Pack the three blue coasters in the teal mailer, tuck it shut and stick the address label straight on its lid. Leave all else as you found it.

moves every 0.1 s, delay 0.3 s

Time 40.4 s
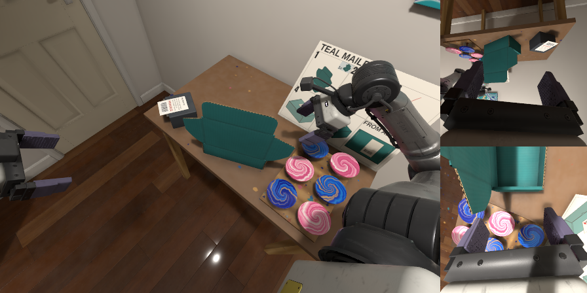C558 R559605330457590508515498599094e639607292 L419582290550575542448487585094e398589200 E451559

hold
R500498500 L500498500
R500493500e500493500 L500493500e500493500
R500486500e500485500 L500486500e500485500
R500479500e500479500 L500479500e500479500
R500474500e499477503 L500474500e500476501
R500474500e499477503 L500473500e500476501
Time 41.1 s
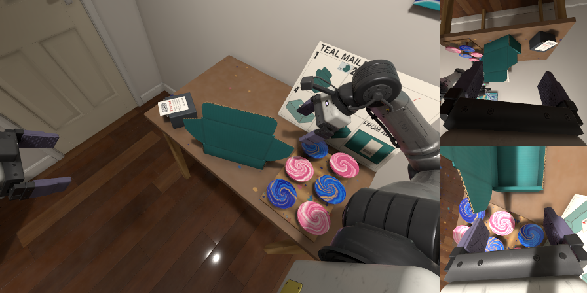C558 R559604330457590508515498599094e639608292 L420582290550575542448487585094e398589200 E451559

R500477501e500478501 L500477500e500478501
R500479500e500479500 L500480500e500479500
R500479500e500479500 L500480500e500479500
R500479500e500479500 L500479500e500479500
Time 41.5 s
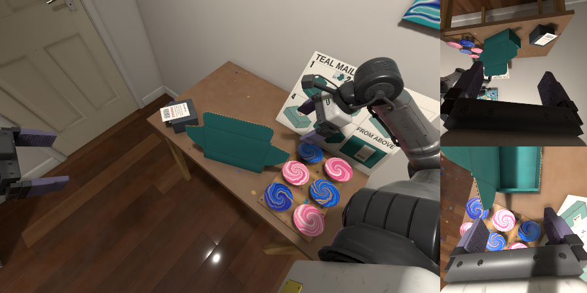C558 R559603330457590508515498599094e639608293 L419580290550575543448487585094e397589200 E451559

R500479500e500479500 L500479500e500479500
R500480499e500479499 L500479500e500479500
R500480500e500479499 L500480500e500479500
R500479500e500478499 L500479500e500479500
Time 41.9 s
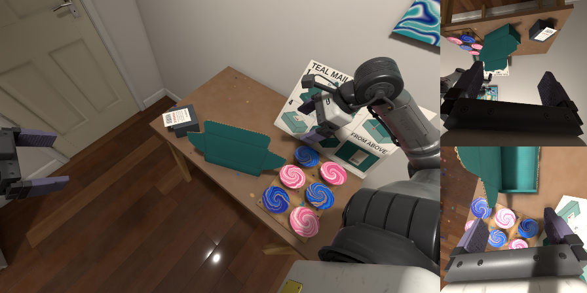C558 R559603330457590508515498599094e639608293 L420580290550575542448487585094e398589200 E451559

R500478500e500478500 L500478500e500478500
R500480500e500479499 L500480500e500479499
R500486500e501482496 L500487500e500484498
L500494500
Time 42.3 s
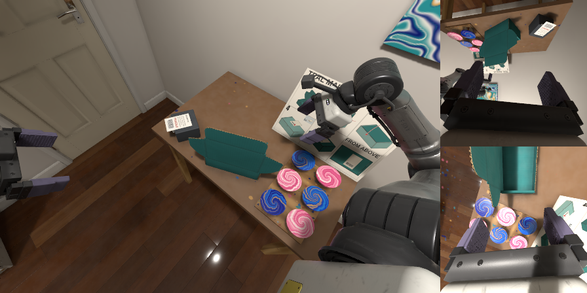C558 R559603330457590508515498599094e639608293 L420581290550575542448487585094e398589200 E451559

hold
hold
hold
hold
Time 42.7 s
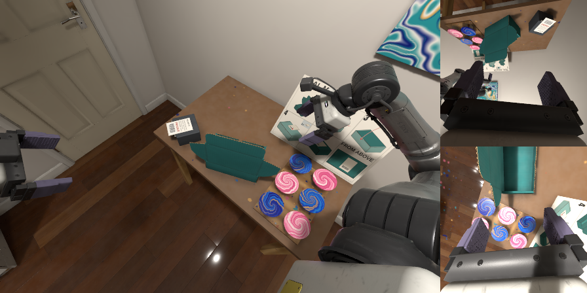C558 R559605330457590508515498599094e639607291 L420582290550575542448487585094e398589200 E451559

hold
B500499495
B500498487
B500496476
B500494465
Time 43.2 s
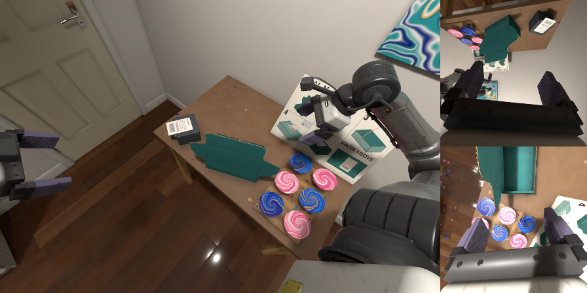C558 R559605330457590508515498599094e639607292 L419582290550575542448487585094e398589200 E451559

B500492455
B501490446
B501488438
B502487430
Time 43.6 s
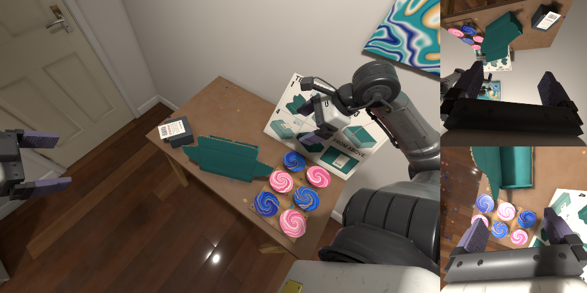C558 R559605330457590508515498599094e639607292 L419582290550575542448487585094e398589200 E451559

B503486425
B503485421
B504485418
B506485416
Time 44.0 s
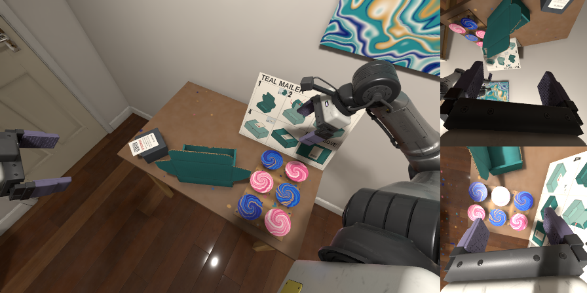C558 R560605330457590508515498599094e639607292 L419582290550575542448487585094e398589200 E451559

B507485416
B507485418
B507487421
B508488425
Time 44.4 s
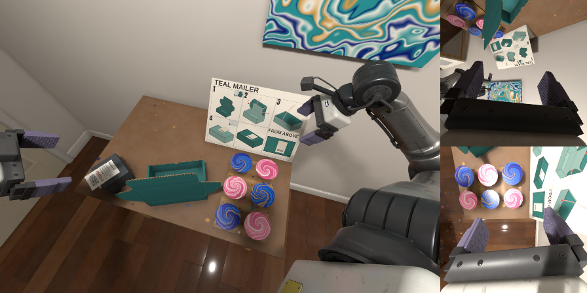C558 R560605330457590508515498599094e639607291 L420582290550575542448487585094e398589200 E451559

B508490430
B508491437
B507493445
B506494454
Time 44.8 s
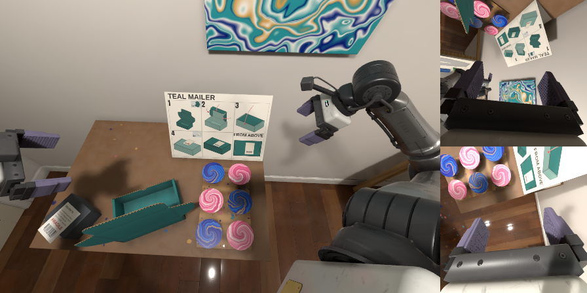C558 R560605330457590508515498599094e639607291 L420582290550575542448487585094e398589200 E451559

B504495463
B503497474
B502499485
hold
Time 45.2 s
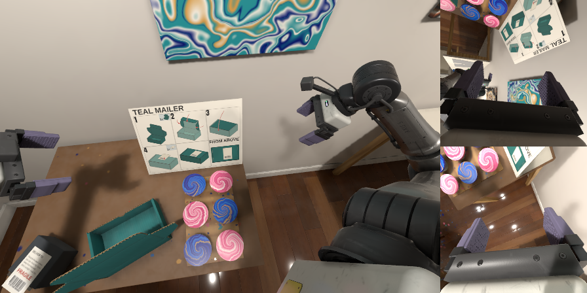C558 R559605330457590508515498599094e639607291 L420582290550575542448487585094e398589200 E451559

hold
hold
hold
hold
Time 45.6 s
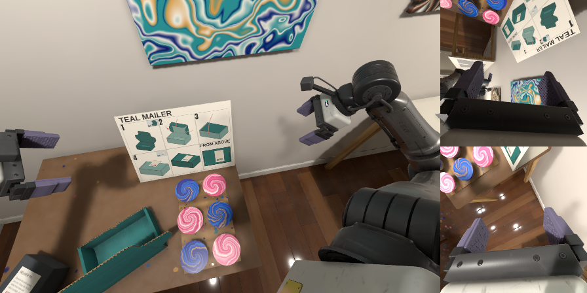C558 R559605330457590508515498599094e639607292 L419582290550576542448487585094e398589200 E451559

E511501
E534504
E566508
E599512
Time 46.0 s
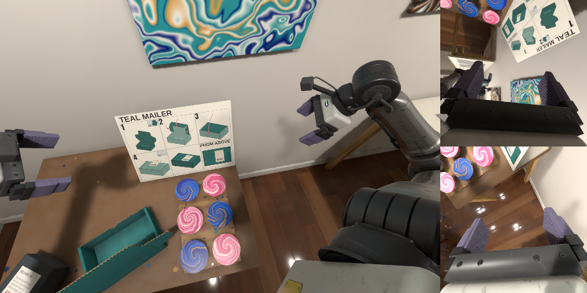C558 R559605330457590508515498599094e639607292 L419582290550575542448487585094e398589200 E451559

E628515
E649517
E659519
E659519
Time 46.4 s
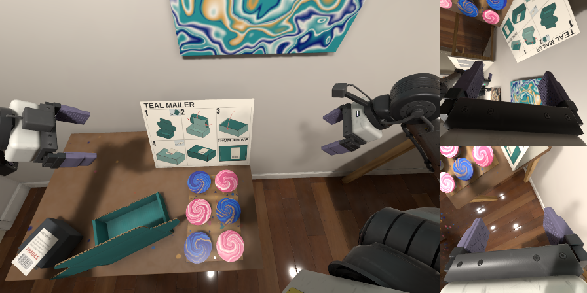C560 R579604315460590517535498594094e649607261 L433581306558575531467487594094e393588223 E463560

E648518
E627515
E597511
E561507
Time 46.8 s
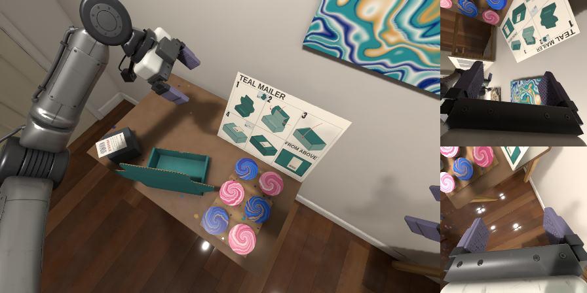C564 R612603254478590538584498554094e636605169 L490580332565575491529487595094e408587289 E500565

hold
hold
hold
hold
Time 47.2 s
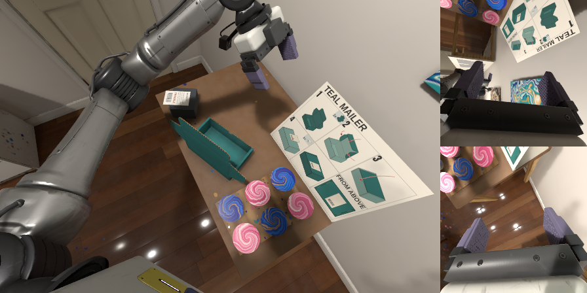C567 R609602202497590544599498511094e593605116 L535579328554575462569487572094e442586326 E527568

hold
hold
R496479503500499500500
R491458506500498500500
R490447508500498500500
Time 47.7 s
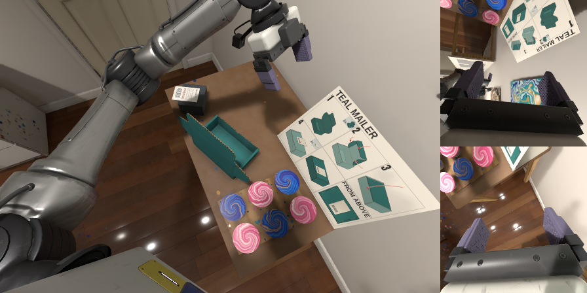C568 R607602198499590544600498507094e587605112 L539579326552575460572487569094e446586328 E529568

R489448508499498500500
R489451508499497500500
R488454509e530463519
R484456512500497501500e527459519
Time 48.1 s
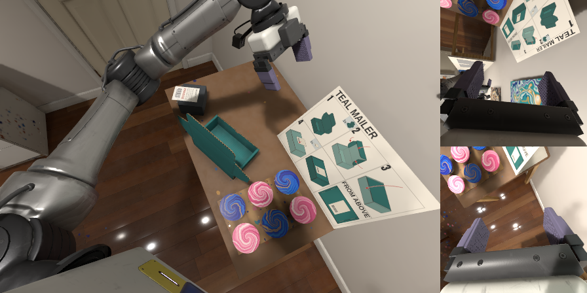C568 R604586200498590544600498509094e597598116 L539579326552575460572487569094e446586328 E529568

R478459515500496501500e526458523
R470467522499495501500
R465477525499495500500
R475488518499496500500
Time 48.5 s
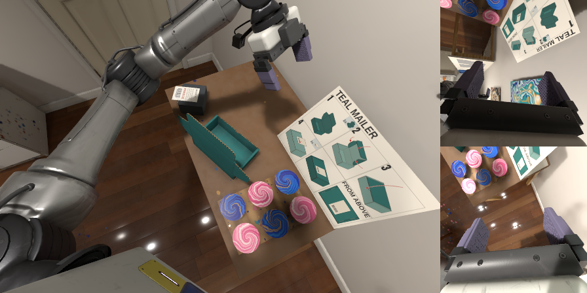C568 R598567204496590543599498513094e610583124 L539579326552575460572487569094e446586328 E529568

hold
hold
R500501500
hold
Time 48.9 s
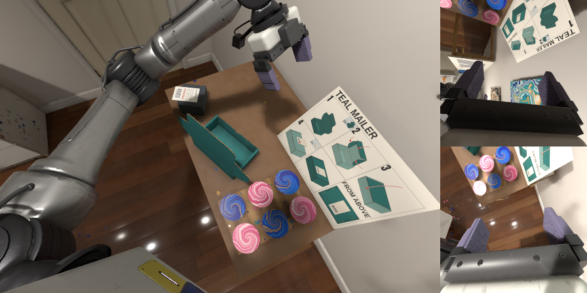C568 R587558212494591541598498519094e619567135 L539579326552575460572487569094e446586328 E529568

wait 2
R501501500
R502502500500501501500
R503503500500502501500
R504505501500503502500
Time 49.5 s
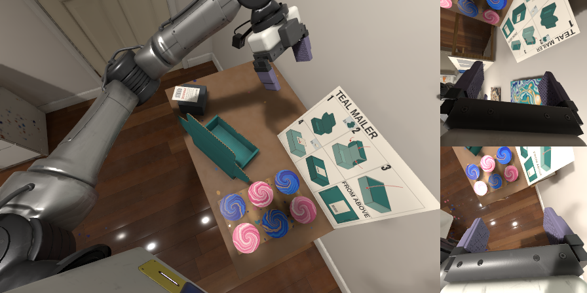C568 R587559212494591541598498519094e619566135 L539579326552575460572487569094e446586328 E529568

R505507501500504502500
R506508501500505502500
R507509501500505503500e498511498
R508511502499506504500e499512500
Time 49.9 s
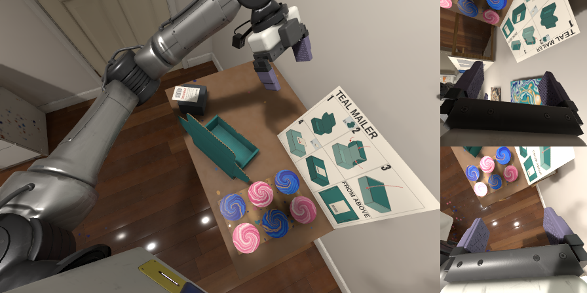C568 R589560212493591542599501516094e618568134 L539579326552575460572487569094e446586328 E529568

R508513502499506504500e498513498
R508515502499507504500e497514497
R509518503500507505500e496518498
R509519504500508505500e497521500
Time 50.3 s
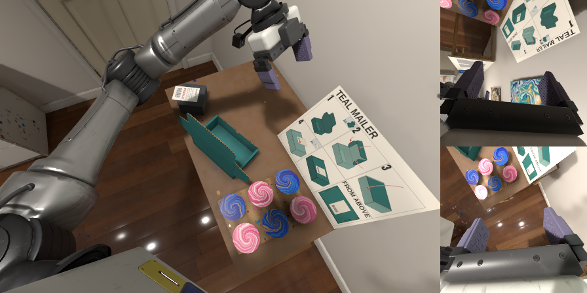C568 R592564213492591541600505508094e617572133 L539579326552575460572487569094e446586328 E529568

R509521505499508505500e497521500
R507523505499508506500e496521501
R506525507499507507500e496523502
R505527508499507507500e496526505
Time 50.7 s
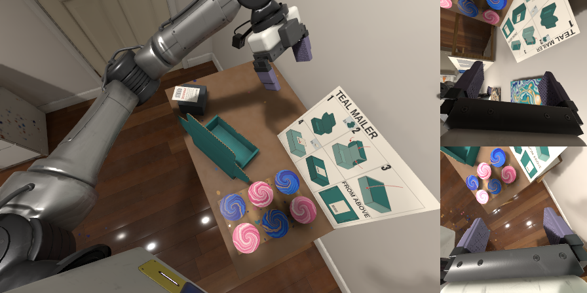C568 R595572214490590542599512497094e616579132 L539579326552575460572487569094e446586328 E529568

R503528510499507507500e496526507
R501530511499507507500e494527508
R498531513498506507500e495528510
R495531516498505507500e496528514
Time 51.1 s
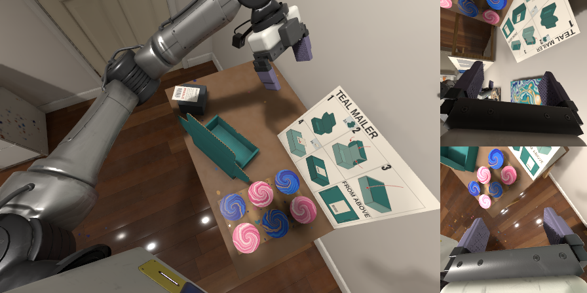C568 R598582217486590541597522487094e615588133 L539579326552575460572487569094e446586328 E529568

R492532518498504507500e496530516
R488532520499503507500e495530519
R485531522499503507500e495530521
R481530524498502507500e495529525
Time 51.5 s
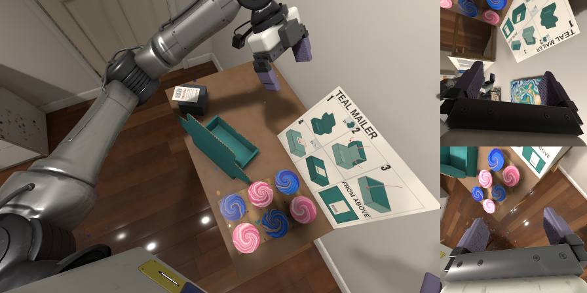C568 R596596223479589540592531478094e613600137 L539580326552575460572487569094e446586328 E529568

R477529526498500506500e495528528
R473527528499499505500e494527530
R469525528499498505500e494526533
R465523529499497504500
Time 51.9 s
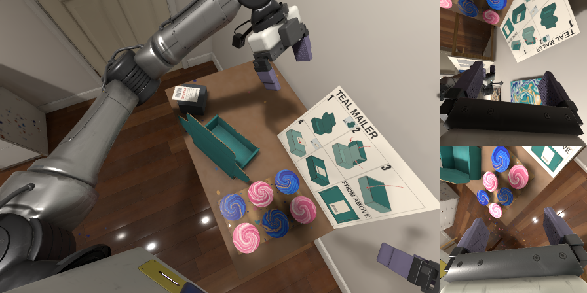C568 R590609233472588539588540474094e611612146 L539579326552575460572487569094e446586328 E529568

R463521529499496503500
R460518528499495502500e493518538
R457516526499494502500e493515540
R455513525500494501500e493512541
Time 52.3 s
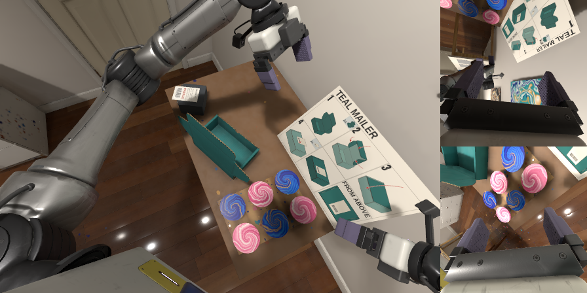C568 R576619245465587536586544476094e608623160 L539579326552575460572487569094e446586328 E529568

R454511523500493499500e494510543
R453510520501492498500e493507542
R454509517501492497500e492505541
R454507513502492497500e492502541
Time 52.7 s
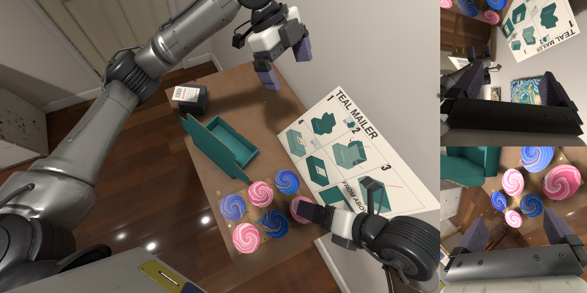C568 R558626256461586532587546483094e605630177 L539579326552575460572487569094e446586328 E529568

R455506510502492496500e492499540
R456506508502491495500e492497540
R458506505503491495500e491494539
R461507502503491494500e492493537
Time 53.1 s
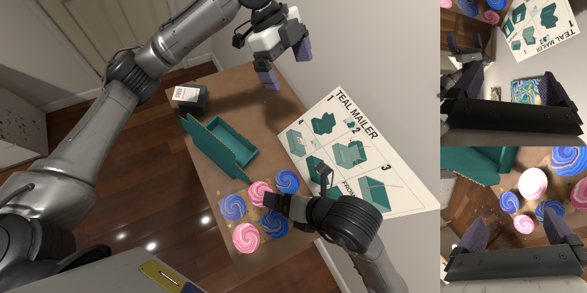C568 R539629262462588529591542494094e602632194 L539579326552575460572487569094e446586328 E529568

R465507499503491494500e492492535
R468507498503492494500e492490533
R471508497504492493500e492489531
R474508495504492493500e491488529
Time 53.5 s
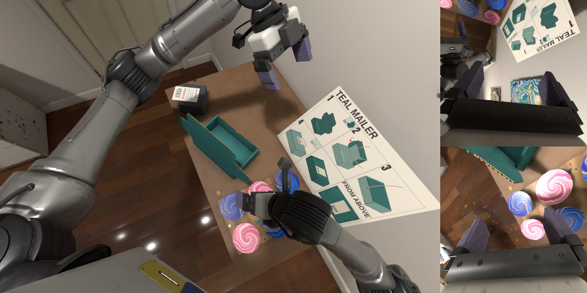C568 R522632264466590527594533507094e599630211 L539579326552575460572487569094e446586328 E529568

R477508494504492493500e492488528
R480508494504493493500e492488526
R483509493503493494500e493487523
R486509493503494494500e494487521
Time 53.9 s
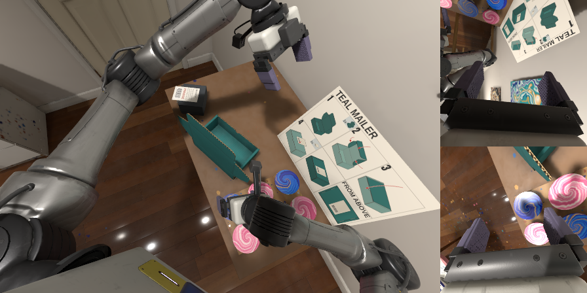C568 R510635262472591529595523520094e595626224 L539579326552575460572487569094e446586328 E529568

R489508493503494494500e494488519
R491508494503494494500e494489517
R493507494503495495500e495490514
R495507495503496496500e496491512
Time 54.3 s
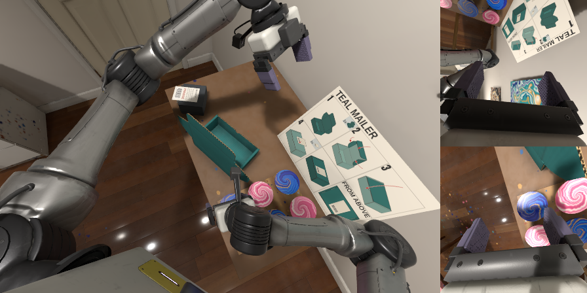C568 R503639260478592531595513530094e592620234 L539579326552575460572487569094e446586328 E529568

R496506496502496496500e496492511
R497505497502497497500e496493509
R498504497502498497500e497494508
R499503497501498498500e498495505
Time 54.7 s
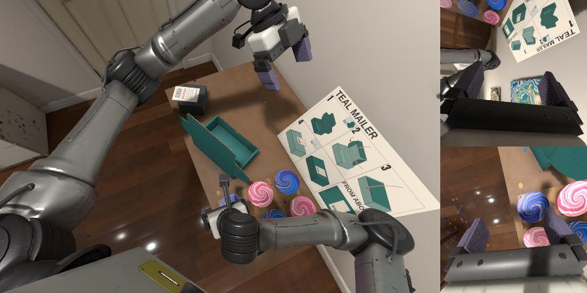C568 R501642257482592534593505537094e589616240 L539579326552575460572487569094e446586328 E529568

R499502498e499497503
hold
hold
R500500500501500500500
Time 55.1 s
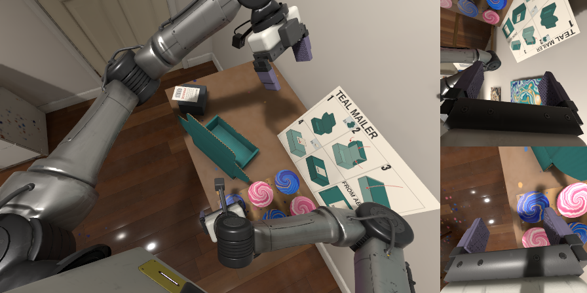C568 R500644256484592535592500540094e588614243 L539579326552575460572487569094e446586328 E529568

hold
hold
R507514513
R515529526
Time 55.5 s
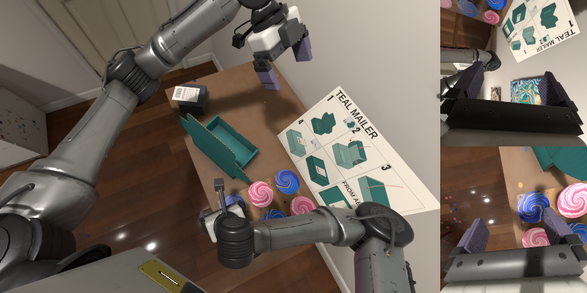C568 R500644256484592536592500540094e588613244 L539579326552575460572487569094e446586328 E529568

R520537532499500499500
R518534529
R510522519
R504508507
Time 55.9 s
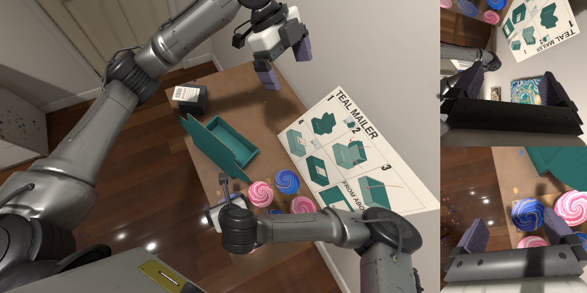C568 R503651263484592536592500540094e591614241 L539579326552575460572487569094e446586328 E529568

R501501501
hold
R500502501
R500512501501500500500e500503498
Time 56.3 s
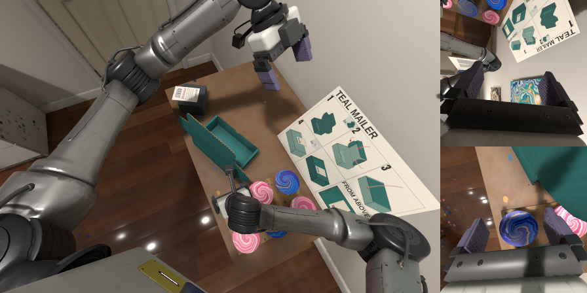C568 R507659269485592535592500540094e594614237 L539579326552575460572487569094e446586328 E529568

R500523502e499508495
R500527501e498510493
R500524500e498511492
R501518498e499508493
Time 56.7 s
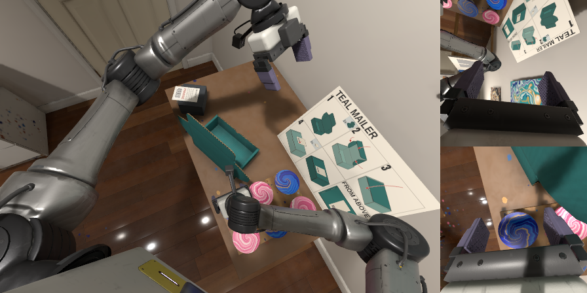C568 R507662270485592536592500540094e594615237 L539579326552575460572487569094e446586328 E529568

R502512496e501505494
R503507494e503503494
R503504492e504502494
R503501492
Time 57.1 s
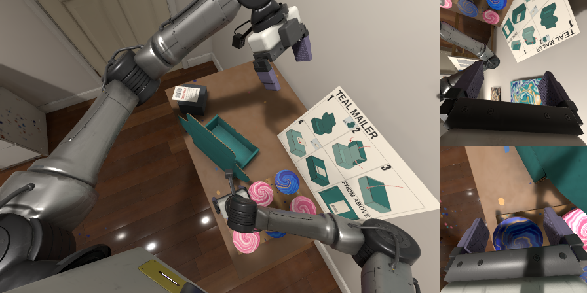C568 R507671269485592536592500540094e593619234 L539579326552575460572487569094e446586328 E529568

R503500494
hold
R500500499
hold
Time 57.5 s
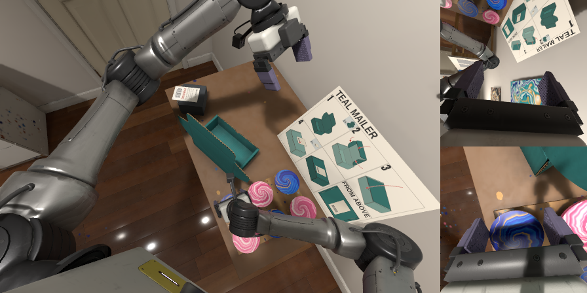C568 R509673266485592536592500540094e595620232 L539579326552575460572487569094e446586328 E529568

hold
R500500500500500500484
hold
hold
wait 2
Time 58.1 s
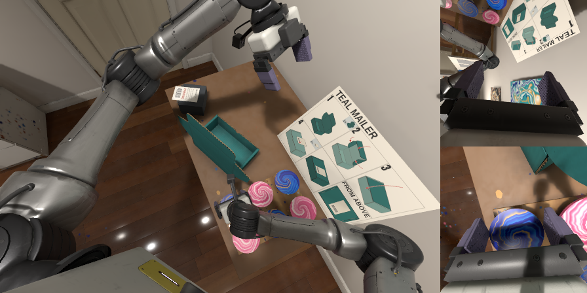C568 R509673266485592536592500540094e595620231 L539579326552575460572487569094e446586328 E529568

hold
R500494500
R500482500
R504472501
R511468501
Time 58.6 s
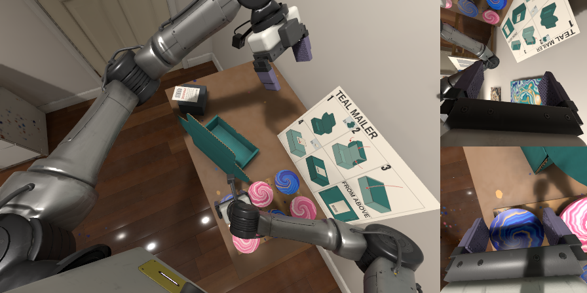C568 R509673266485592536592500540092e595620231 L539579326552575460572487569094e446586328 E529568

R521467501500499500500e522474498
R533466500500498500500e531466490
R541465501500498500500e537461482
R544464501500498500500
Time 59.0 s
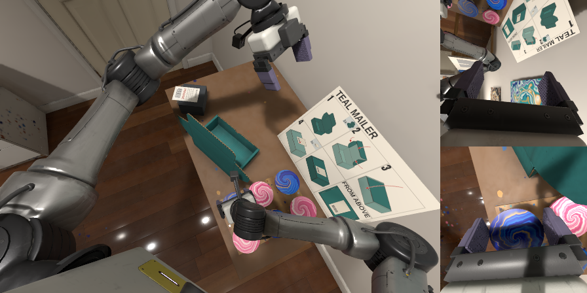C568 R512661266484592536592500540092e598615232 L539579326552575460572487569094e446586328 E529568

R544464502500497500500
R544464502
R543465502500498500500
R540467502500498500500
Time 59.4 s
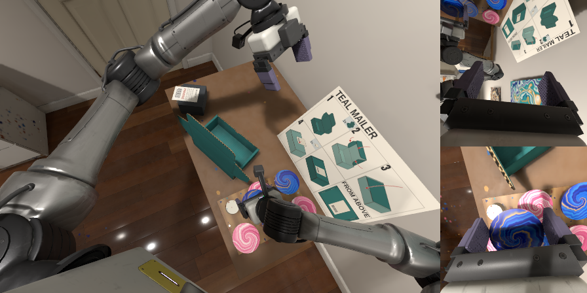C568 R528647266483592536590500543092e612600226 L539579326552575460572487569094e446586328 E529568

R534471505500498500500e517466473
R528477508500498500500e511474480
R520483512499497500500e506482490
R511489514499496500500
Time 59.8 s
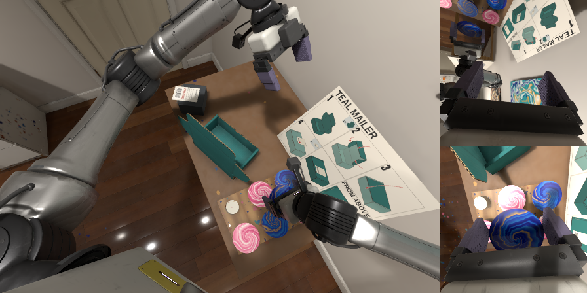C568 R545633267482592535589500546092e623585212 L539579326552575460571487569094e446586328 E529568

R503495518500494499500
R495501520501491500500
R487508523501490500500
R480514526500490500500
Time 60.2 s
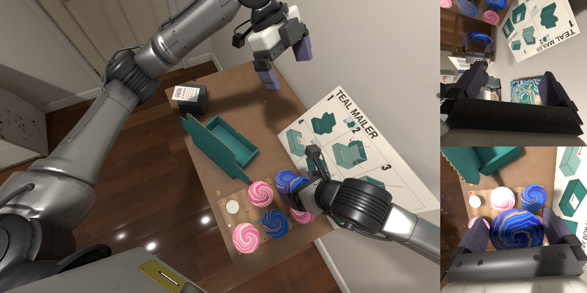C568 R553626272480592534586500550092e626576207 L539579326552575460572487569094e446586328 E529568

R472519529500489500500
R466523531500489500500e476513544
R463526532500490500500e472514545
R463527533500490500500e469516543
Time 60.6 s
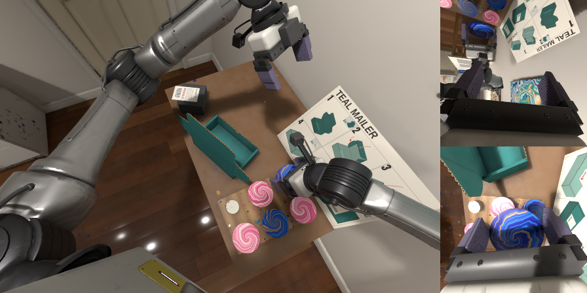C568 R547630282476592531578500562092e623578216 L539579326552575460572487569094e446586328 E529568

R463528533500489500500e467517540
R462527533501489500500
R462527533501490500500
R462527532500490500500
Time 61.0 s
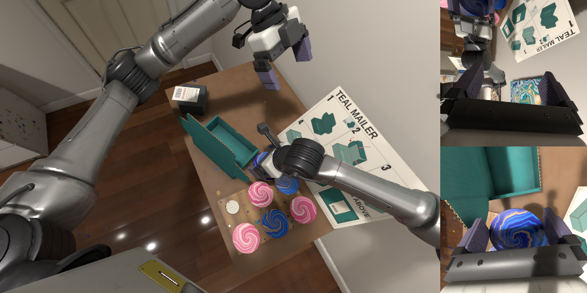C568 R531641296471592526568500574092e612584234 L539579326552575460572487569094e446586328 E529568

R463527532500490500500
R463527533501489500500
R471521526501492500500
R485510513500496500500
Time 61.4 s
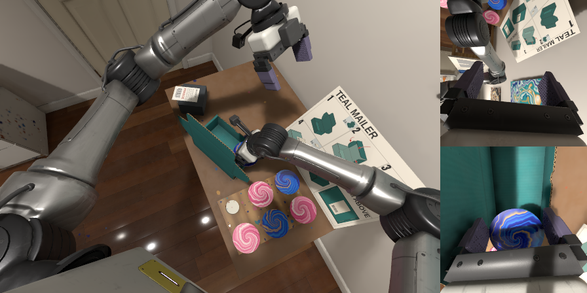C568 R516652309467592521555500583092e596592249 L539579326552575460572487569094e446586328 E529568

hold
hold
hold
R500515500
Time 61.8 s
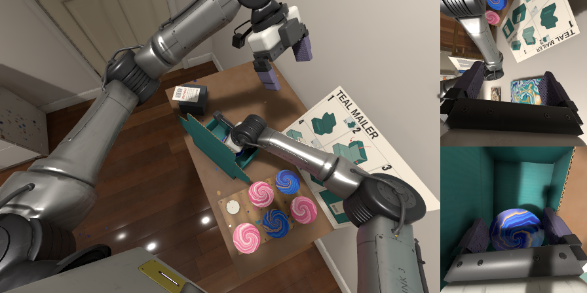C568 R506659318465592518547500588092e582597257 L539579326552575460572487569094e446586328 E529568

R501531499
R501540498
R501537499
R500533500
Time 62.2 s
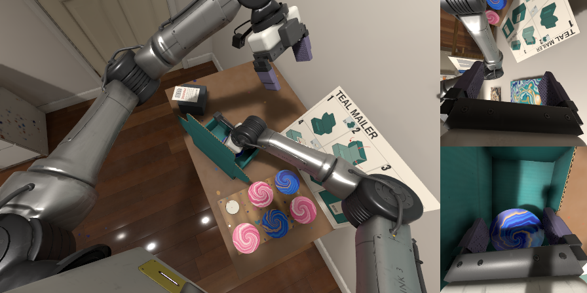C568 R506663318465592518547500588092e582598257 L539579326552575460572487569094e446586328 E529568

R500528500
R500520500
R501513500
R500506500500500499500
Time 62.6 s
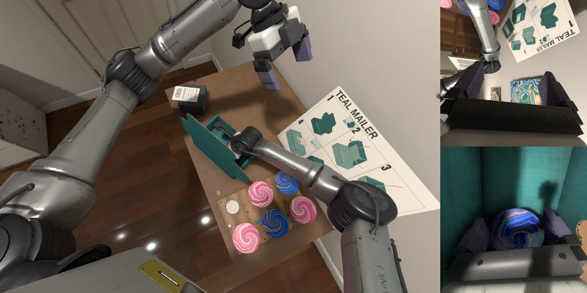C568 R506678317465592518547500588092e578607255 L539579326552575460572487569094e446586328 E529568

hold
hold
hold
R500500500500500500510
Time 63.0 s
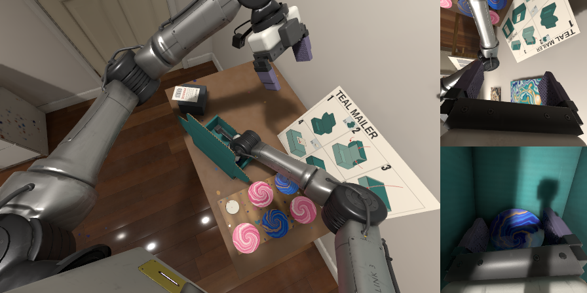C568 R506683317466592519547500588092e575610254 L539579326552575460572487569094e446586328 E529568

hold
R499496501
R496488502
R495475503e504484507
R497461502
R505455499501501500500
R513459495500503500500
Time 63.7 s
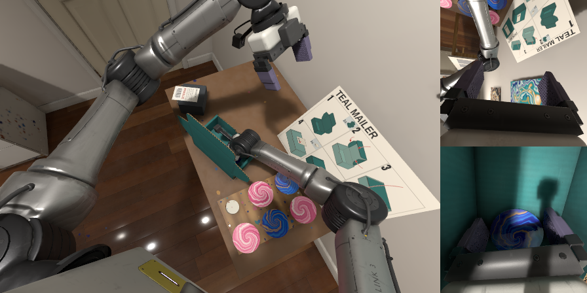C568 R506681318466592518547500588094e575609255 L539579326552575460572487569094e446586328 E529568

R526472488500506500500
R540486482500509500500
R550496477499511500500
R553499475499512500500
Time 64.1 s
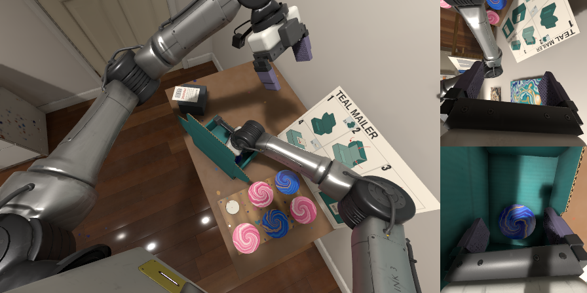C568 R507665317466592520549499587094e582600256 L539579326552575460572487569094e446586328 E529568

R549498473500513500500e540494463
R543499470500513500500e536495462
R536499465500512500500e532496462
R529500461500512500500
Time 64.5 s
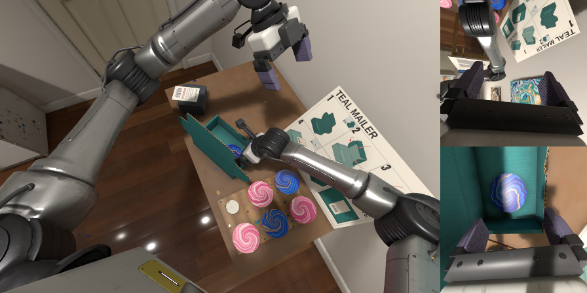C568 R526661309470592524561500579094e598596245 L539579326552575460572487569094e446586328 E529568

R521499456500513500500
R514499451499513500500
R507499447499512500500
R502499445500512500500
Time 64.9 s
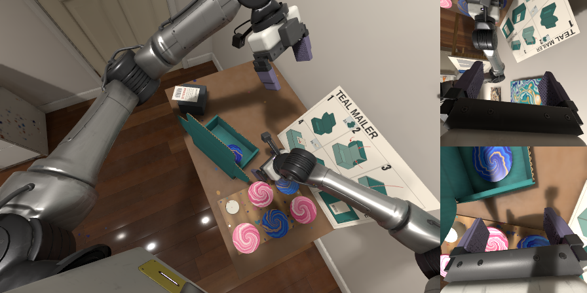C568 R541660295474592530575499567094e612595229 L539579326552575460572487569094e446586328 E529568

R499500443500512500500e510509461
R497500442499512500500e508510461
R498499455499510500500e506507469
R499499477
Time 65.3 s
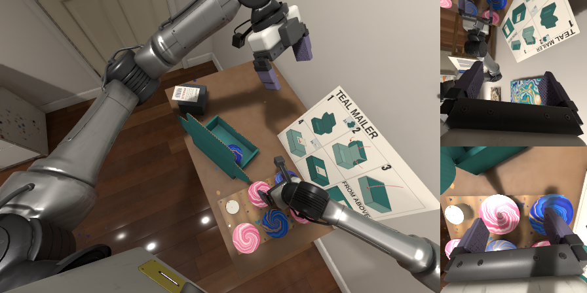C568 R545659273480592534585499552094e619598211 L539579326552575460572487569094e446586328 E529568

R500500496500501500500
hold
hold
hold
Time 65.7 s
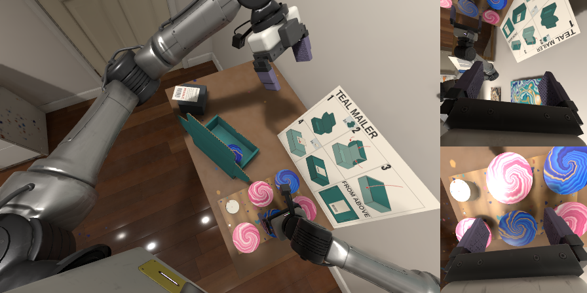C568 R545659255485592536592500540094e622601199 L539579326552575460572487569094e446586328 E529568

R499513501
R498525502500500501500
R497528501
R499523500
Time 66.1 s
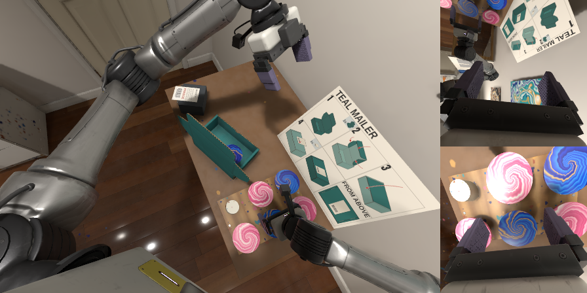C568 R545659255485592536592500540094e622601199 L539579326552575460572487569094e446586328 E529568

R501517499
R502512496
R503507493e501499496
R504504492
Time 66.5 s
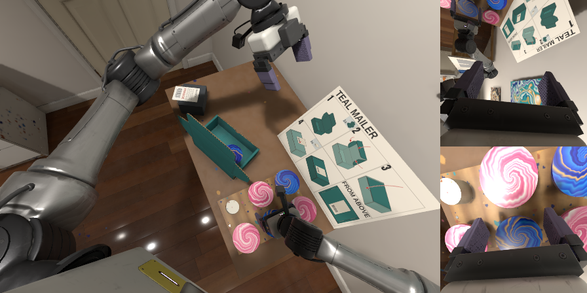C568 R544669256484592536592500540094e620607199 L539579326552575460572487569094e446586328 E529568

R504501493
R502500494
R501500496
hold
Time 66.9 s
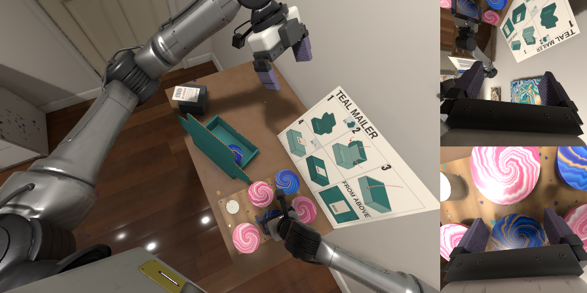C568 R545673254484592536592500540094e620607197 L539579326552575460572487569094e446586328 E529568

hold
hold
R500500500500500500484
hold
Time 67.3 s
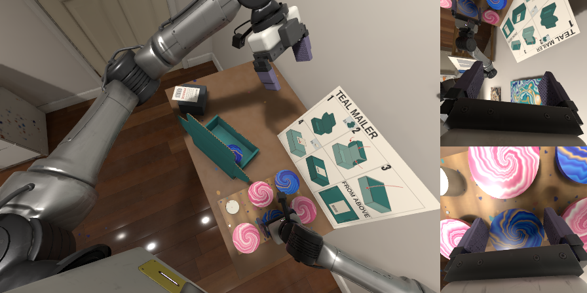C568 R546673252484592536592500540094e620607195 L539579326552575460572487569094e446586328 E529568

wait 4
R500494500
R500482501
R500474506500499500500
R501475516500497500500
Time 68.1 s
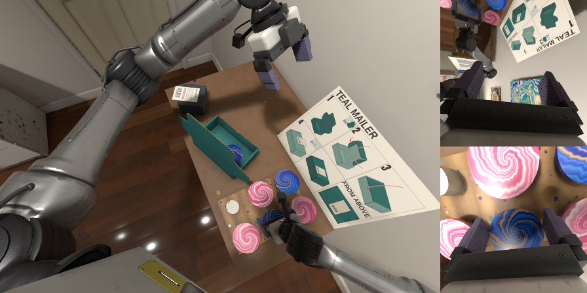C568 R546673252484592536592500540092e620607195 L539579326552575460572487569094e446586328 E529568

R501483531500494500500
R501491547500490500500e497485538
R501496556500488500500e494483545
R501497559500487500500
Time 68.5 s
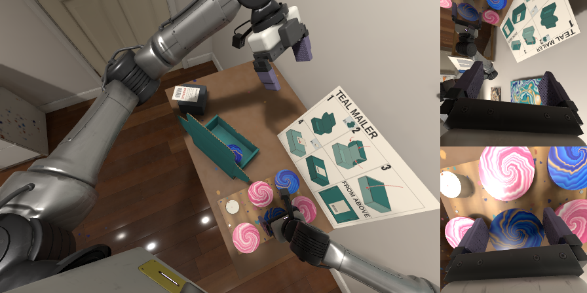C568 R546664255483592536591500542092e622603197 L539579326552575460572487569094e446586328 E529568

R497497556500488500500
R492497552501488500500
R484497548501488500500
R477497544500488499500
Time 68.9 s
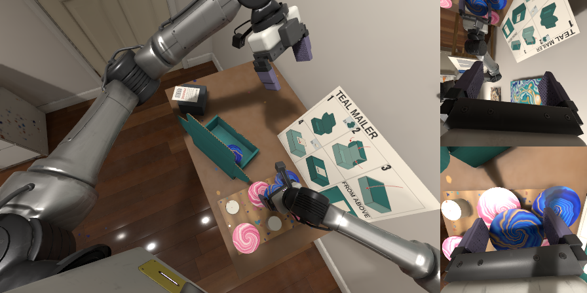C568 R546662276478592532583501556092e619597214 L539579326552575460572487569094e446586328 E529568

R469497539500488500500e472496543
R462497535500487500500
R456497531501487500500
R450497528501488500500
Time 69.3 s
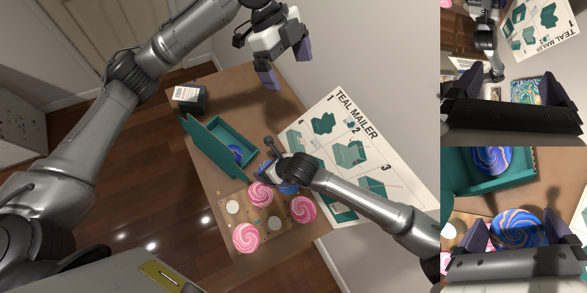C568 R540661296473592528572500569092e611595231 L539579326552575460572487569094e446586328 E529568

R447497526500488500500
R446498525500488500500
R458498520500491500500
R479499510500495500500
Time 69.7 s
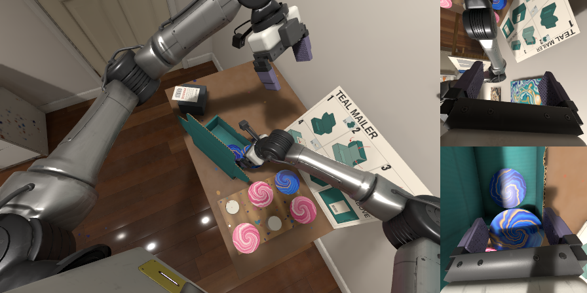C568 R523660310468592523558500581092e596595247 L539579326552575460572487569094e446586328 E529568

hold
R502500499
hold
R500510500
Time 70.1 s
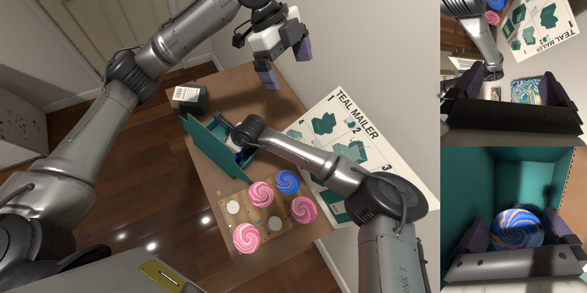C568 R506659318465592518547501588092e582596258 L539579326552576460572487569094e446586328 E529568

R502528500501501499500
R502542500
R500544500e488521497
R500536500
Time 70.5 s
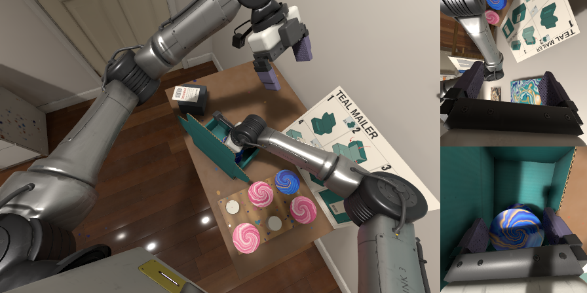C568 R506660318465592518547501588092e582597257 L539579326552575460572487569094e446586328 E529568

R501524500
R501513500
R500505500
hold
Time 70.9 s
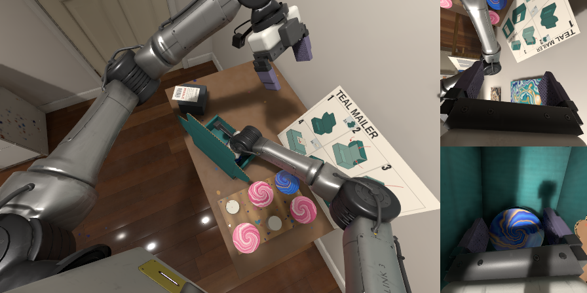C568 R506677318466592519548500588092e577605256 L539579326552575460572487569094e446586328 E529568

hold
R500500500500500500510
hold
R499497501
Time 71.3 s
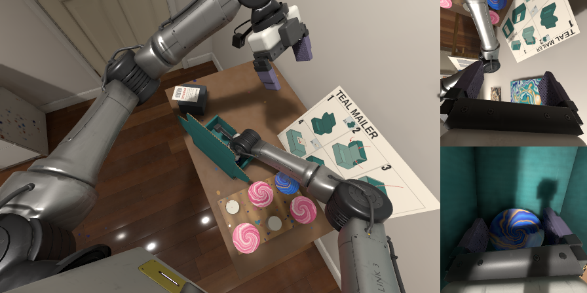C568 R506681318466592519548499588092e576607256 L539579326552575460572487569094e446586328 E529568

R496493502
R495482503
R497469502
R503461500
R507462498500501500500
R517471495500504500500
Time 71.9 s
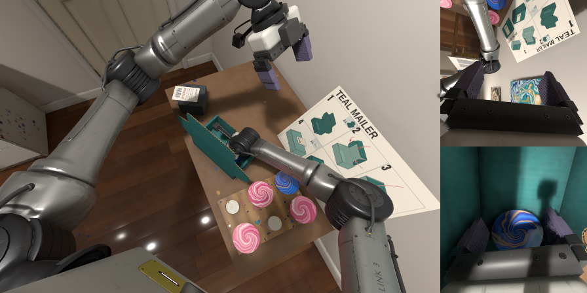C568 R505677318466592519548500588094e576606256 L539579326552575460572487569094e446586328 E529568

R529482491500509501500
R541491488500514501500
R546496486500515500500
R547498486500515500500e535492473
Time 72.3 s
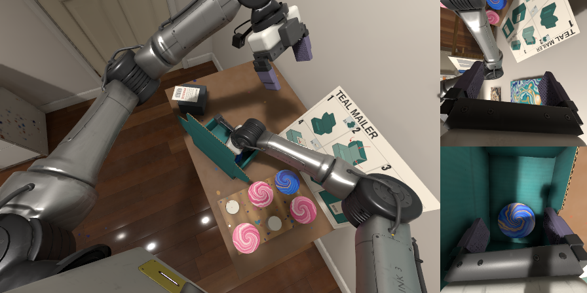C568 R508663317467592520550499587094e583597256 L539579326552575460572487569094e446586328 E529568

R546499486500515500500
R545499486500515500500
R541498486500515501500
R541498483500515501500
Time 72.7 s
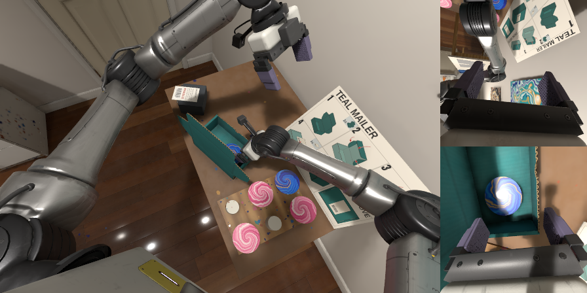C568 R526660312471592527566499575094e597595247 L539579326552575460571487569094e446586328 E529568

R544499479500515500500
R544499472500515500500
R538498465500515500500e525497457
R526498469500512500500e519496465
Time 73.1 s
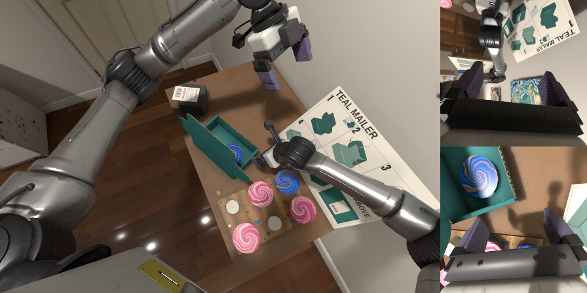C568 R544659306476591533581500559094e609594234 L539579326552575460572487569094e446586328 E529568

R512500483e509497483
hold
hold
R500500500500500500500
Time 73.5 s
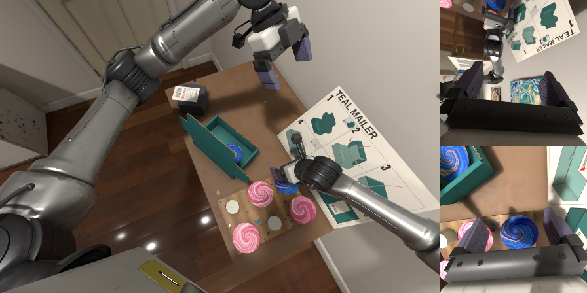C568 R559658293484591537591500541094e619593218 L539579326552575460571487569094e446586328 E529568

R500507501
R498519503
R497527503
R498527501
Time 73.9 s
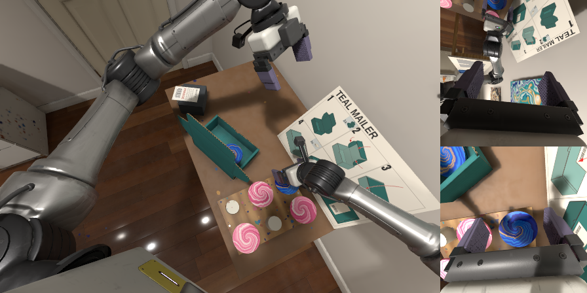C568 R560659292484591538592500540094e619592217 L539579326552575460572487569094e446586328 E529568

R500521499
R501514497
R503509495
R504505493
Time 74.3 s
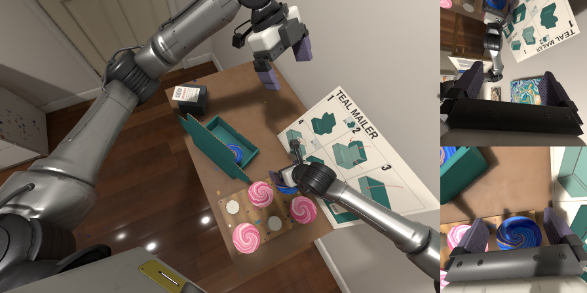C568 R559668293484591537592500540094e617598218 L539579326552575460572487569094e446586328 E529568

R504503492
R503501493
R501500495
hold
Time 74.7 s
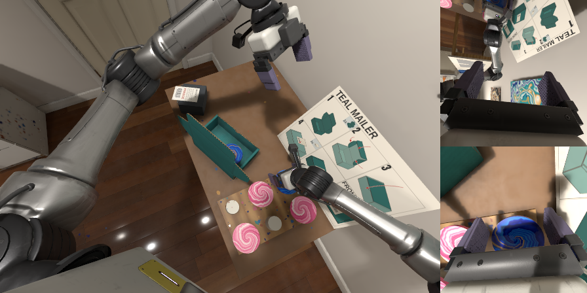C568 R560672291484591538592500540094e617600216 L539579326552575460572487569094e446586328 E529568

R500500500
hold
hold
R500500500500500500484
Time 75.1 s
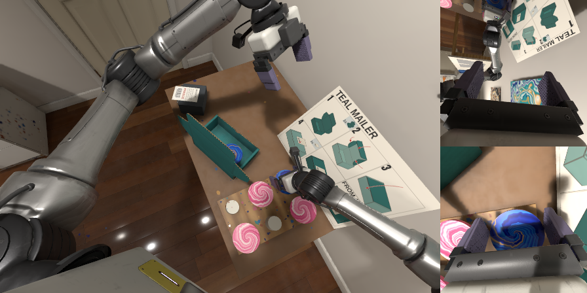C568 R561672289484591538592500540094e618600214 L539579326552575460572487569094e446586328 E529568

hold
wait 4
R500494500
R500483500e505488500
R497475502500498500500e505484503
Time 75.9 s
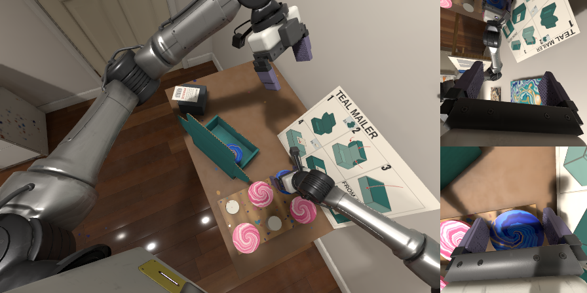C568 R561672289484591538592500540091e618600214 L539579326552575460572487569094e446586328 E529568

R490476506500496500500e501487509
R477482512500492500500e494493520
R463489520500487500500e485497533
R454495525500484500500e478500541
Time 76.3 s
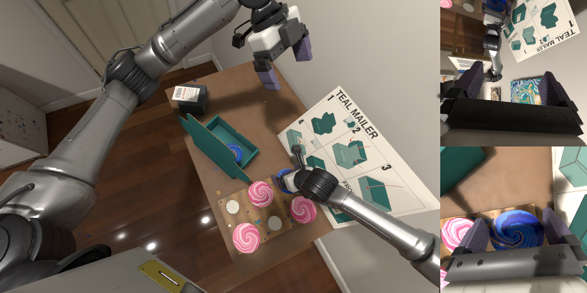C568 R561667289484591538591500540091e619596215 L539579326552575460572487569094e446586328 E529568

R450496527500483500500e473500544
R450497526500483500500e470501543
R450496525500483500500e467500542
R450496526500483500500e465499540
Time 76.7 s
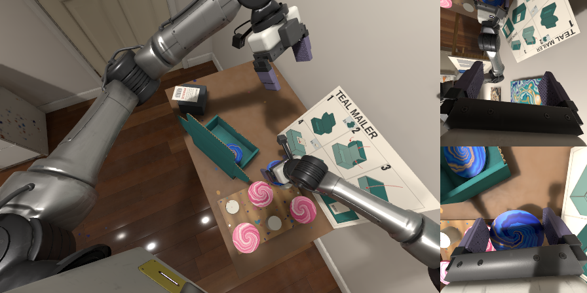C568 R547662297478591534584500555091e614595227 L539579326552575460572487569094e446586328 E529568

R450496526500483500500e462499538
R450497526500482500500e460500535
R450497525500482500500e457499533
R462497519501487500500
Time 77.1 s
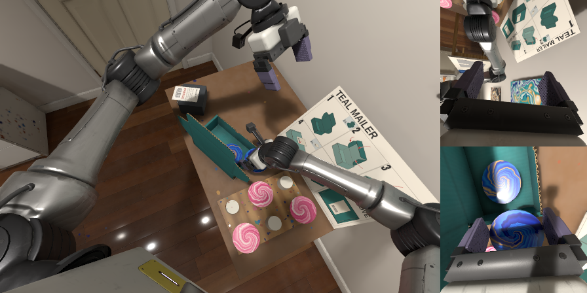C568 R526660307470591528568500574091e600595244 L539579326552575460572487569094e446586328 E529568

R481497510501494500500
hold
hold
hold
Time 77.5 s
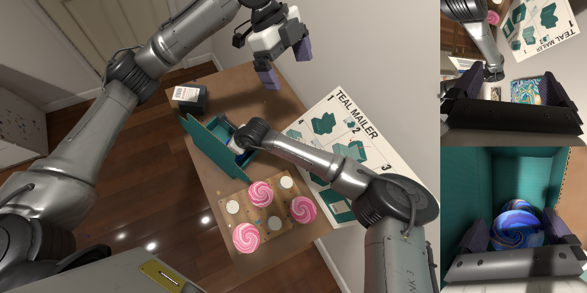C568 R507659317464591520548500588091e584595257 L539579326552576460572487569094e446586328 E529568

R500518500500500501500
R501536500
R501543499
R500537499
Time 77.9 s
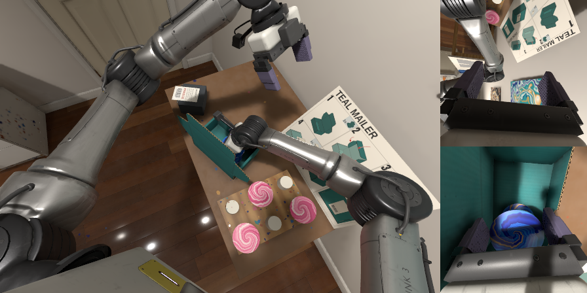C568 R506659318464591520547499588091e583595258 L539579326552575460572487569094e446586328 E529568

R500527500
R500517500
R501508500
hold
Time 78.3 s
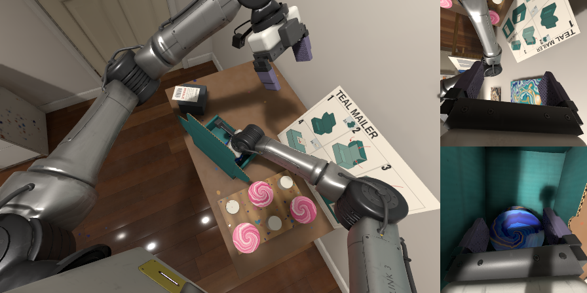C568 R506674318463591520547500588091e579604256 L539579326552575460572487569094e446586328 E529568

hold
R500500500499500500510 L493506504505505496460
R500499500 L485512508509510493460
R497492502500500500500 L480515511511512491460
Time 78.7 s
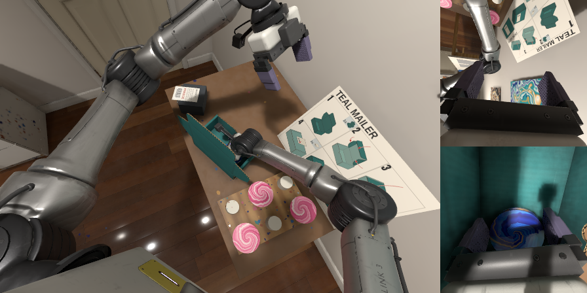C568 R506679318463591520547500588091e577606255 L539579326552575460572487569094e446586328 E529568

R496483503 L481514510511513491500
R498469503 L482514510511513491460
R503459501 L481514510511513491460
R515457499501501502500 L481515510511512491460
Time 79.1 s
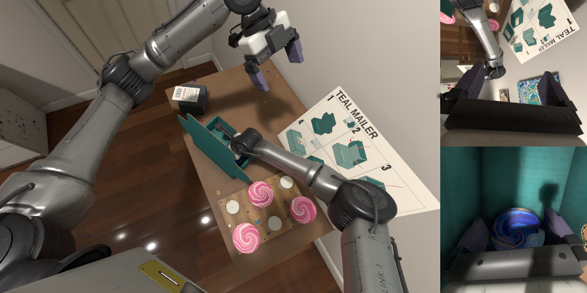C568 R506678318463591519547501588094e577606256 L534583329554575462577474558087e441589328 E529568

R525465498502502503500 L483513510511511491460
R521480498 L490509506507507494460
R508493499501501501500 L496503502502503498460
R499499500500500501500 L499500500500501500467
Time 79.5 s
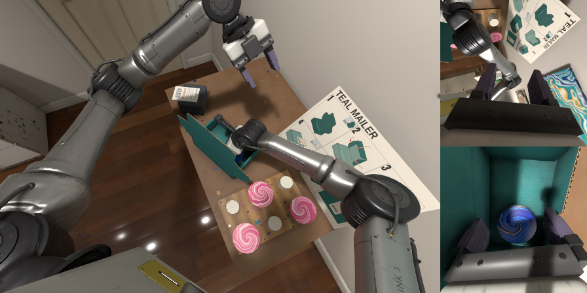C568 R507663318463591520548500588094e583598256 L526589333557574464581456538051e432595327 E529568

hold
L500500500
R500501500
hold
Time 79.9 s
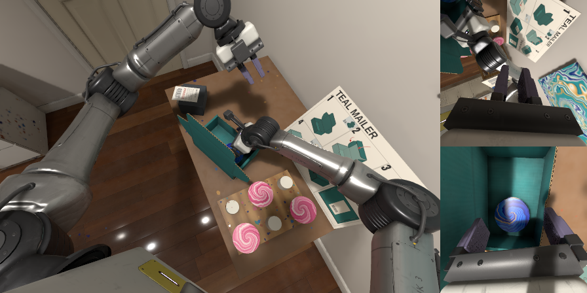C568 R513658318461589522549500587094e588595253 L523591334559573465581449529015e429596326 E529568

L500500500
hold
R503498500500501500460 L499501500501501500500
R521490499502502502460 L493506504504505497500
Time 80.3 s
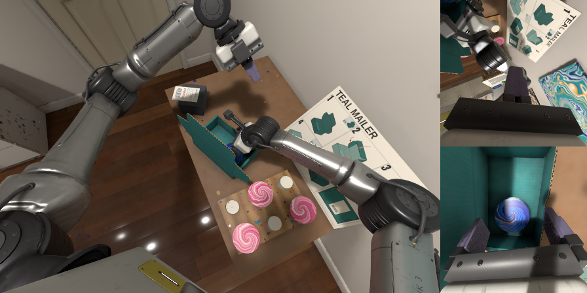C568 R513658318461589522549500587094e588595254 L523591335559573464581449529000e429596326 E529568

R541482498504504505460e534489477 L486511508508509493500
R554477497504505506460 L482514509511512491500
R554476497504505506460 L482514509512513490500
R551477496504504507460 L481514510511512490500
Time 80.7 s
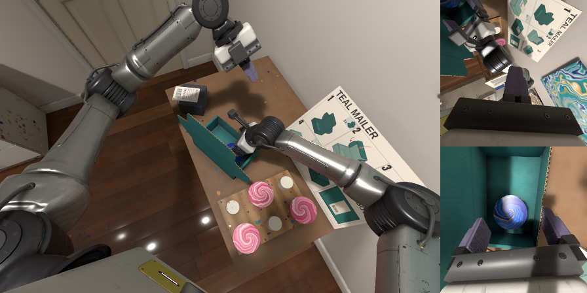C567 R518655318460588525551499586085e591595252 L521593336559573465581446524000e428597326 E529568

R548478495505504507460 L481515509511512491500
R543480492505505506460 L481514507511512491500
R535483489504505506460 L481514507511513491500
R525487485504504506465 L480514507511513491500
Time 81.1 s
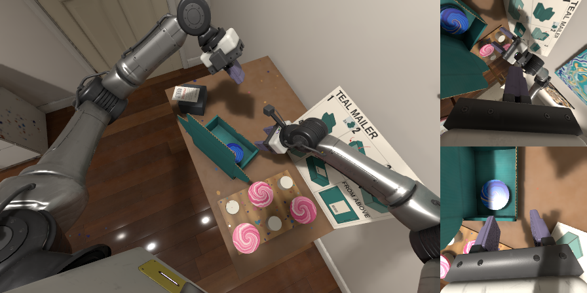C568 R540645316454582533557499582049e607590238 L513598340563570465574433500000e419601323 E529568

R516489481504504506500 L481515506511512491500
R506492477504505506500 L481514505511512491500
R498495473505505507500 L480514504512513491500
R488499469505505507500e510504472 L480514503512513491500
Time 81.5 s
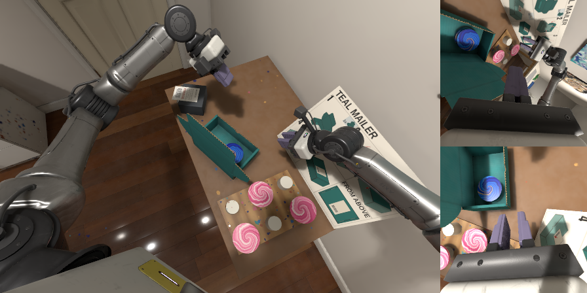C568 R553638311449576541562499578013e617589224 L505604342566567465563426476000e412605320 E529568

R480502465504505506500 L480515503511512491500
R472504461504504506500 L480514502511512491500
R466506458504504507500 L480514502511512491500
R462507457504504507500 L479514501511513491500
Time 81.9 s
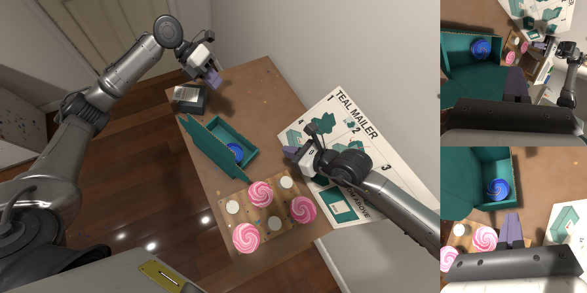C568 R551637299446568550568500573000e622590212 L497610344568564464546425453000e405608316 E529568

R461508457504505506500 L480514500511513491500
R462507458505505506500 L480514500512512491500
R465506460505505506500e484539470 L479515499511512491500
R478504474503503504500e489523480 L479515498511513491500
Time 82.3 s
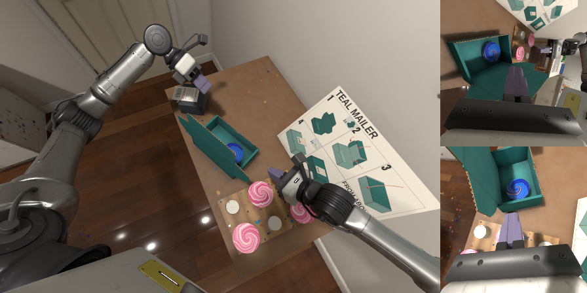C568 R537639282444560557572502569000e622600201 L489616345569561461526429435000e399611312 E529568

Re495509493 L480514498511513491500
L480513498512512491500
L479514497511512491500
L478514495511513491500
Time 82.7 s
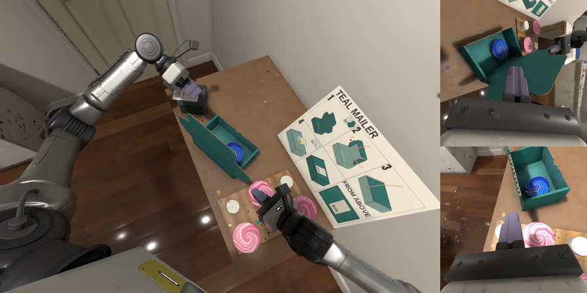C568 R526641268443553563576504565000e617615190 L480622344570558458504438421000e393614307 E529568

L479514496511513491500
L480514496511512491500
L479515495511513491500
L478515495511513491500
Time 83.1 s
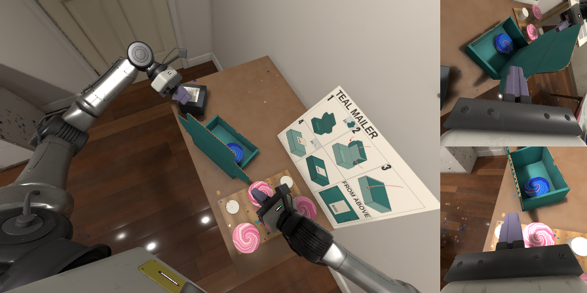C568 R526641269443553563576504565000e616615189 L471628342570556455482453414000e388615302 E529568

L478514496512512491500
L479514496512512491500
L479514496511513491500
L479514496511513491500e492499493
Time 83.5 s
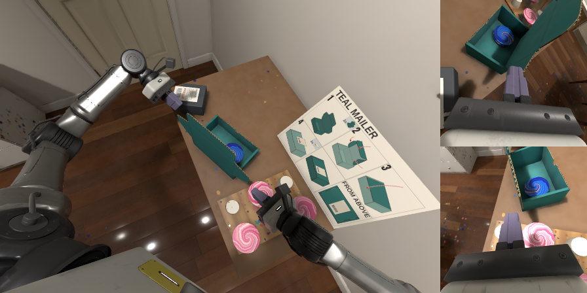C568 R526641269443553563576504565000e616615189 L462634341569554451461471413000e383617298 E529568

L480514496510512491500
L487509497507507494500
L495504499503503498500
hold
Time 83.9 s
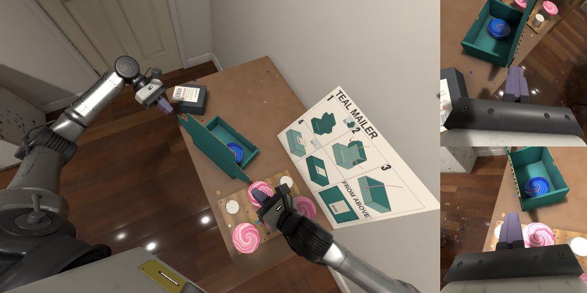C568 R526641269443553563576504565000e616615189 L454640339567553448443491418000e380617294 E529568

hold
R497504506 L506504499
R495508511 L512509497
R495510514 L515510497
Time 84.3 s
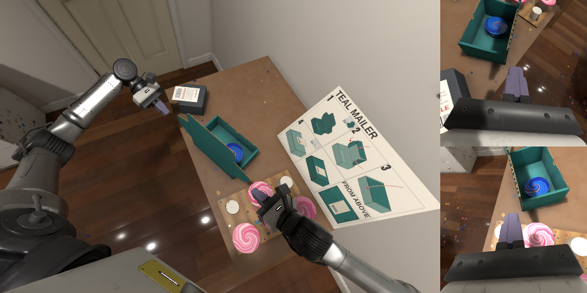C568 R526641269443553563576504565000e616615189 L451641338566553447439497421000e378617293 E529568

R496509513 L513509498
R497506510 L510507498
R498504508 L508504498
R501502507 L507502500
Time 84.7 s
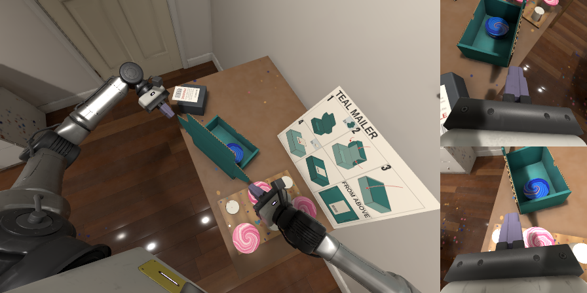C568 R524645273443553563576504565000e614617192 L456644338566553447439497421000e381620293 E529568

R503501508 L508501503
R504501509 L509502504
R504502511 L511502504499500500500
R505503513 L513503505
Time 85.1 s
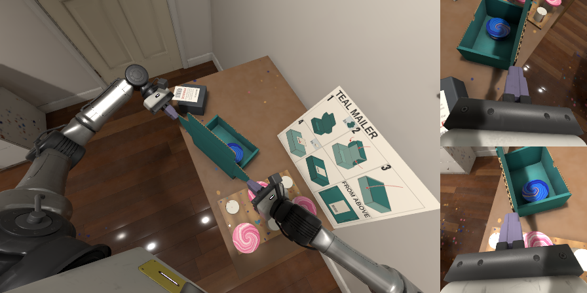C568 R524646276443553563576504565000e613619195 L459646337566553447439497421000e383621294 E529568

R506503517 L517503507
R507503520e501493516 L521503507
R505504522e501493518 L523504507
R503504523e498494520 L523504504
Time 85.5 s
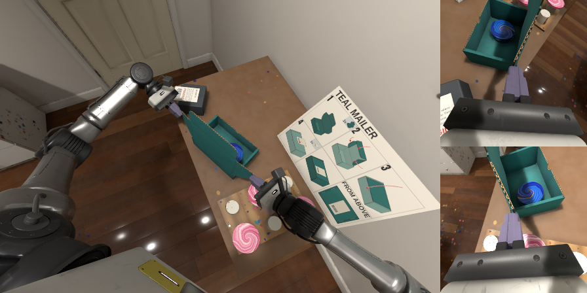C568 R526646281443553563576504565000e614617197 L463646340566553447440496420000e387623296 E529568

R500503522e496496520 L523503501
R497502522e494498520 L522502498
R494501521e493500520 L522502495
R491501520e491502520 L521501492
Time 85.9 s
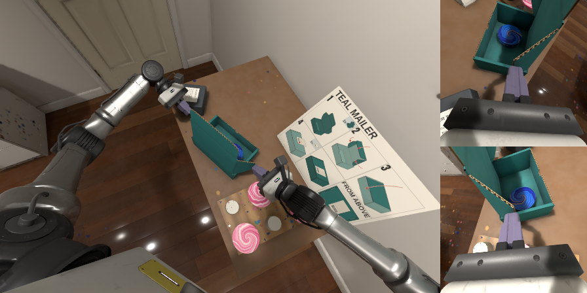C568 R529647290443553563576504565000e614614203 L472647343566553447439496421000e395625300 E529568

R490500518e490504519 L519500491
R487499515e490505516 L516499488
R487499511e490506513 L512500487
R491500506e493504508 L506500491
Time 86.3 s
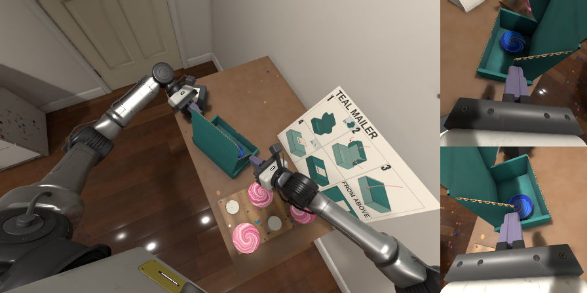C568 R526648298443553563575504565000e611614212 L481648341566553447439496421000e400627301 E529568

Re497502503
hold
hold
hold
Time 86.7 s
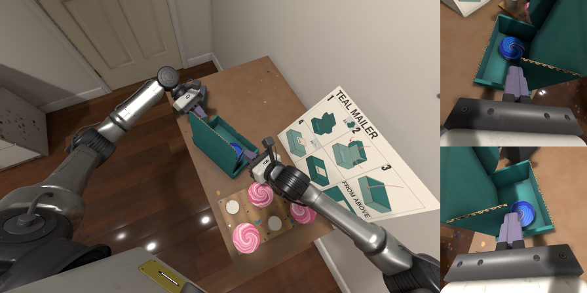C568 R522648302443553563576504565000e608616217 L485647337566553447439496421000e402628300 E529568

R496497485497506502540 L484497497497495504540
R494494469493511505540 L469493494495490507540
R494494463491514507540 L462493494493488509540
R498494469491513506540e496516475 L469494497493488509540
R499492476491513506540e495512483 L476493498494488509540
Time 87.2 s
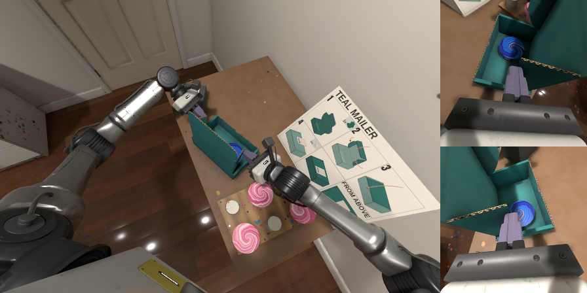C567 R522647300444554564577505563000e607618215 L483647337567553448441494419000e399628299 E529568

R496491480490513506540 L480492495494487509540
R491493484490512505539 L484492491494487509536
R491493491490511504500 L491492491495489509500
R495495500494507503500 L500494495497493506500
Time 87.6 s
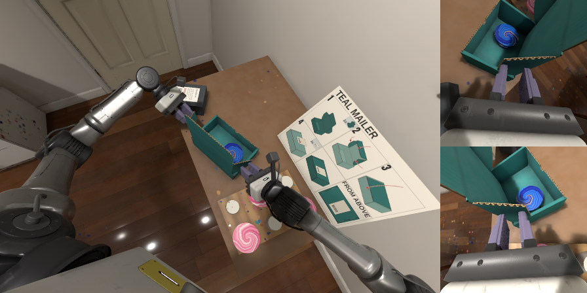C568 R521644287452557566587519546025e605626204 L470644335568558455458480411028e385623294 E529568

R498497506498503501500 L506498498
R499500510 L511500499
R498500514 L514500499
R498502517 L517501500
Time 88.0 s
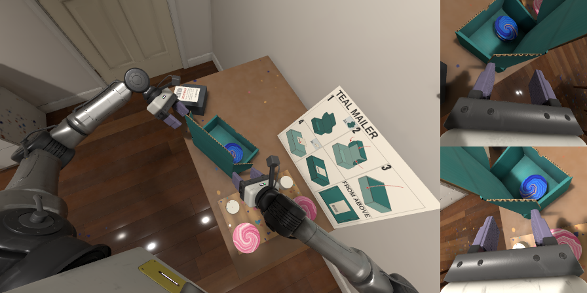C568 R517641283458563565591530530061e601630205 L466641332567563461475469408064e378618292 E529568

R498503518 L518504499
R495502517 L518503495
R493502517 L517502494
R496504517 L517504497
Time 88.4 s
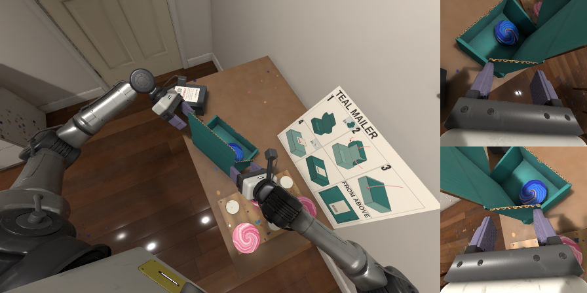C568 R517642288458563566591530529064e599631209 L471641332567563461476469408064e382620293 E529568

R500507517499501500500e497498511 L517507500500500501500
R504510515496504501500 L516511503499496504500
R506512513493508503500 L514512506497491507500
R507513512490511503500 L512513508497489509500
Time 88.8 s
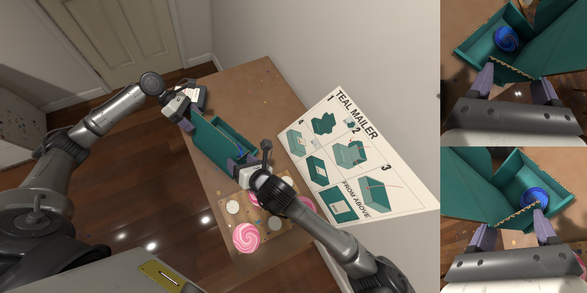C568 R515643295458563566591530529064e596631214 L478643330567563461476469408064e386623294 E529568

R507513512489512503500 L512514507497488511500
R507513512488512502500 L512513507497488512500
R506514511488512502500 L511513506497488512497
R505514510488512501500 L510513506498488512500
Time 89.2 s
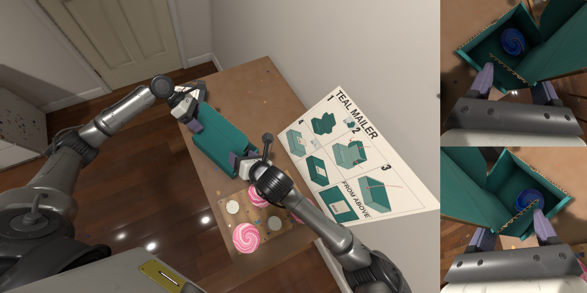C568 R517647301463568564592535517064e593632217 L484647333565567465487465407065e391625297 E529568

R504514509488511501500 L509514505499489512500
R503513508488510501500 L508513504499490511509
R503513507489509501500 L506512503499491511500
R503512505492506502500 L505512502498495509500
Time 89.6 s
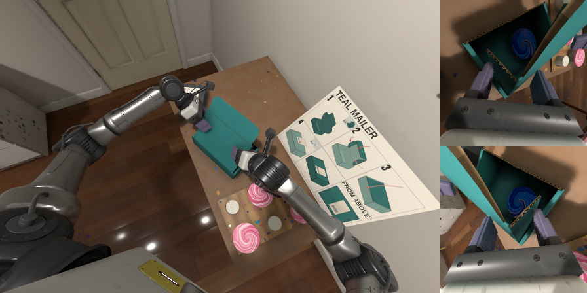C568 R520653305471577557592539495064e588633221 L488653335558577473510460409065e396626299 E529568

R503511504494502503500 L504511502496498506500
R502508502 L503508501
hold
hold
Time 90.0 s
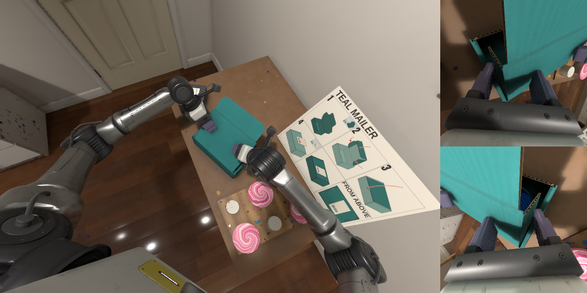C568 R521658308475584548589539478064e584634224 L491657337549584478526461412064e401626301 E529568

hold
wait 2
R505492492499500500526 L500500501500501500516
R510485484499499499500 L499501502
R508483483501497496500 L500502502
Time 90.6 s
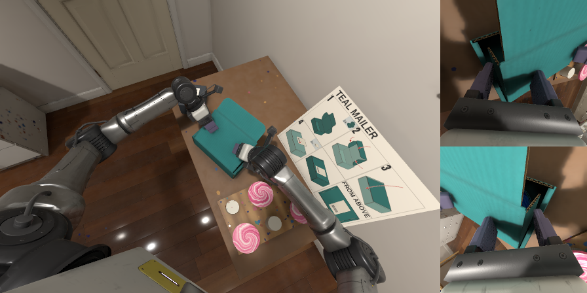C568 R521659309474585546589540477064e584634224 L491659337547585476528459413064e403627302 E529568

R501487488502494493500 L500502503
R492490493503491490500
R488493496504488487500 L499501502
R485495497505487486500
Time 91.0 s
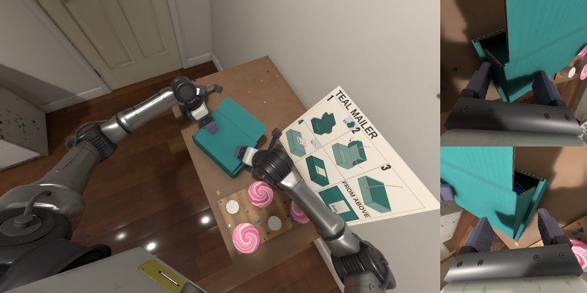C568 R524654303475585546591537480081e588633222 L491660338547584475527459413077e403626302 E529568

R485495498505487486500e497490518
R484495498505488486500e495489519
R484495498505488485500
R483496498505487485500
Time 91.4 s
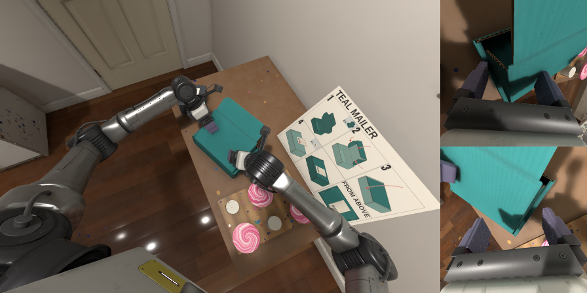C568 R519652301483586548598521497090e588630227 L491660338547584475527459413081e403626302 E529568

R484496499504487486500
R486496500504488486500
R486496500505488486500
R487498500505488486500
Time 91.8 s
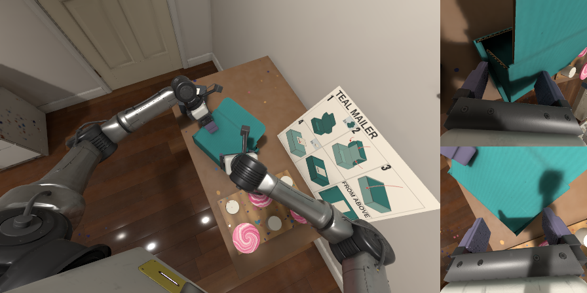C568 R512650301492585552599499516090e585626234 L491660339547584475527459413081e403626302 E529568

R487498500505487486500
R487499501504487486500
R487499503505488486500
R486502506505488485500e490478524
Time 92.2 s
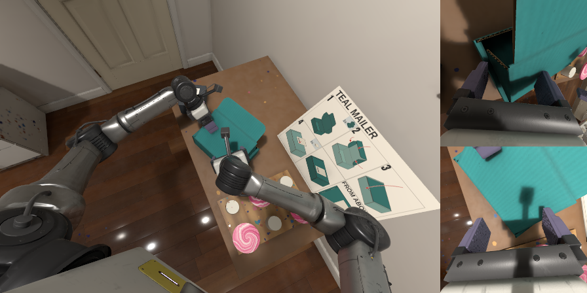C568 R507648301500582557592478532090e582622241 L491660339547584475527459413081e403626302 E529568

R486504508505488485500e489472527
R488506511505487486500e489468527
R491509511504487486500e487471523
R493509512504488486500e486470522
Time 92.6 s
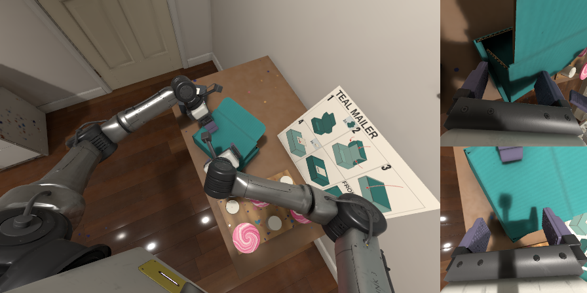C568 R501649302506577563578457545090e578616249 L491660339547584475527459413081e403626302 E529568

R493510512504489487500e485474519
R498514511503492492500
R504519508501497497500 L499499501
R507519505 L492492504
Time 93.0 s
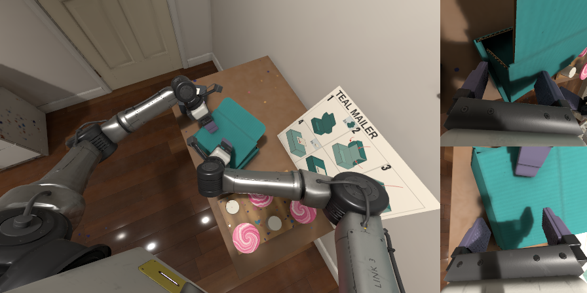C568 R497652307509571570558439554090e572604259 L491660339547584475527459413080e403626302 E529568

R505516504 L486483508
R502511504 L489482509499496501500
R500508502 L498487507496492501500
R501509500499500500500e498501500 L509493503493488500500
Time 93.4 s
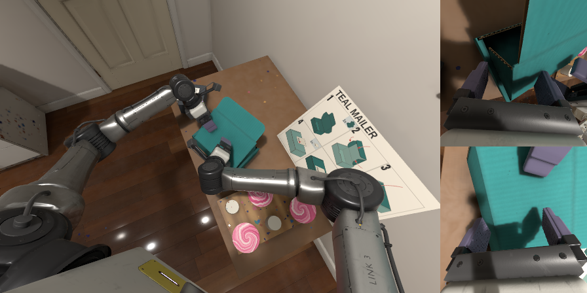C568 R499659310510569571553436555090e570602261 L489658340547584475527459413080e402626302 E529568

R501511499e498500501 L515496502492484500500
R500512499498500501500e498501501 L518499501491483500500
R500514499498500502500e499502500 L518500500491483500500
R500514500498500503500e499503499 L519499501491483500500
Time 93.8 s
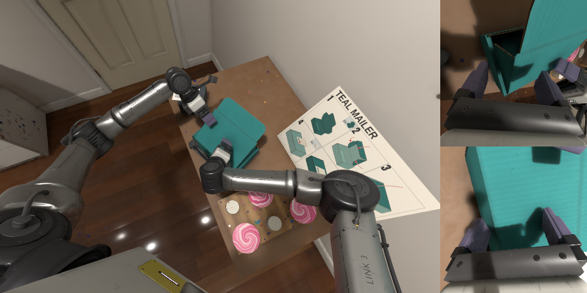C568 R499663311510569571552435555091e570604260 L489653342550583476538454420080e401624304 E529568

R500514499e499504498 L519499502491482500500
R500514499498500502500 L520499501491482500500
R500514499497500502500 L519500500491482500500
L519500501491483500500
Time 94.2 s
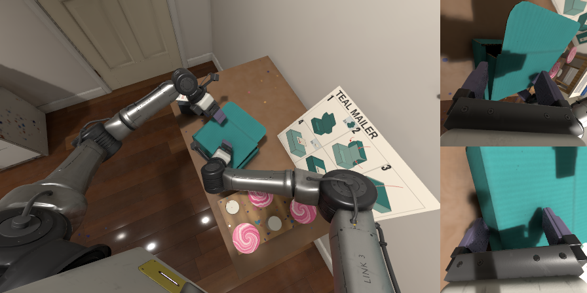C568 R499668311509571570554437556091e569604261 L497652343555580479556445438080e406627303 E529568

R499504499 L519499502491483500500
L519499502491483500500
L519499501491482500500
L519499501491482500500
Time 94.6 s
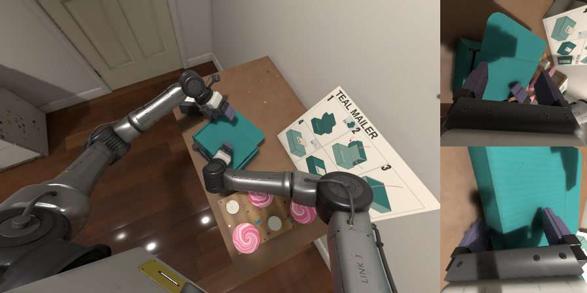C568 R500672311508572569554439558091e568606260 L505652343560578483569438462080e412630303 E529568

L519499501491483500500
L519499502491483500500
L518499502491483501500
L519500501491483501500
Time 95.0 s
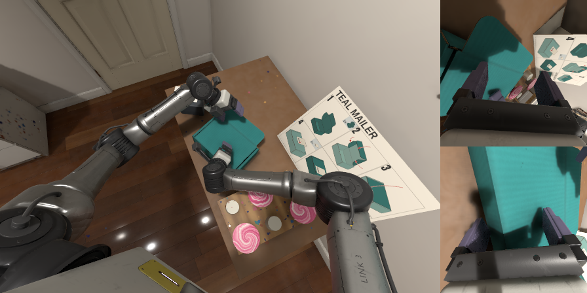C568 R499672311508572569554439558091e568606260 L513652344564576489575435490080e418632302 E529568

L518500502491482500500
L518500501491482500500
L518499501491482500500
L519499502492483500500
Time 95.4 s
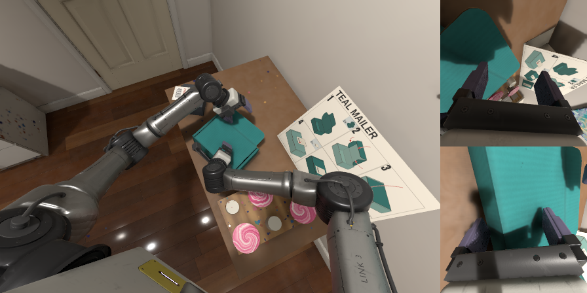C568 R499672311508572569554439558091e568606260 L521652345565576494575436517080e425635301 E529568

L519500502492483500500
L519500501491483500500
L517500501491484500500
L511500501495489500500e510500500
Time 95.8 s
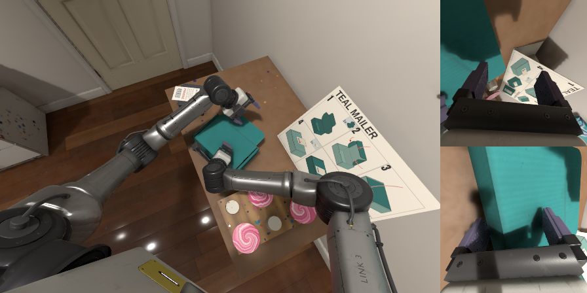C568 R499672311508572569554439558091e568606260 L529651346566575502568440543080e433637299 E529568

Le502499501
L499500500
hold
hold
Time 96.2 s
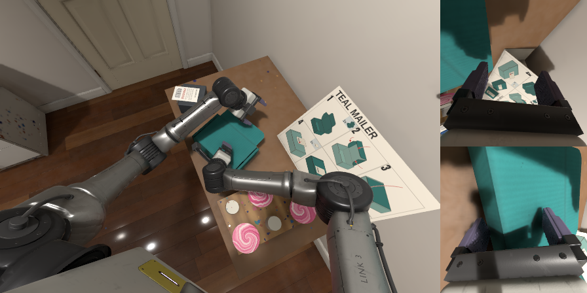C568 R499672311508572569554439558091e568606260 L534651346565576507558445561080e440638298 E529568

hold
R500501500 L500512501499500501500
R500501501 L501523502
R500501501500501501500 L502526502
L501521501
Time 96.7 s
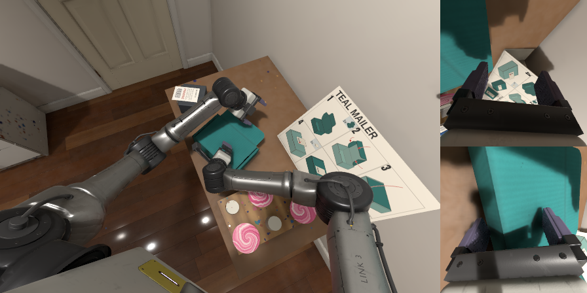C568 R499672311508572569554439558091e568606260 L534652347565576507558445560080e440638298 E529568

L500520500
L500522500
L501522501
L501521500
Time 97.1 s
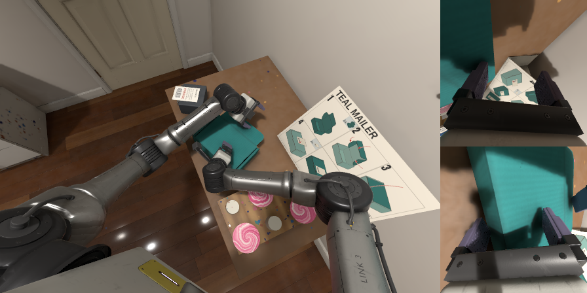C568 R500672312508572569555439557091e568606260 L535661347564576506558446561080e441639296 E529568

L500516500
L500509500
L502497502
L504486504
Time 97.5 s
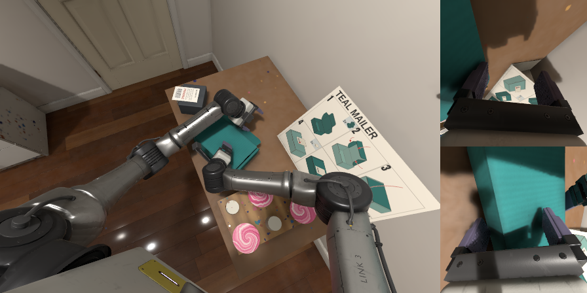C568 R500672312508572569555439557091e568606260 L535668347564577506558446561079e441640294 E529568

L508480507
L510480510
R500496500500500500500 L512483512498501502500
R499491500 L513483513496501504500
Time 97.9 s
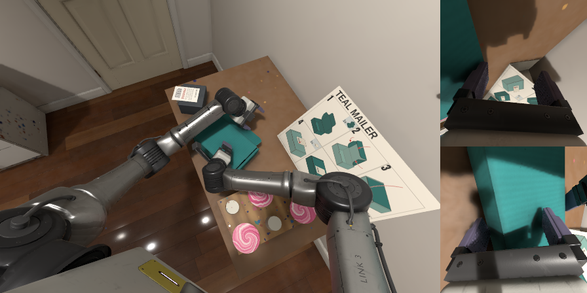C568 R499672312508572569555439557090e568606260 L536665349564576506558446561080e442640295 E529568

R499485500501500499500 L510482510495500505500
R500482500502500498500 L504482505495499505500
R499480499 L499482499496500504500
R499480499501500499500 L497483497
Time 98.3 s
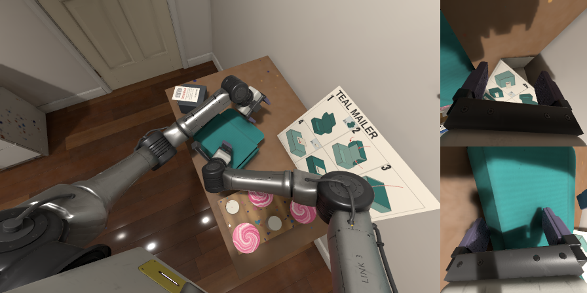C568 R499669312508572569555439557090e568605260 L541658354562579503561450562080e449634300 E529568

R499487500501500499500 L498489498499500501500
R500494501
hold
hold
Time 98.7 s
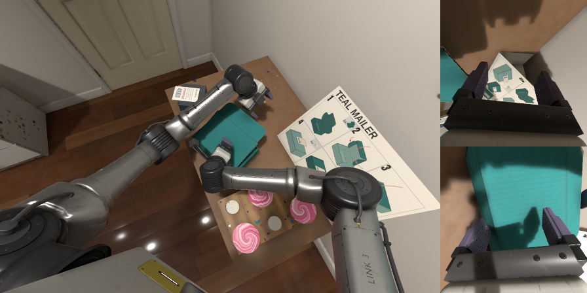C568 R499661311510570571553436555090e569601261 L541651354558582499563456564080e452630304 E529568

R501501500500499500500 L499495499
L497492497500500499500
R501500500 L496496496
L496506495
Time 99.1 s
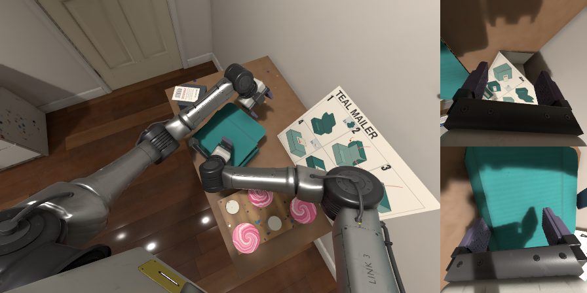C568 R499661312510570571553436555090e569601262 L541650353558582499563457565080e452630304 E529568

L496513495498500502500
L496515495496500504500
L495510495495500505500
L493507493493500507500
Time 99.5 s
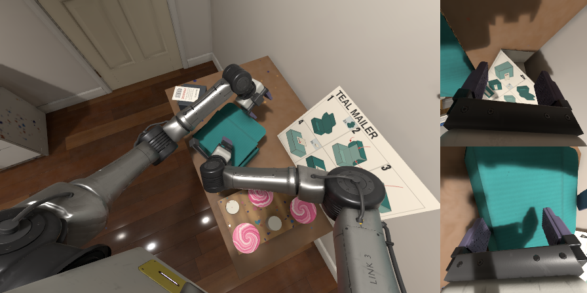C568 R499661312510570571553436556090e570600262 L539650352558581499562456565080e450631303 E529568

L491505491492500508500
L491506490491500508500
L489506488491500509500
L488507487490500510500
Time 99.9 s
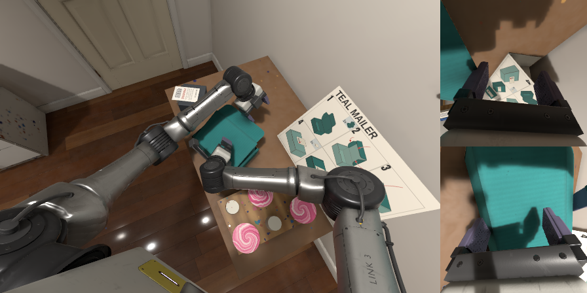C568 R499661311509570571553436556091e570601262 L537653350552585492565467568079e450631303 E529568

R502500502 L489512487490500510500
L490517488490500509500e501499501
L489518487490500509500
R502501502500500500500 L489516488490500509500
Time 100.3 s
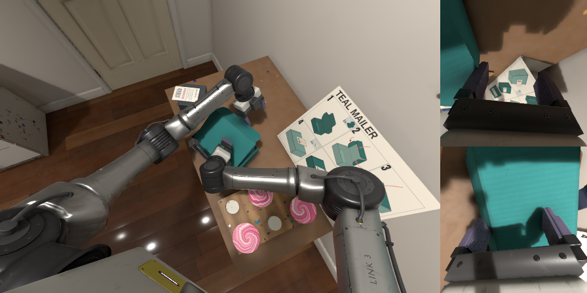C568 R499661311509570571553436556091e570601262 L533656346541589482568483571079e451630304 E529568

L489513488491500509500
R502502502 L490510489492500507500
R502505502 L494506493495500504500
R502508502e499501500 L498503497
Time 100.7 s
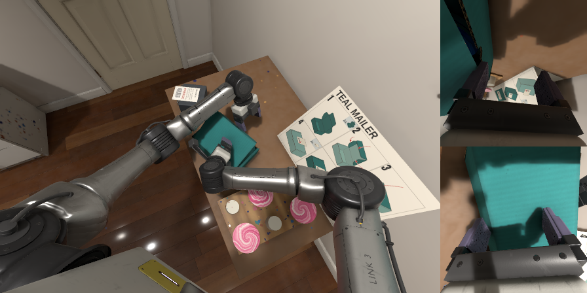C568 R499660311509570571553436556090e570600262 L529663341530591470569501572080e452629304 E529568

R502511502e499502500 L500501500
R502512501499500501500 L501501501
R502512501 L502500502
R502512501 L504498504
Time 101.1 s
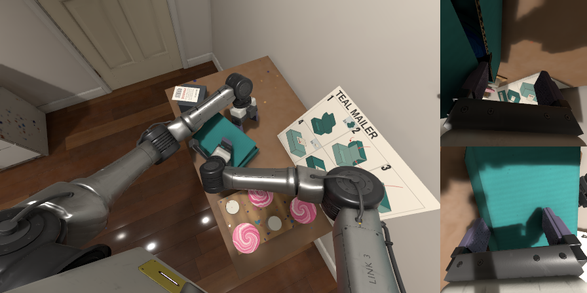C568 R499662311509570571553436556090e570601262 L527665339526590465569508572080e452630304 E529568

R502512501499500501500 L506495506
R502512501 L507490508
R502512501499500501500 L504480512
R501511501 L498474514501500500500
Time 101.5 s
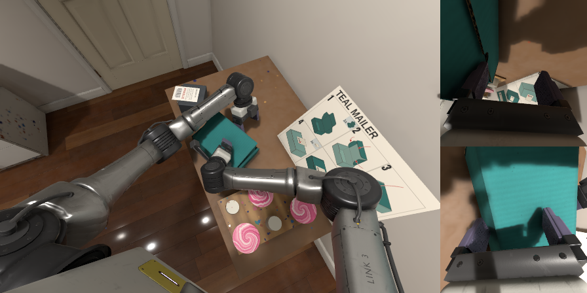C568 R499665311508570570553437557091e569602261 L529665340526590465569508572080e453629304 E529568

R501512501499501501500 L482480513505500495500
R501512500499501501500 L466491510510501489500
R501511500499500501500 L455498508512501487500
R499508499499500501500 L455498508513501486500
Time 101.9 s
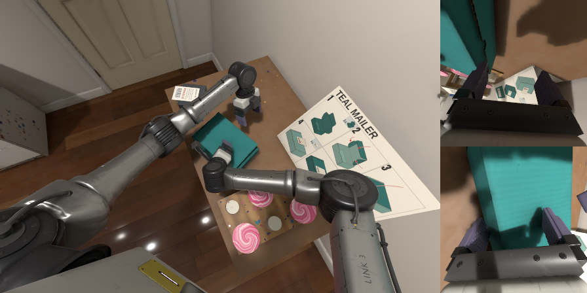C568 R500669312507572569554439558090e569604260 L529656345526590466569507572080e456625307 E529568

R500506500499500501500 L457497509513501486500
R499501499 L457497509513501486500
R495487495 L456497508513501486500e447508482
R492472491 L456497508513501485500
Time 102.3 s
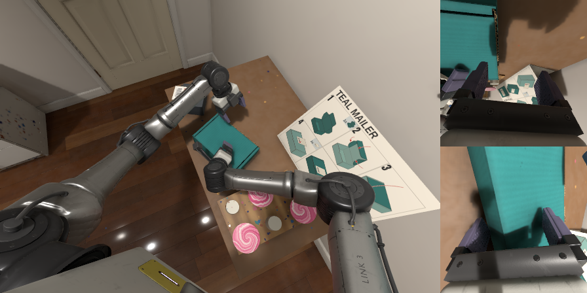C568 R500672312507572569555440558090e569606260 L512654349543588482569481570080e436631305 E529568

R493464488 L456497509512501486500
R500465486 L457496509512501486500
R513470482e519482499 L458496508513501486500
R525474478e529480494 L457496508513501486500
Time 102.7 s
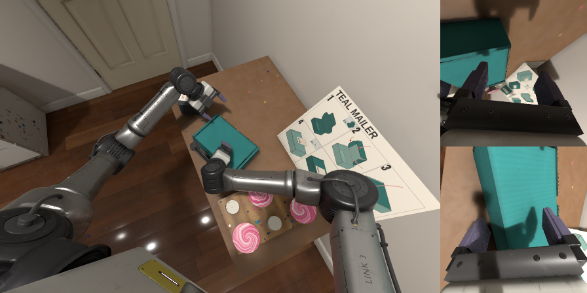C568 R498665309506573568555440558090e569604260 L494653353560580497563455563080e414636297 E529568

R534478474e537483487 L459497509513501486500
R539480473e540482483 L462498510513501486500
R541481473 L465500510513501486500
R541481473 L466501511513501486500
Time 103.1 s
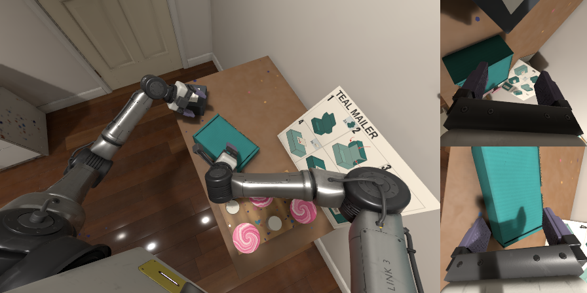C568 R504653301506573568555440558090e577596260 L476651356575566510553432551080e398637287 E529568

R540481472 L466504513513501486500
R537482474 L465507515513501486500
R524488484e523486482 L465512520513501486500
R510496495 L467516524513501486500
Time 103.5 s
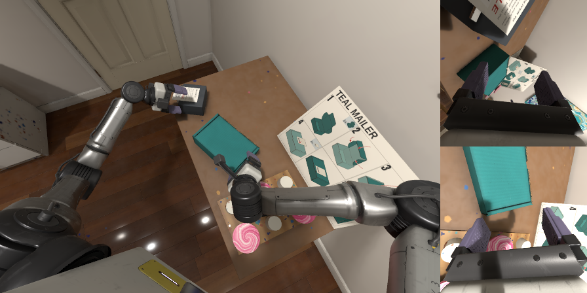C568 R521644290506573568555440558090e594589252 L461651361587546519538415536080e390639277 E529568

L471520529513501486500
L477523529513501487500
L484522525511501489500
L488518521509500491500
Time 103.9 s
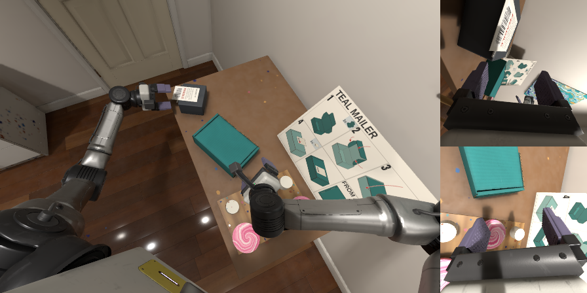C568 R529640284506573568555440558090e604584244 L446656369594523524519404519080e394642276 E529568

L489516519508500492500
L492511512505500494500
R500500500 L497504506
hold
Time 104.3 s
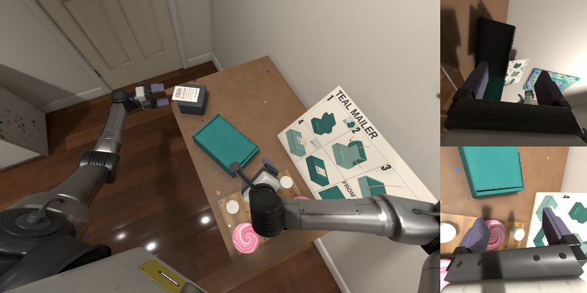C568 R529640284507573568555440558090e604584244 L439665379597504526503400503080e404639288 E529568

L500501499500500501500
R500499500 L500501500500500501460
R500491500 L504500501500500501460
R500480500 L510500502500500501460
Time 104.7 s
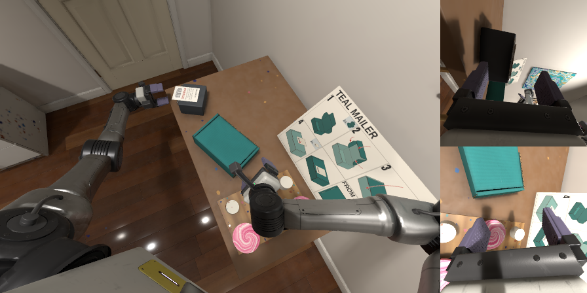C568 R529640284507573568555440558090e604584244 L438667381597499525499400500080e408635296 E529568

R501472500 L514501503
R501470500 L514501503500500500460
R500478500e502482502 L513500503500500500460
R499491500 L511500503500500500462
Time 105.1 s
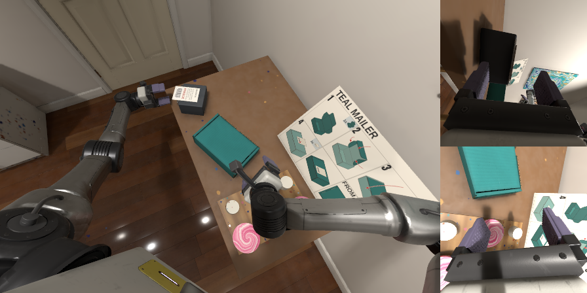C568 R529635284506573568555440558090e604582244 L440667382597501525501400500073e408635295 E529568

L510500503
L509500503
L510500502
L510500502
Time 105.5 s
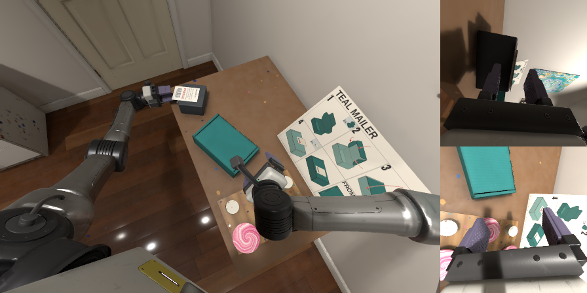C568 R529628284507573568555440558090e605575245 L445667383597501525501400500037e411635296 E529568

L508500502
hold
hold
hold
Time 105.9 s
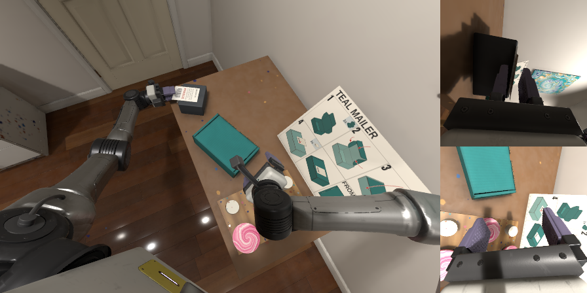C568 R529628284507573568555440558090e605575245 L449667384597501525501400500022e413635297 E529568

hold
L500500500500500500478
hold
hold
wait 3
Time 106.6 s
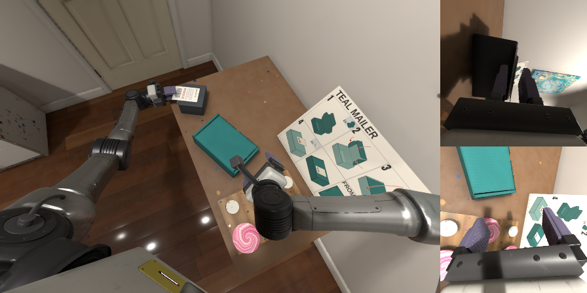C568 R529628284507573568555440558090e605575245 L450667384597501525501400500022e414635297 E529568

hold
hold
Le495497501
hold
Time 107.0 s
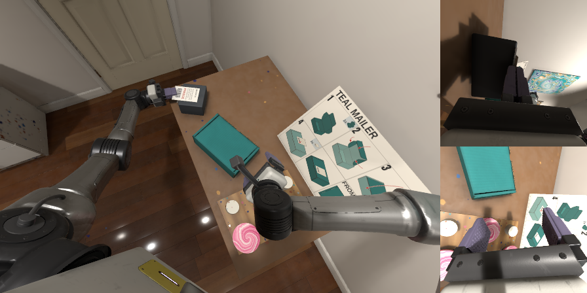C568 R529628284507573568555440558090e605575245 L450667384597500525500400500000e414635297 E529568

L499498500
L496489500
L494481500500500501500
L493479498500499501500
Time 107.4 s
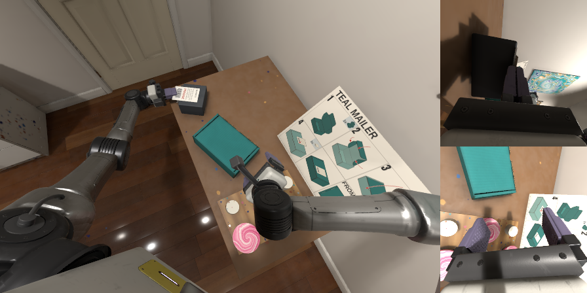C568 R529628284507573568555440558090e605576245 L450667384597500525500400500000e413635298 E529568

L500482494499497503500e483511479
L512488485498493505500e481518465
L521491477497490507500e481521457
L526492471497488509500e481519454
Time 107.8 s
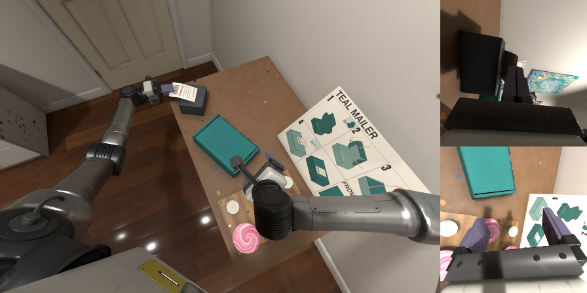C568 R529628284507573568555440558090e605576245 L448660384596502527502400500000e409637294 E529568

L529491468497486510500e479514456
L529490467497486510500e477506463
L528490468497487510500e477500473
L526490470497488509500e485500480
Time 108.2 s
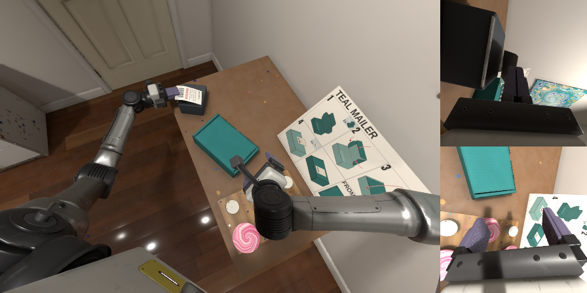C568 R529628284507573568555440558090e605575245 L457656374590515540513401506000e401644278 E529568

L526490472497488508500e502508480
R501499500 L526491472497488508500e522518476
L527492471496487509500e538524472
L528492468496486511500e549525469
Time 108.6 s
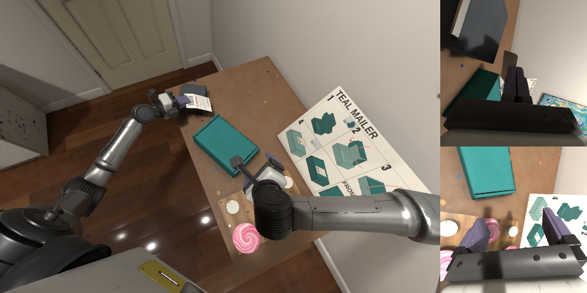C568 R529628284507573568555440558090e605576245 L468652361578529555526404514000e393645265 E529568

L529490466496485512500e559523468
L530490465496484512500e564519468
L531490465496484512500
L530490465496484512500
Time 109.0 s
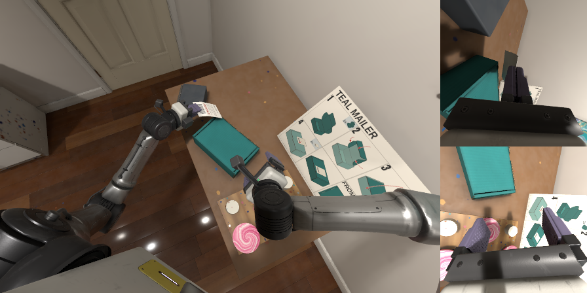C568 R529628284507573568555440558090e605575245 L479648348562542566535410524000e406654254 E529568

L530489464496484512500
L530489463496484512500e561496472
L523492472496489509500
L511496487498495505500
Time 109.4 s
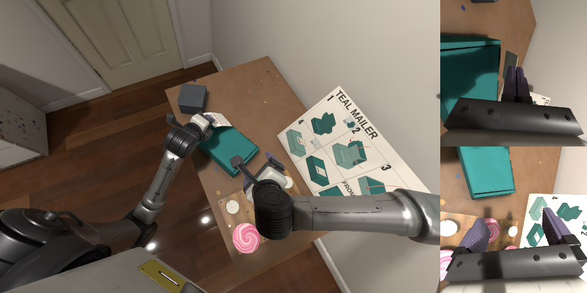C568 R529628284507573568555440558090e605575245 L492644334538554575542418538000e433660241 E529568

hold
hold
L501502501
L501509502
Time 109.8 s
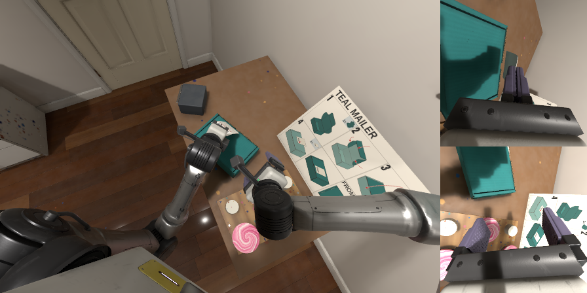C568 R529628284507573568555440558090e605575245 L499641324521560577544424547000e451658233 E529568

L500516502501500500500
L499519501
L498517499
R500500500 L497514497
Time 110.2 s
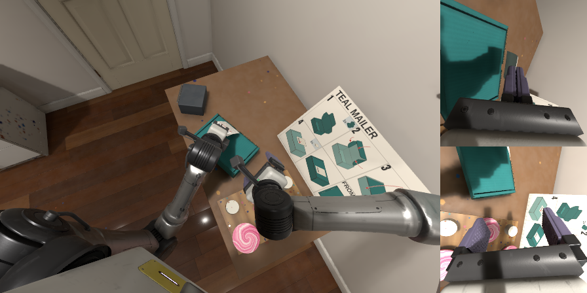C568 R529628284507573568555440558090e605575245 L499643325522560577544424547000e450658233 E529568

L496511495
L495511494
L495510494
L494511495
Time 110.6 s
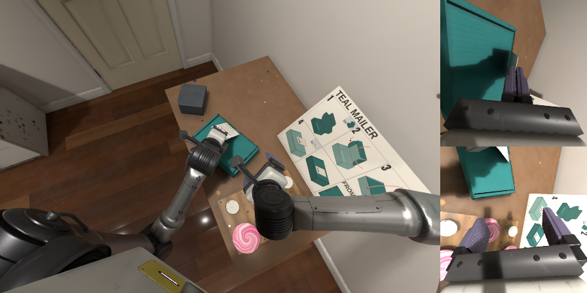C568 R529628284507573568555440558090e605575245 L498650324522560577544423547000e447659229 E529568

L495510495e490500493
L496511495e490500494
L496511496e492500494
L497512497e493499494
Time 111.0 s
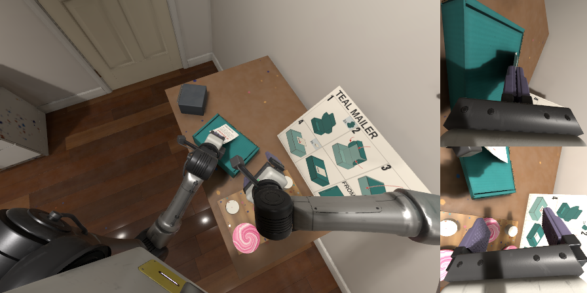C568 R529628284507573568555440558090e605575245 L496654322522560577544423547000e444659225 E529568

L497512497e494499494
L498511497e495499495
L498510498e496500496
L499506499e498500498
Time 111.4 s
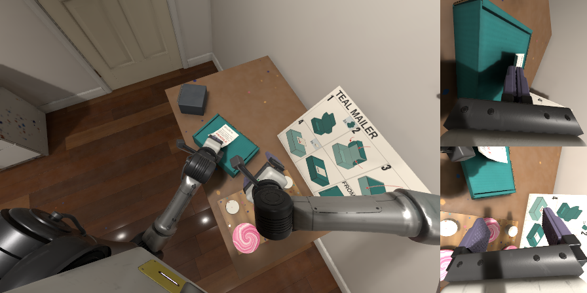C568 R529628284507573568555440558090e605575245 L495659320522560577545424547000e440659223 E529568

Le499500499
hold
hold
L500500500500500500514
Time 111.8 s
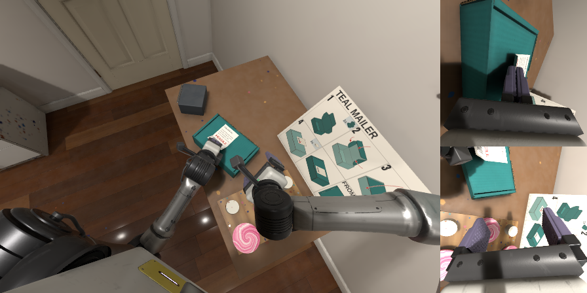C568 R529628284507573568555440558090e605575245 L494662320522560577544423546000e438658221 E529568

hold
hold
hold
hold
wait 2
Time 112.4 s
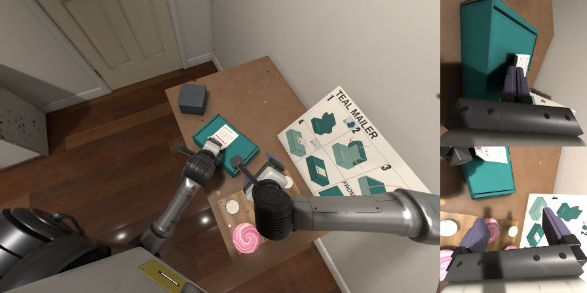C568 R529628284507573568555440558090e605575245 L494662320522560577544423546004e438658221 E529568

hold
L497497497
L493492492
L490488490
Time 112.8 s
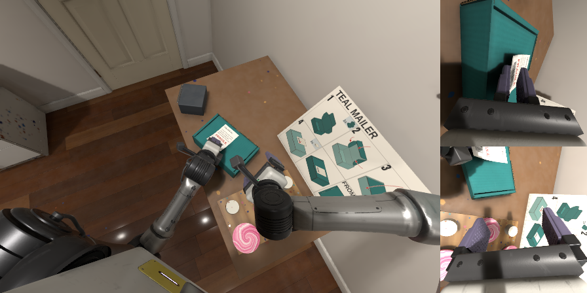C568 R529628284507573568555440558090e605575245 L494662320522560577544423546014e438658221 E529568

L490487490
L494490497497499503500
L501496506492499508500e514503520
L507500515488500511500
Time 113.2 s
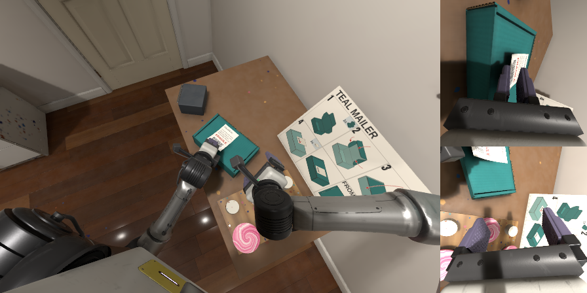C568 R529628284507573568555440558090e605575245 L491658317522560577544423546014e437658219 E529568

L509502519487500512500
L507506516489500510500
L506513509
L503516504
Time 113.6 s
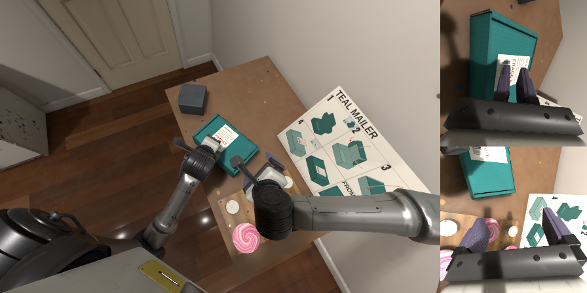C568 R529628284507573568555440558090e605575245 L492657320514570570552435555014e441659225 E529568

L501516501
L501511501
hold
L502499502
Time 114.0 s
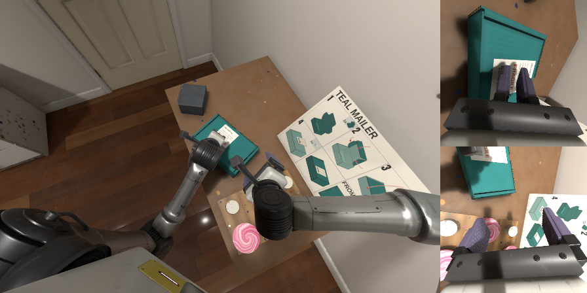C568 R529628284507573568555440558090e605575245 L494662323509576564556443560014e447659232 E529568

L505492506
L511490512
L517496519e514498521
L517505517e510498518
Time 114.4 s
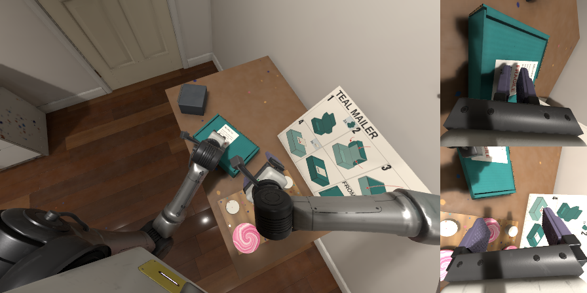C568 R529628284507573568555440558090e605575245 L494663324509576564556443560014e447659232 E529568

L510510510
L503509502
L500505500
L502499502
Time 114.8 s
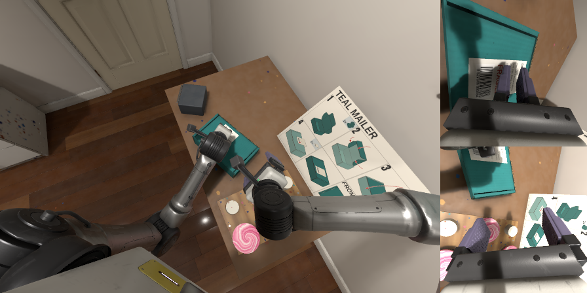C567 R529628284507573568555440558090e605575245 L500662330509576564556443560014e452658239 E529568

L505491505
L511490511
L516496518
L516505517
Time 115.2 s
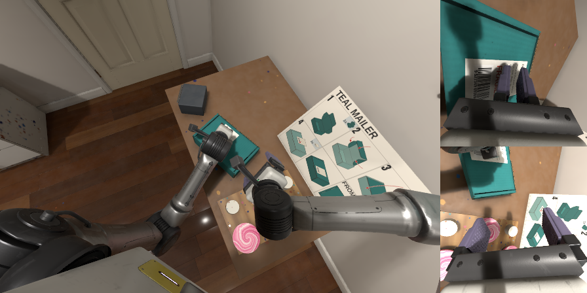C568 R529628284507573568555440558090e605575245 L501663331509576564556443560014e452658239 E529568

L510510510
L503510502
hold
L501498502
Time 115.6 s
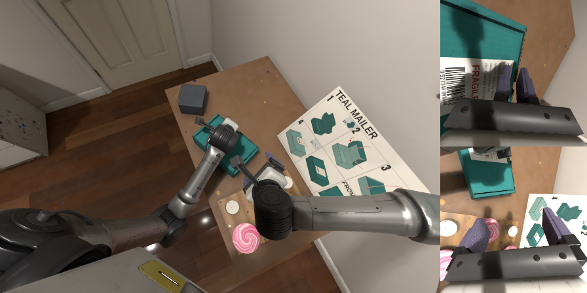C567 R529628284507573568555440558090e605575245 L507662337509576564556443560014e458656245 E529568

L504491505
L505487506
L504491504
Le499500504
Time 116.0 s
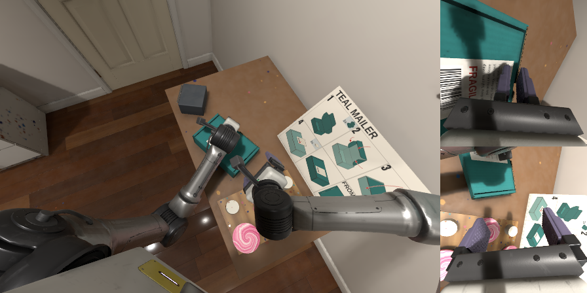C568 R529628284507573568555440558090e605575245 L508663338509576564556443560014e458656246 E529568

hold
hold
L500500500
L496494499500500500540
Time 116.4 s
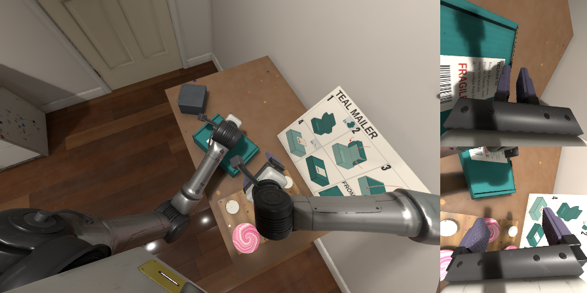C568 R529628284507573568555440558090e605575245 L509660339509576564556443560014e460655248 E529568

L489482497500500500540
L484473496500500500540
L483470495500500500540
L483470495500500500540
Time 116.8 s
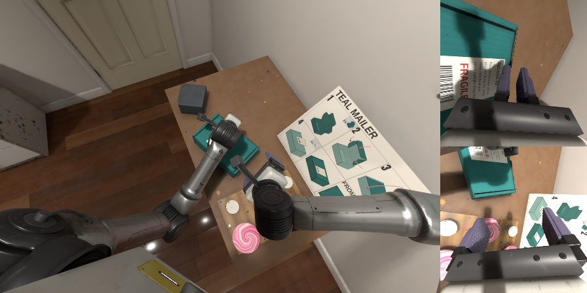C568 R529628284507573568555440558090e605575245 L508658339509576564556443560014e460656249 E529568

L483470496500500500540e498499508
L483470496500500500540e499499511
L483470496500500501540e501498511
L488477496500500500540e502498509
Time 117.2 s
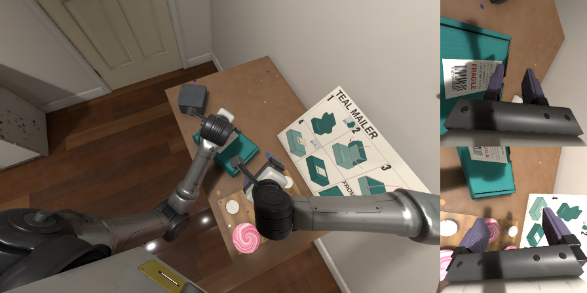C568 R529628284507573568555440558090e605575245 L501646337510576564556442559038e459656249 E529568

L494489498500500500534
L498498500
hold
hold
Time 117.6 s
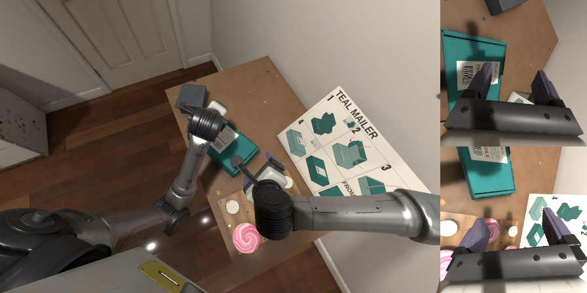C568 R529628284507573568555440558090e605575245 L495635335510576564556442559074e459655253 E529568

hold
hold
hold
hold
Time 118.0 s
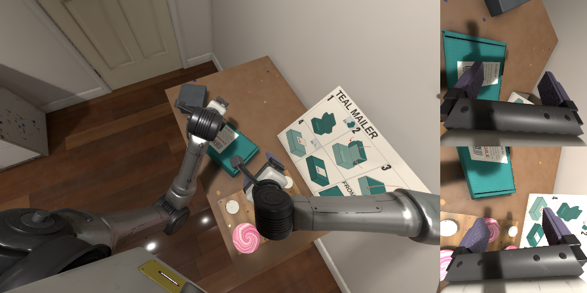C568 R529628284507573568555440558090e605575245 L495635335510576564557443559094e459655254 E529568

hold
hold
hold
hold
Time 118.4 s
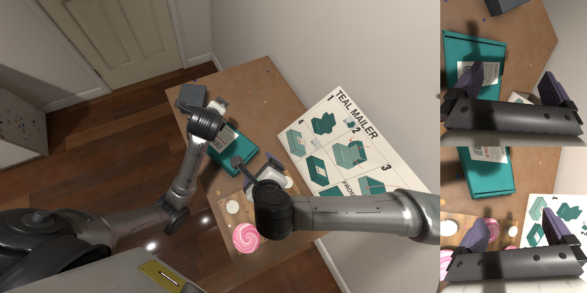C568 R529628284507573568555440558090e605575245 L495635335510576564557443559094e459655254 E529568

hold
hold
hold
hold
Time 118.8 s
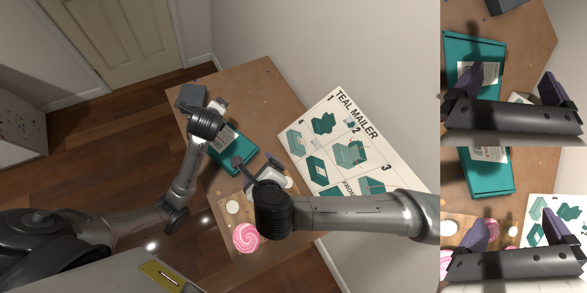C568 R529628284507573568555440558090e605575245 L495635335510576564557443559094e459655254 E529568

done
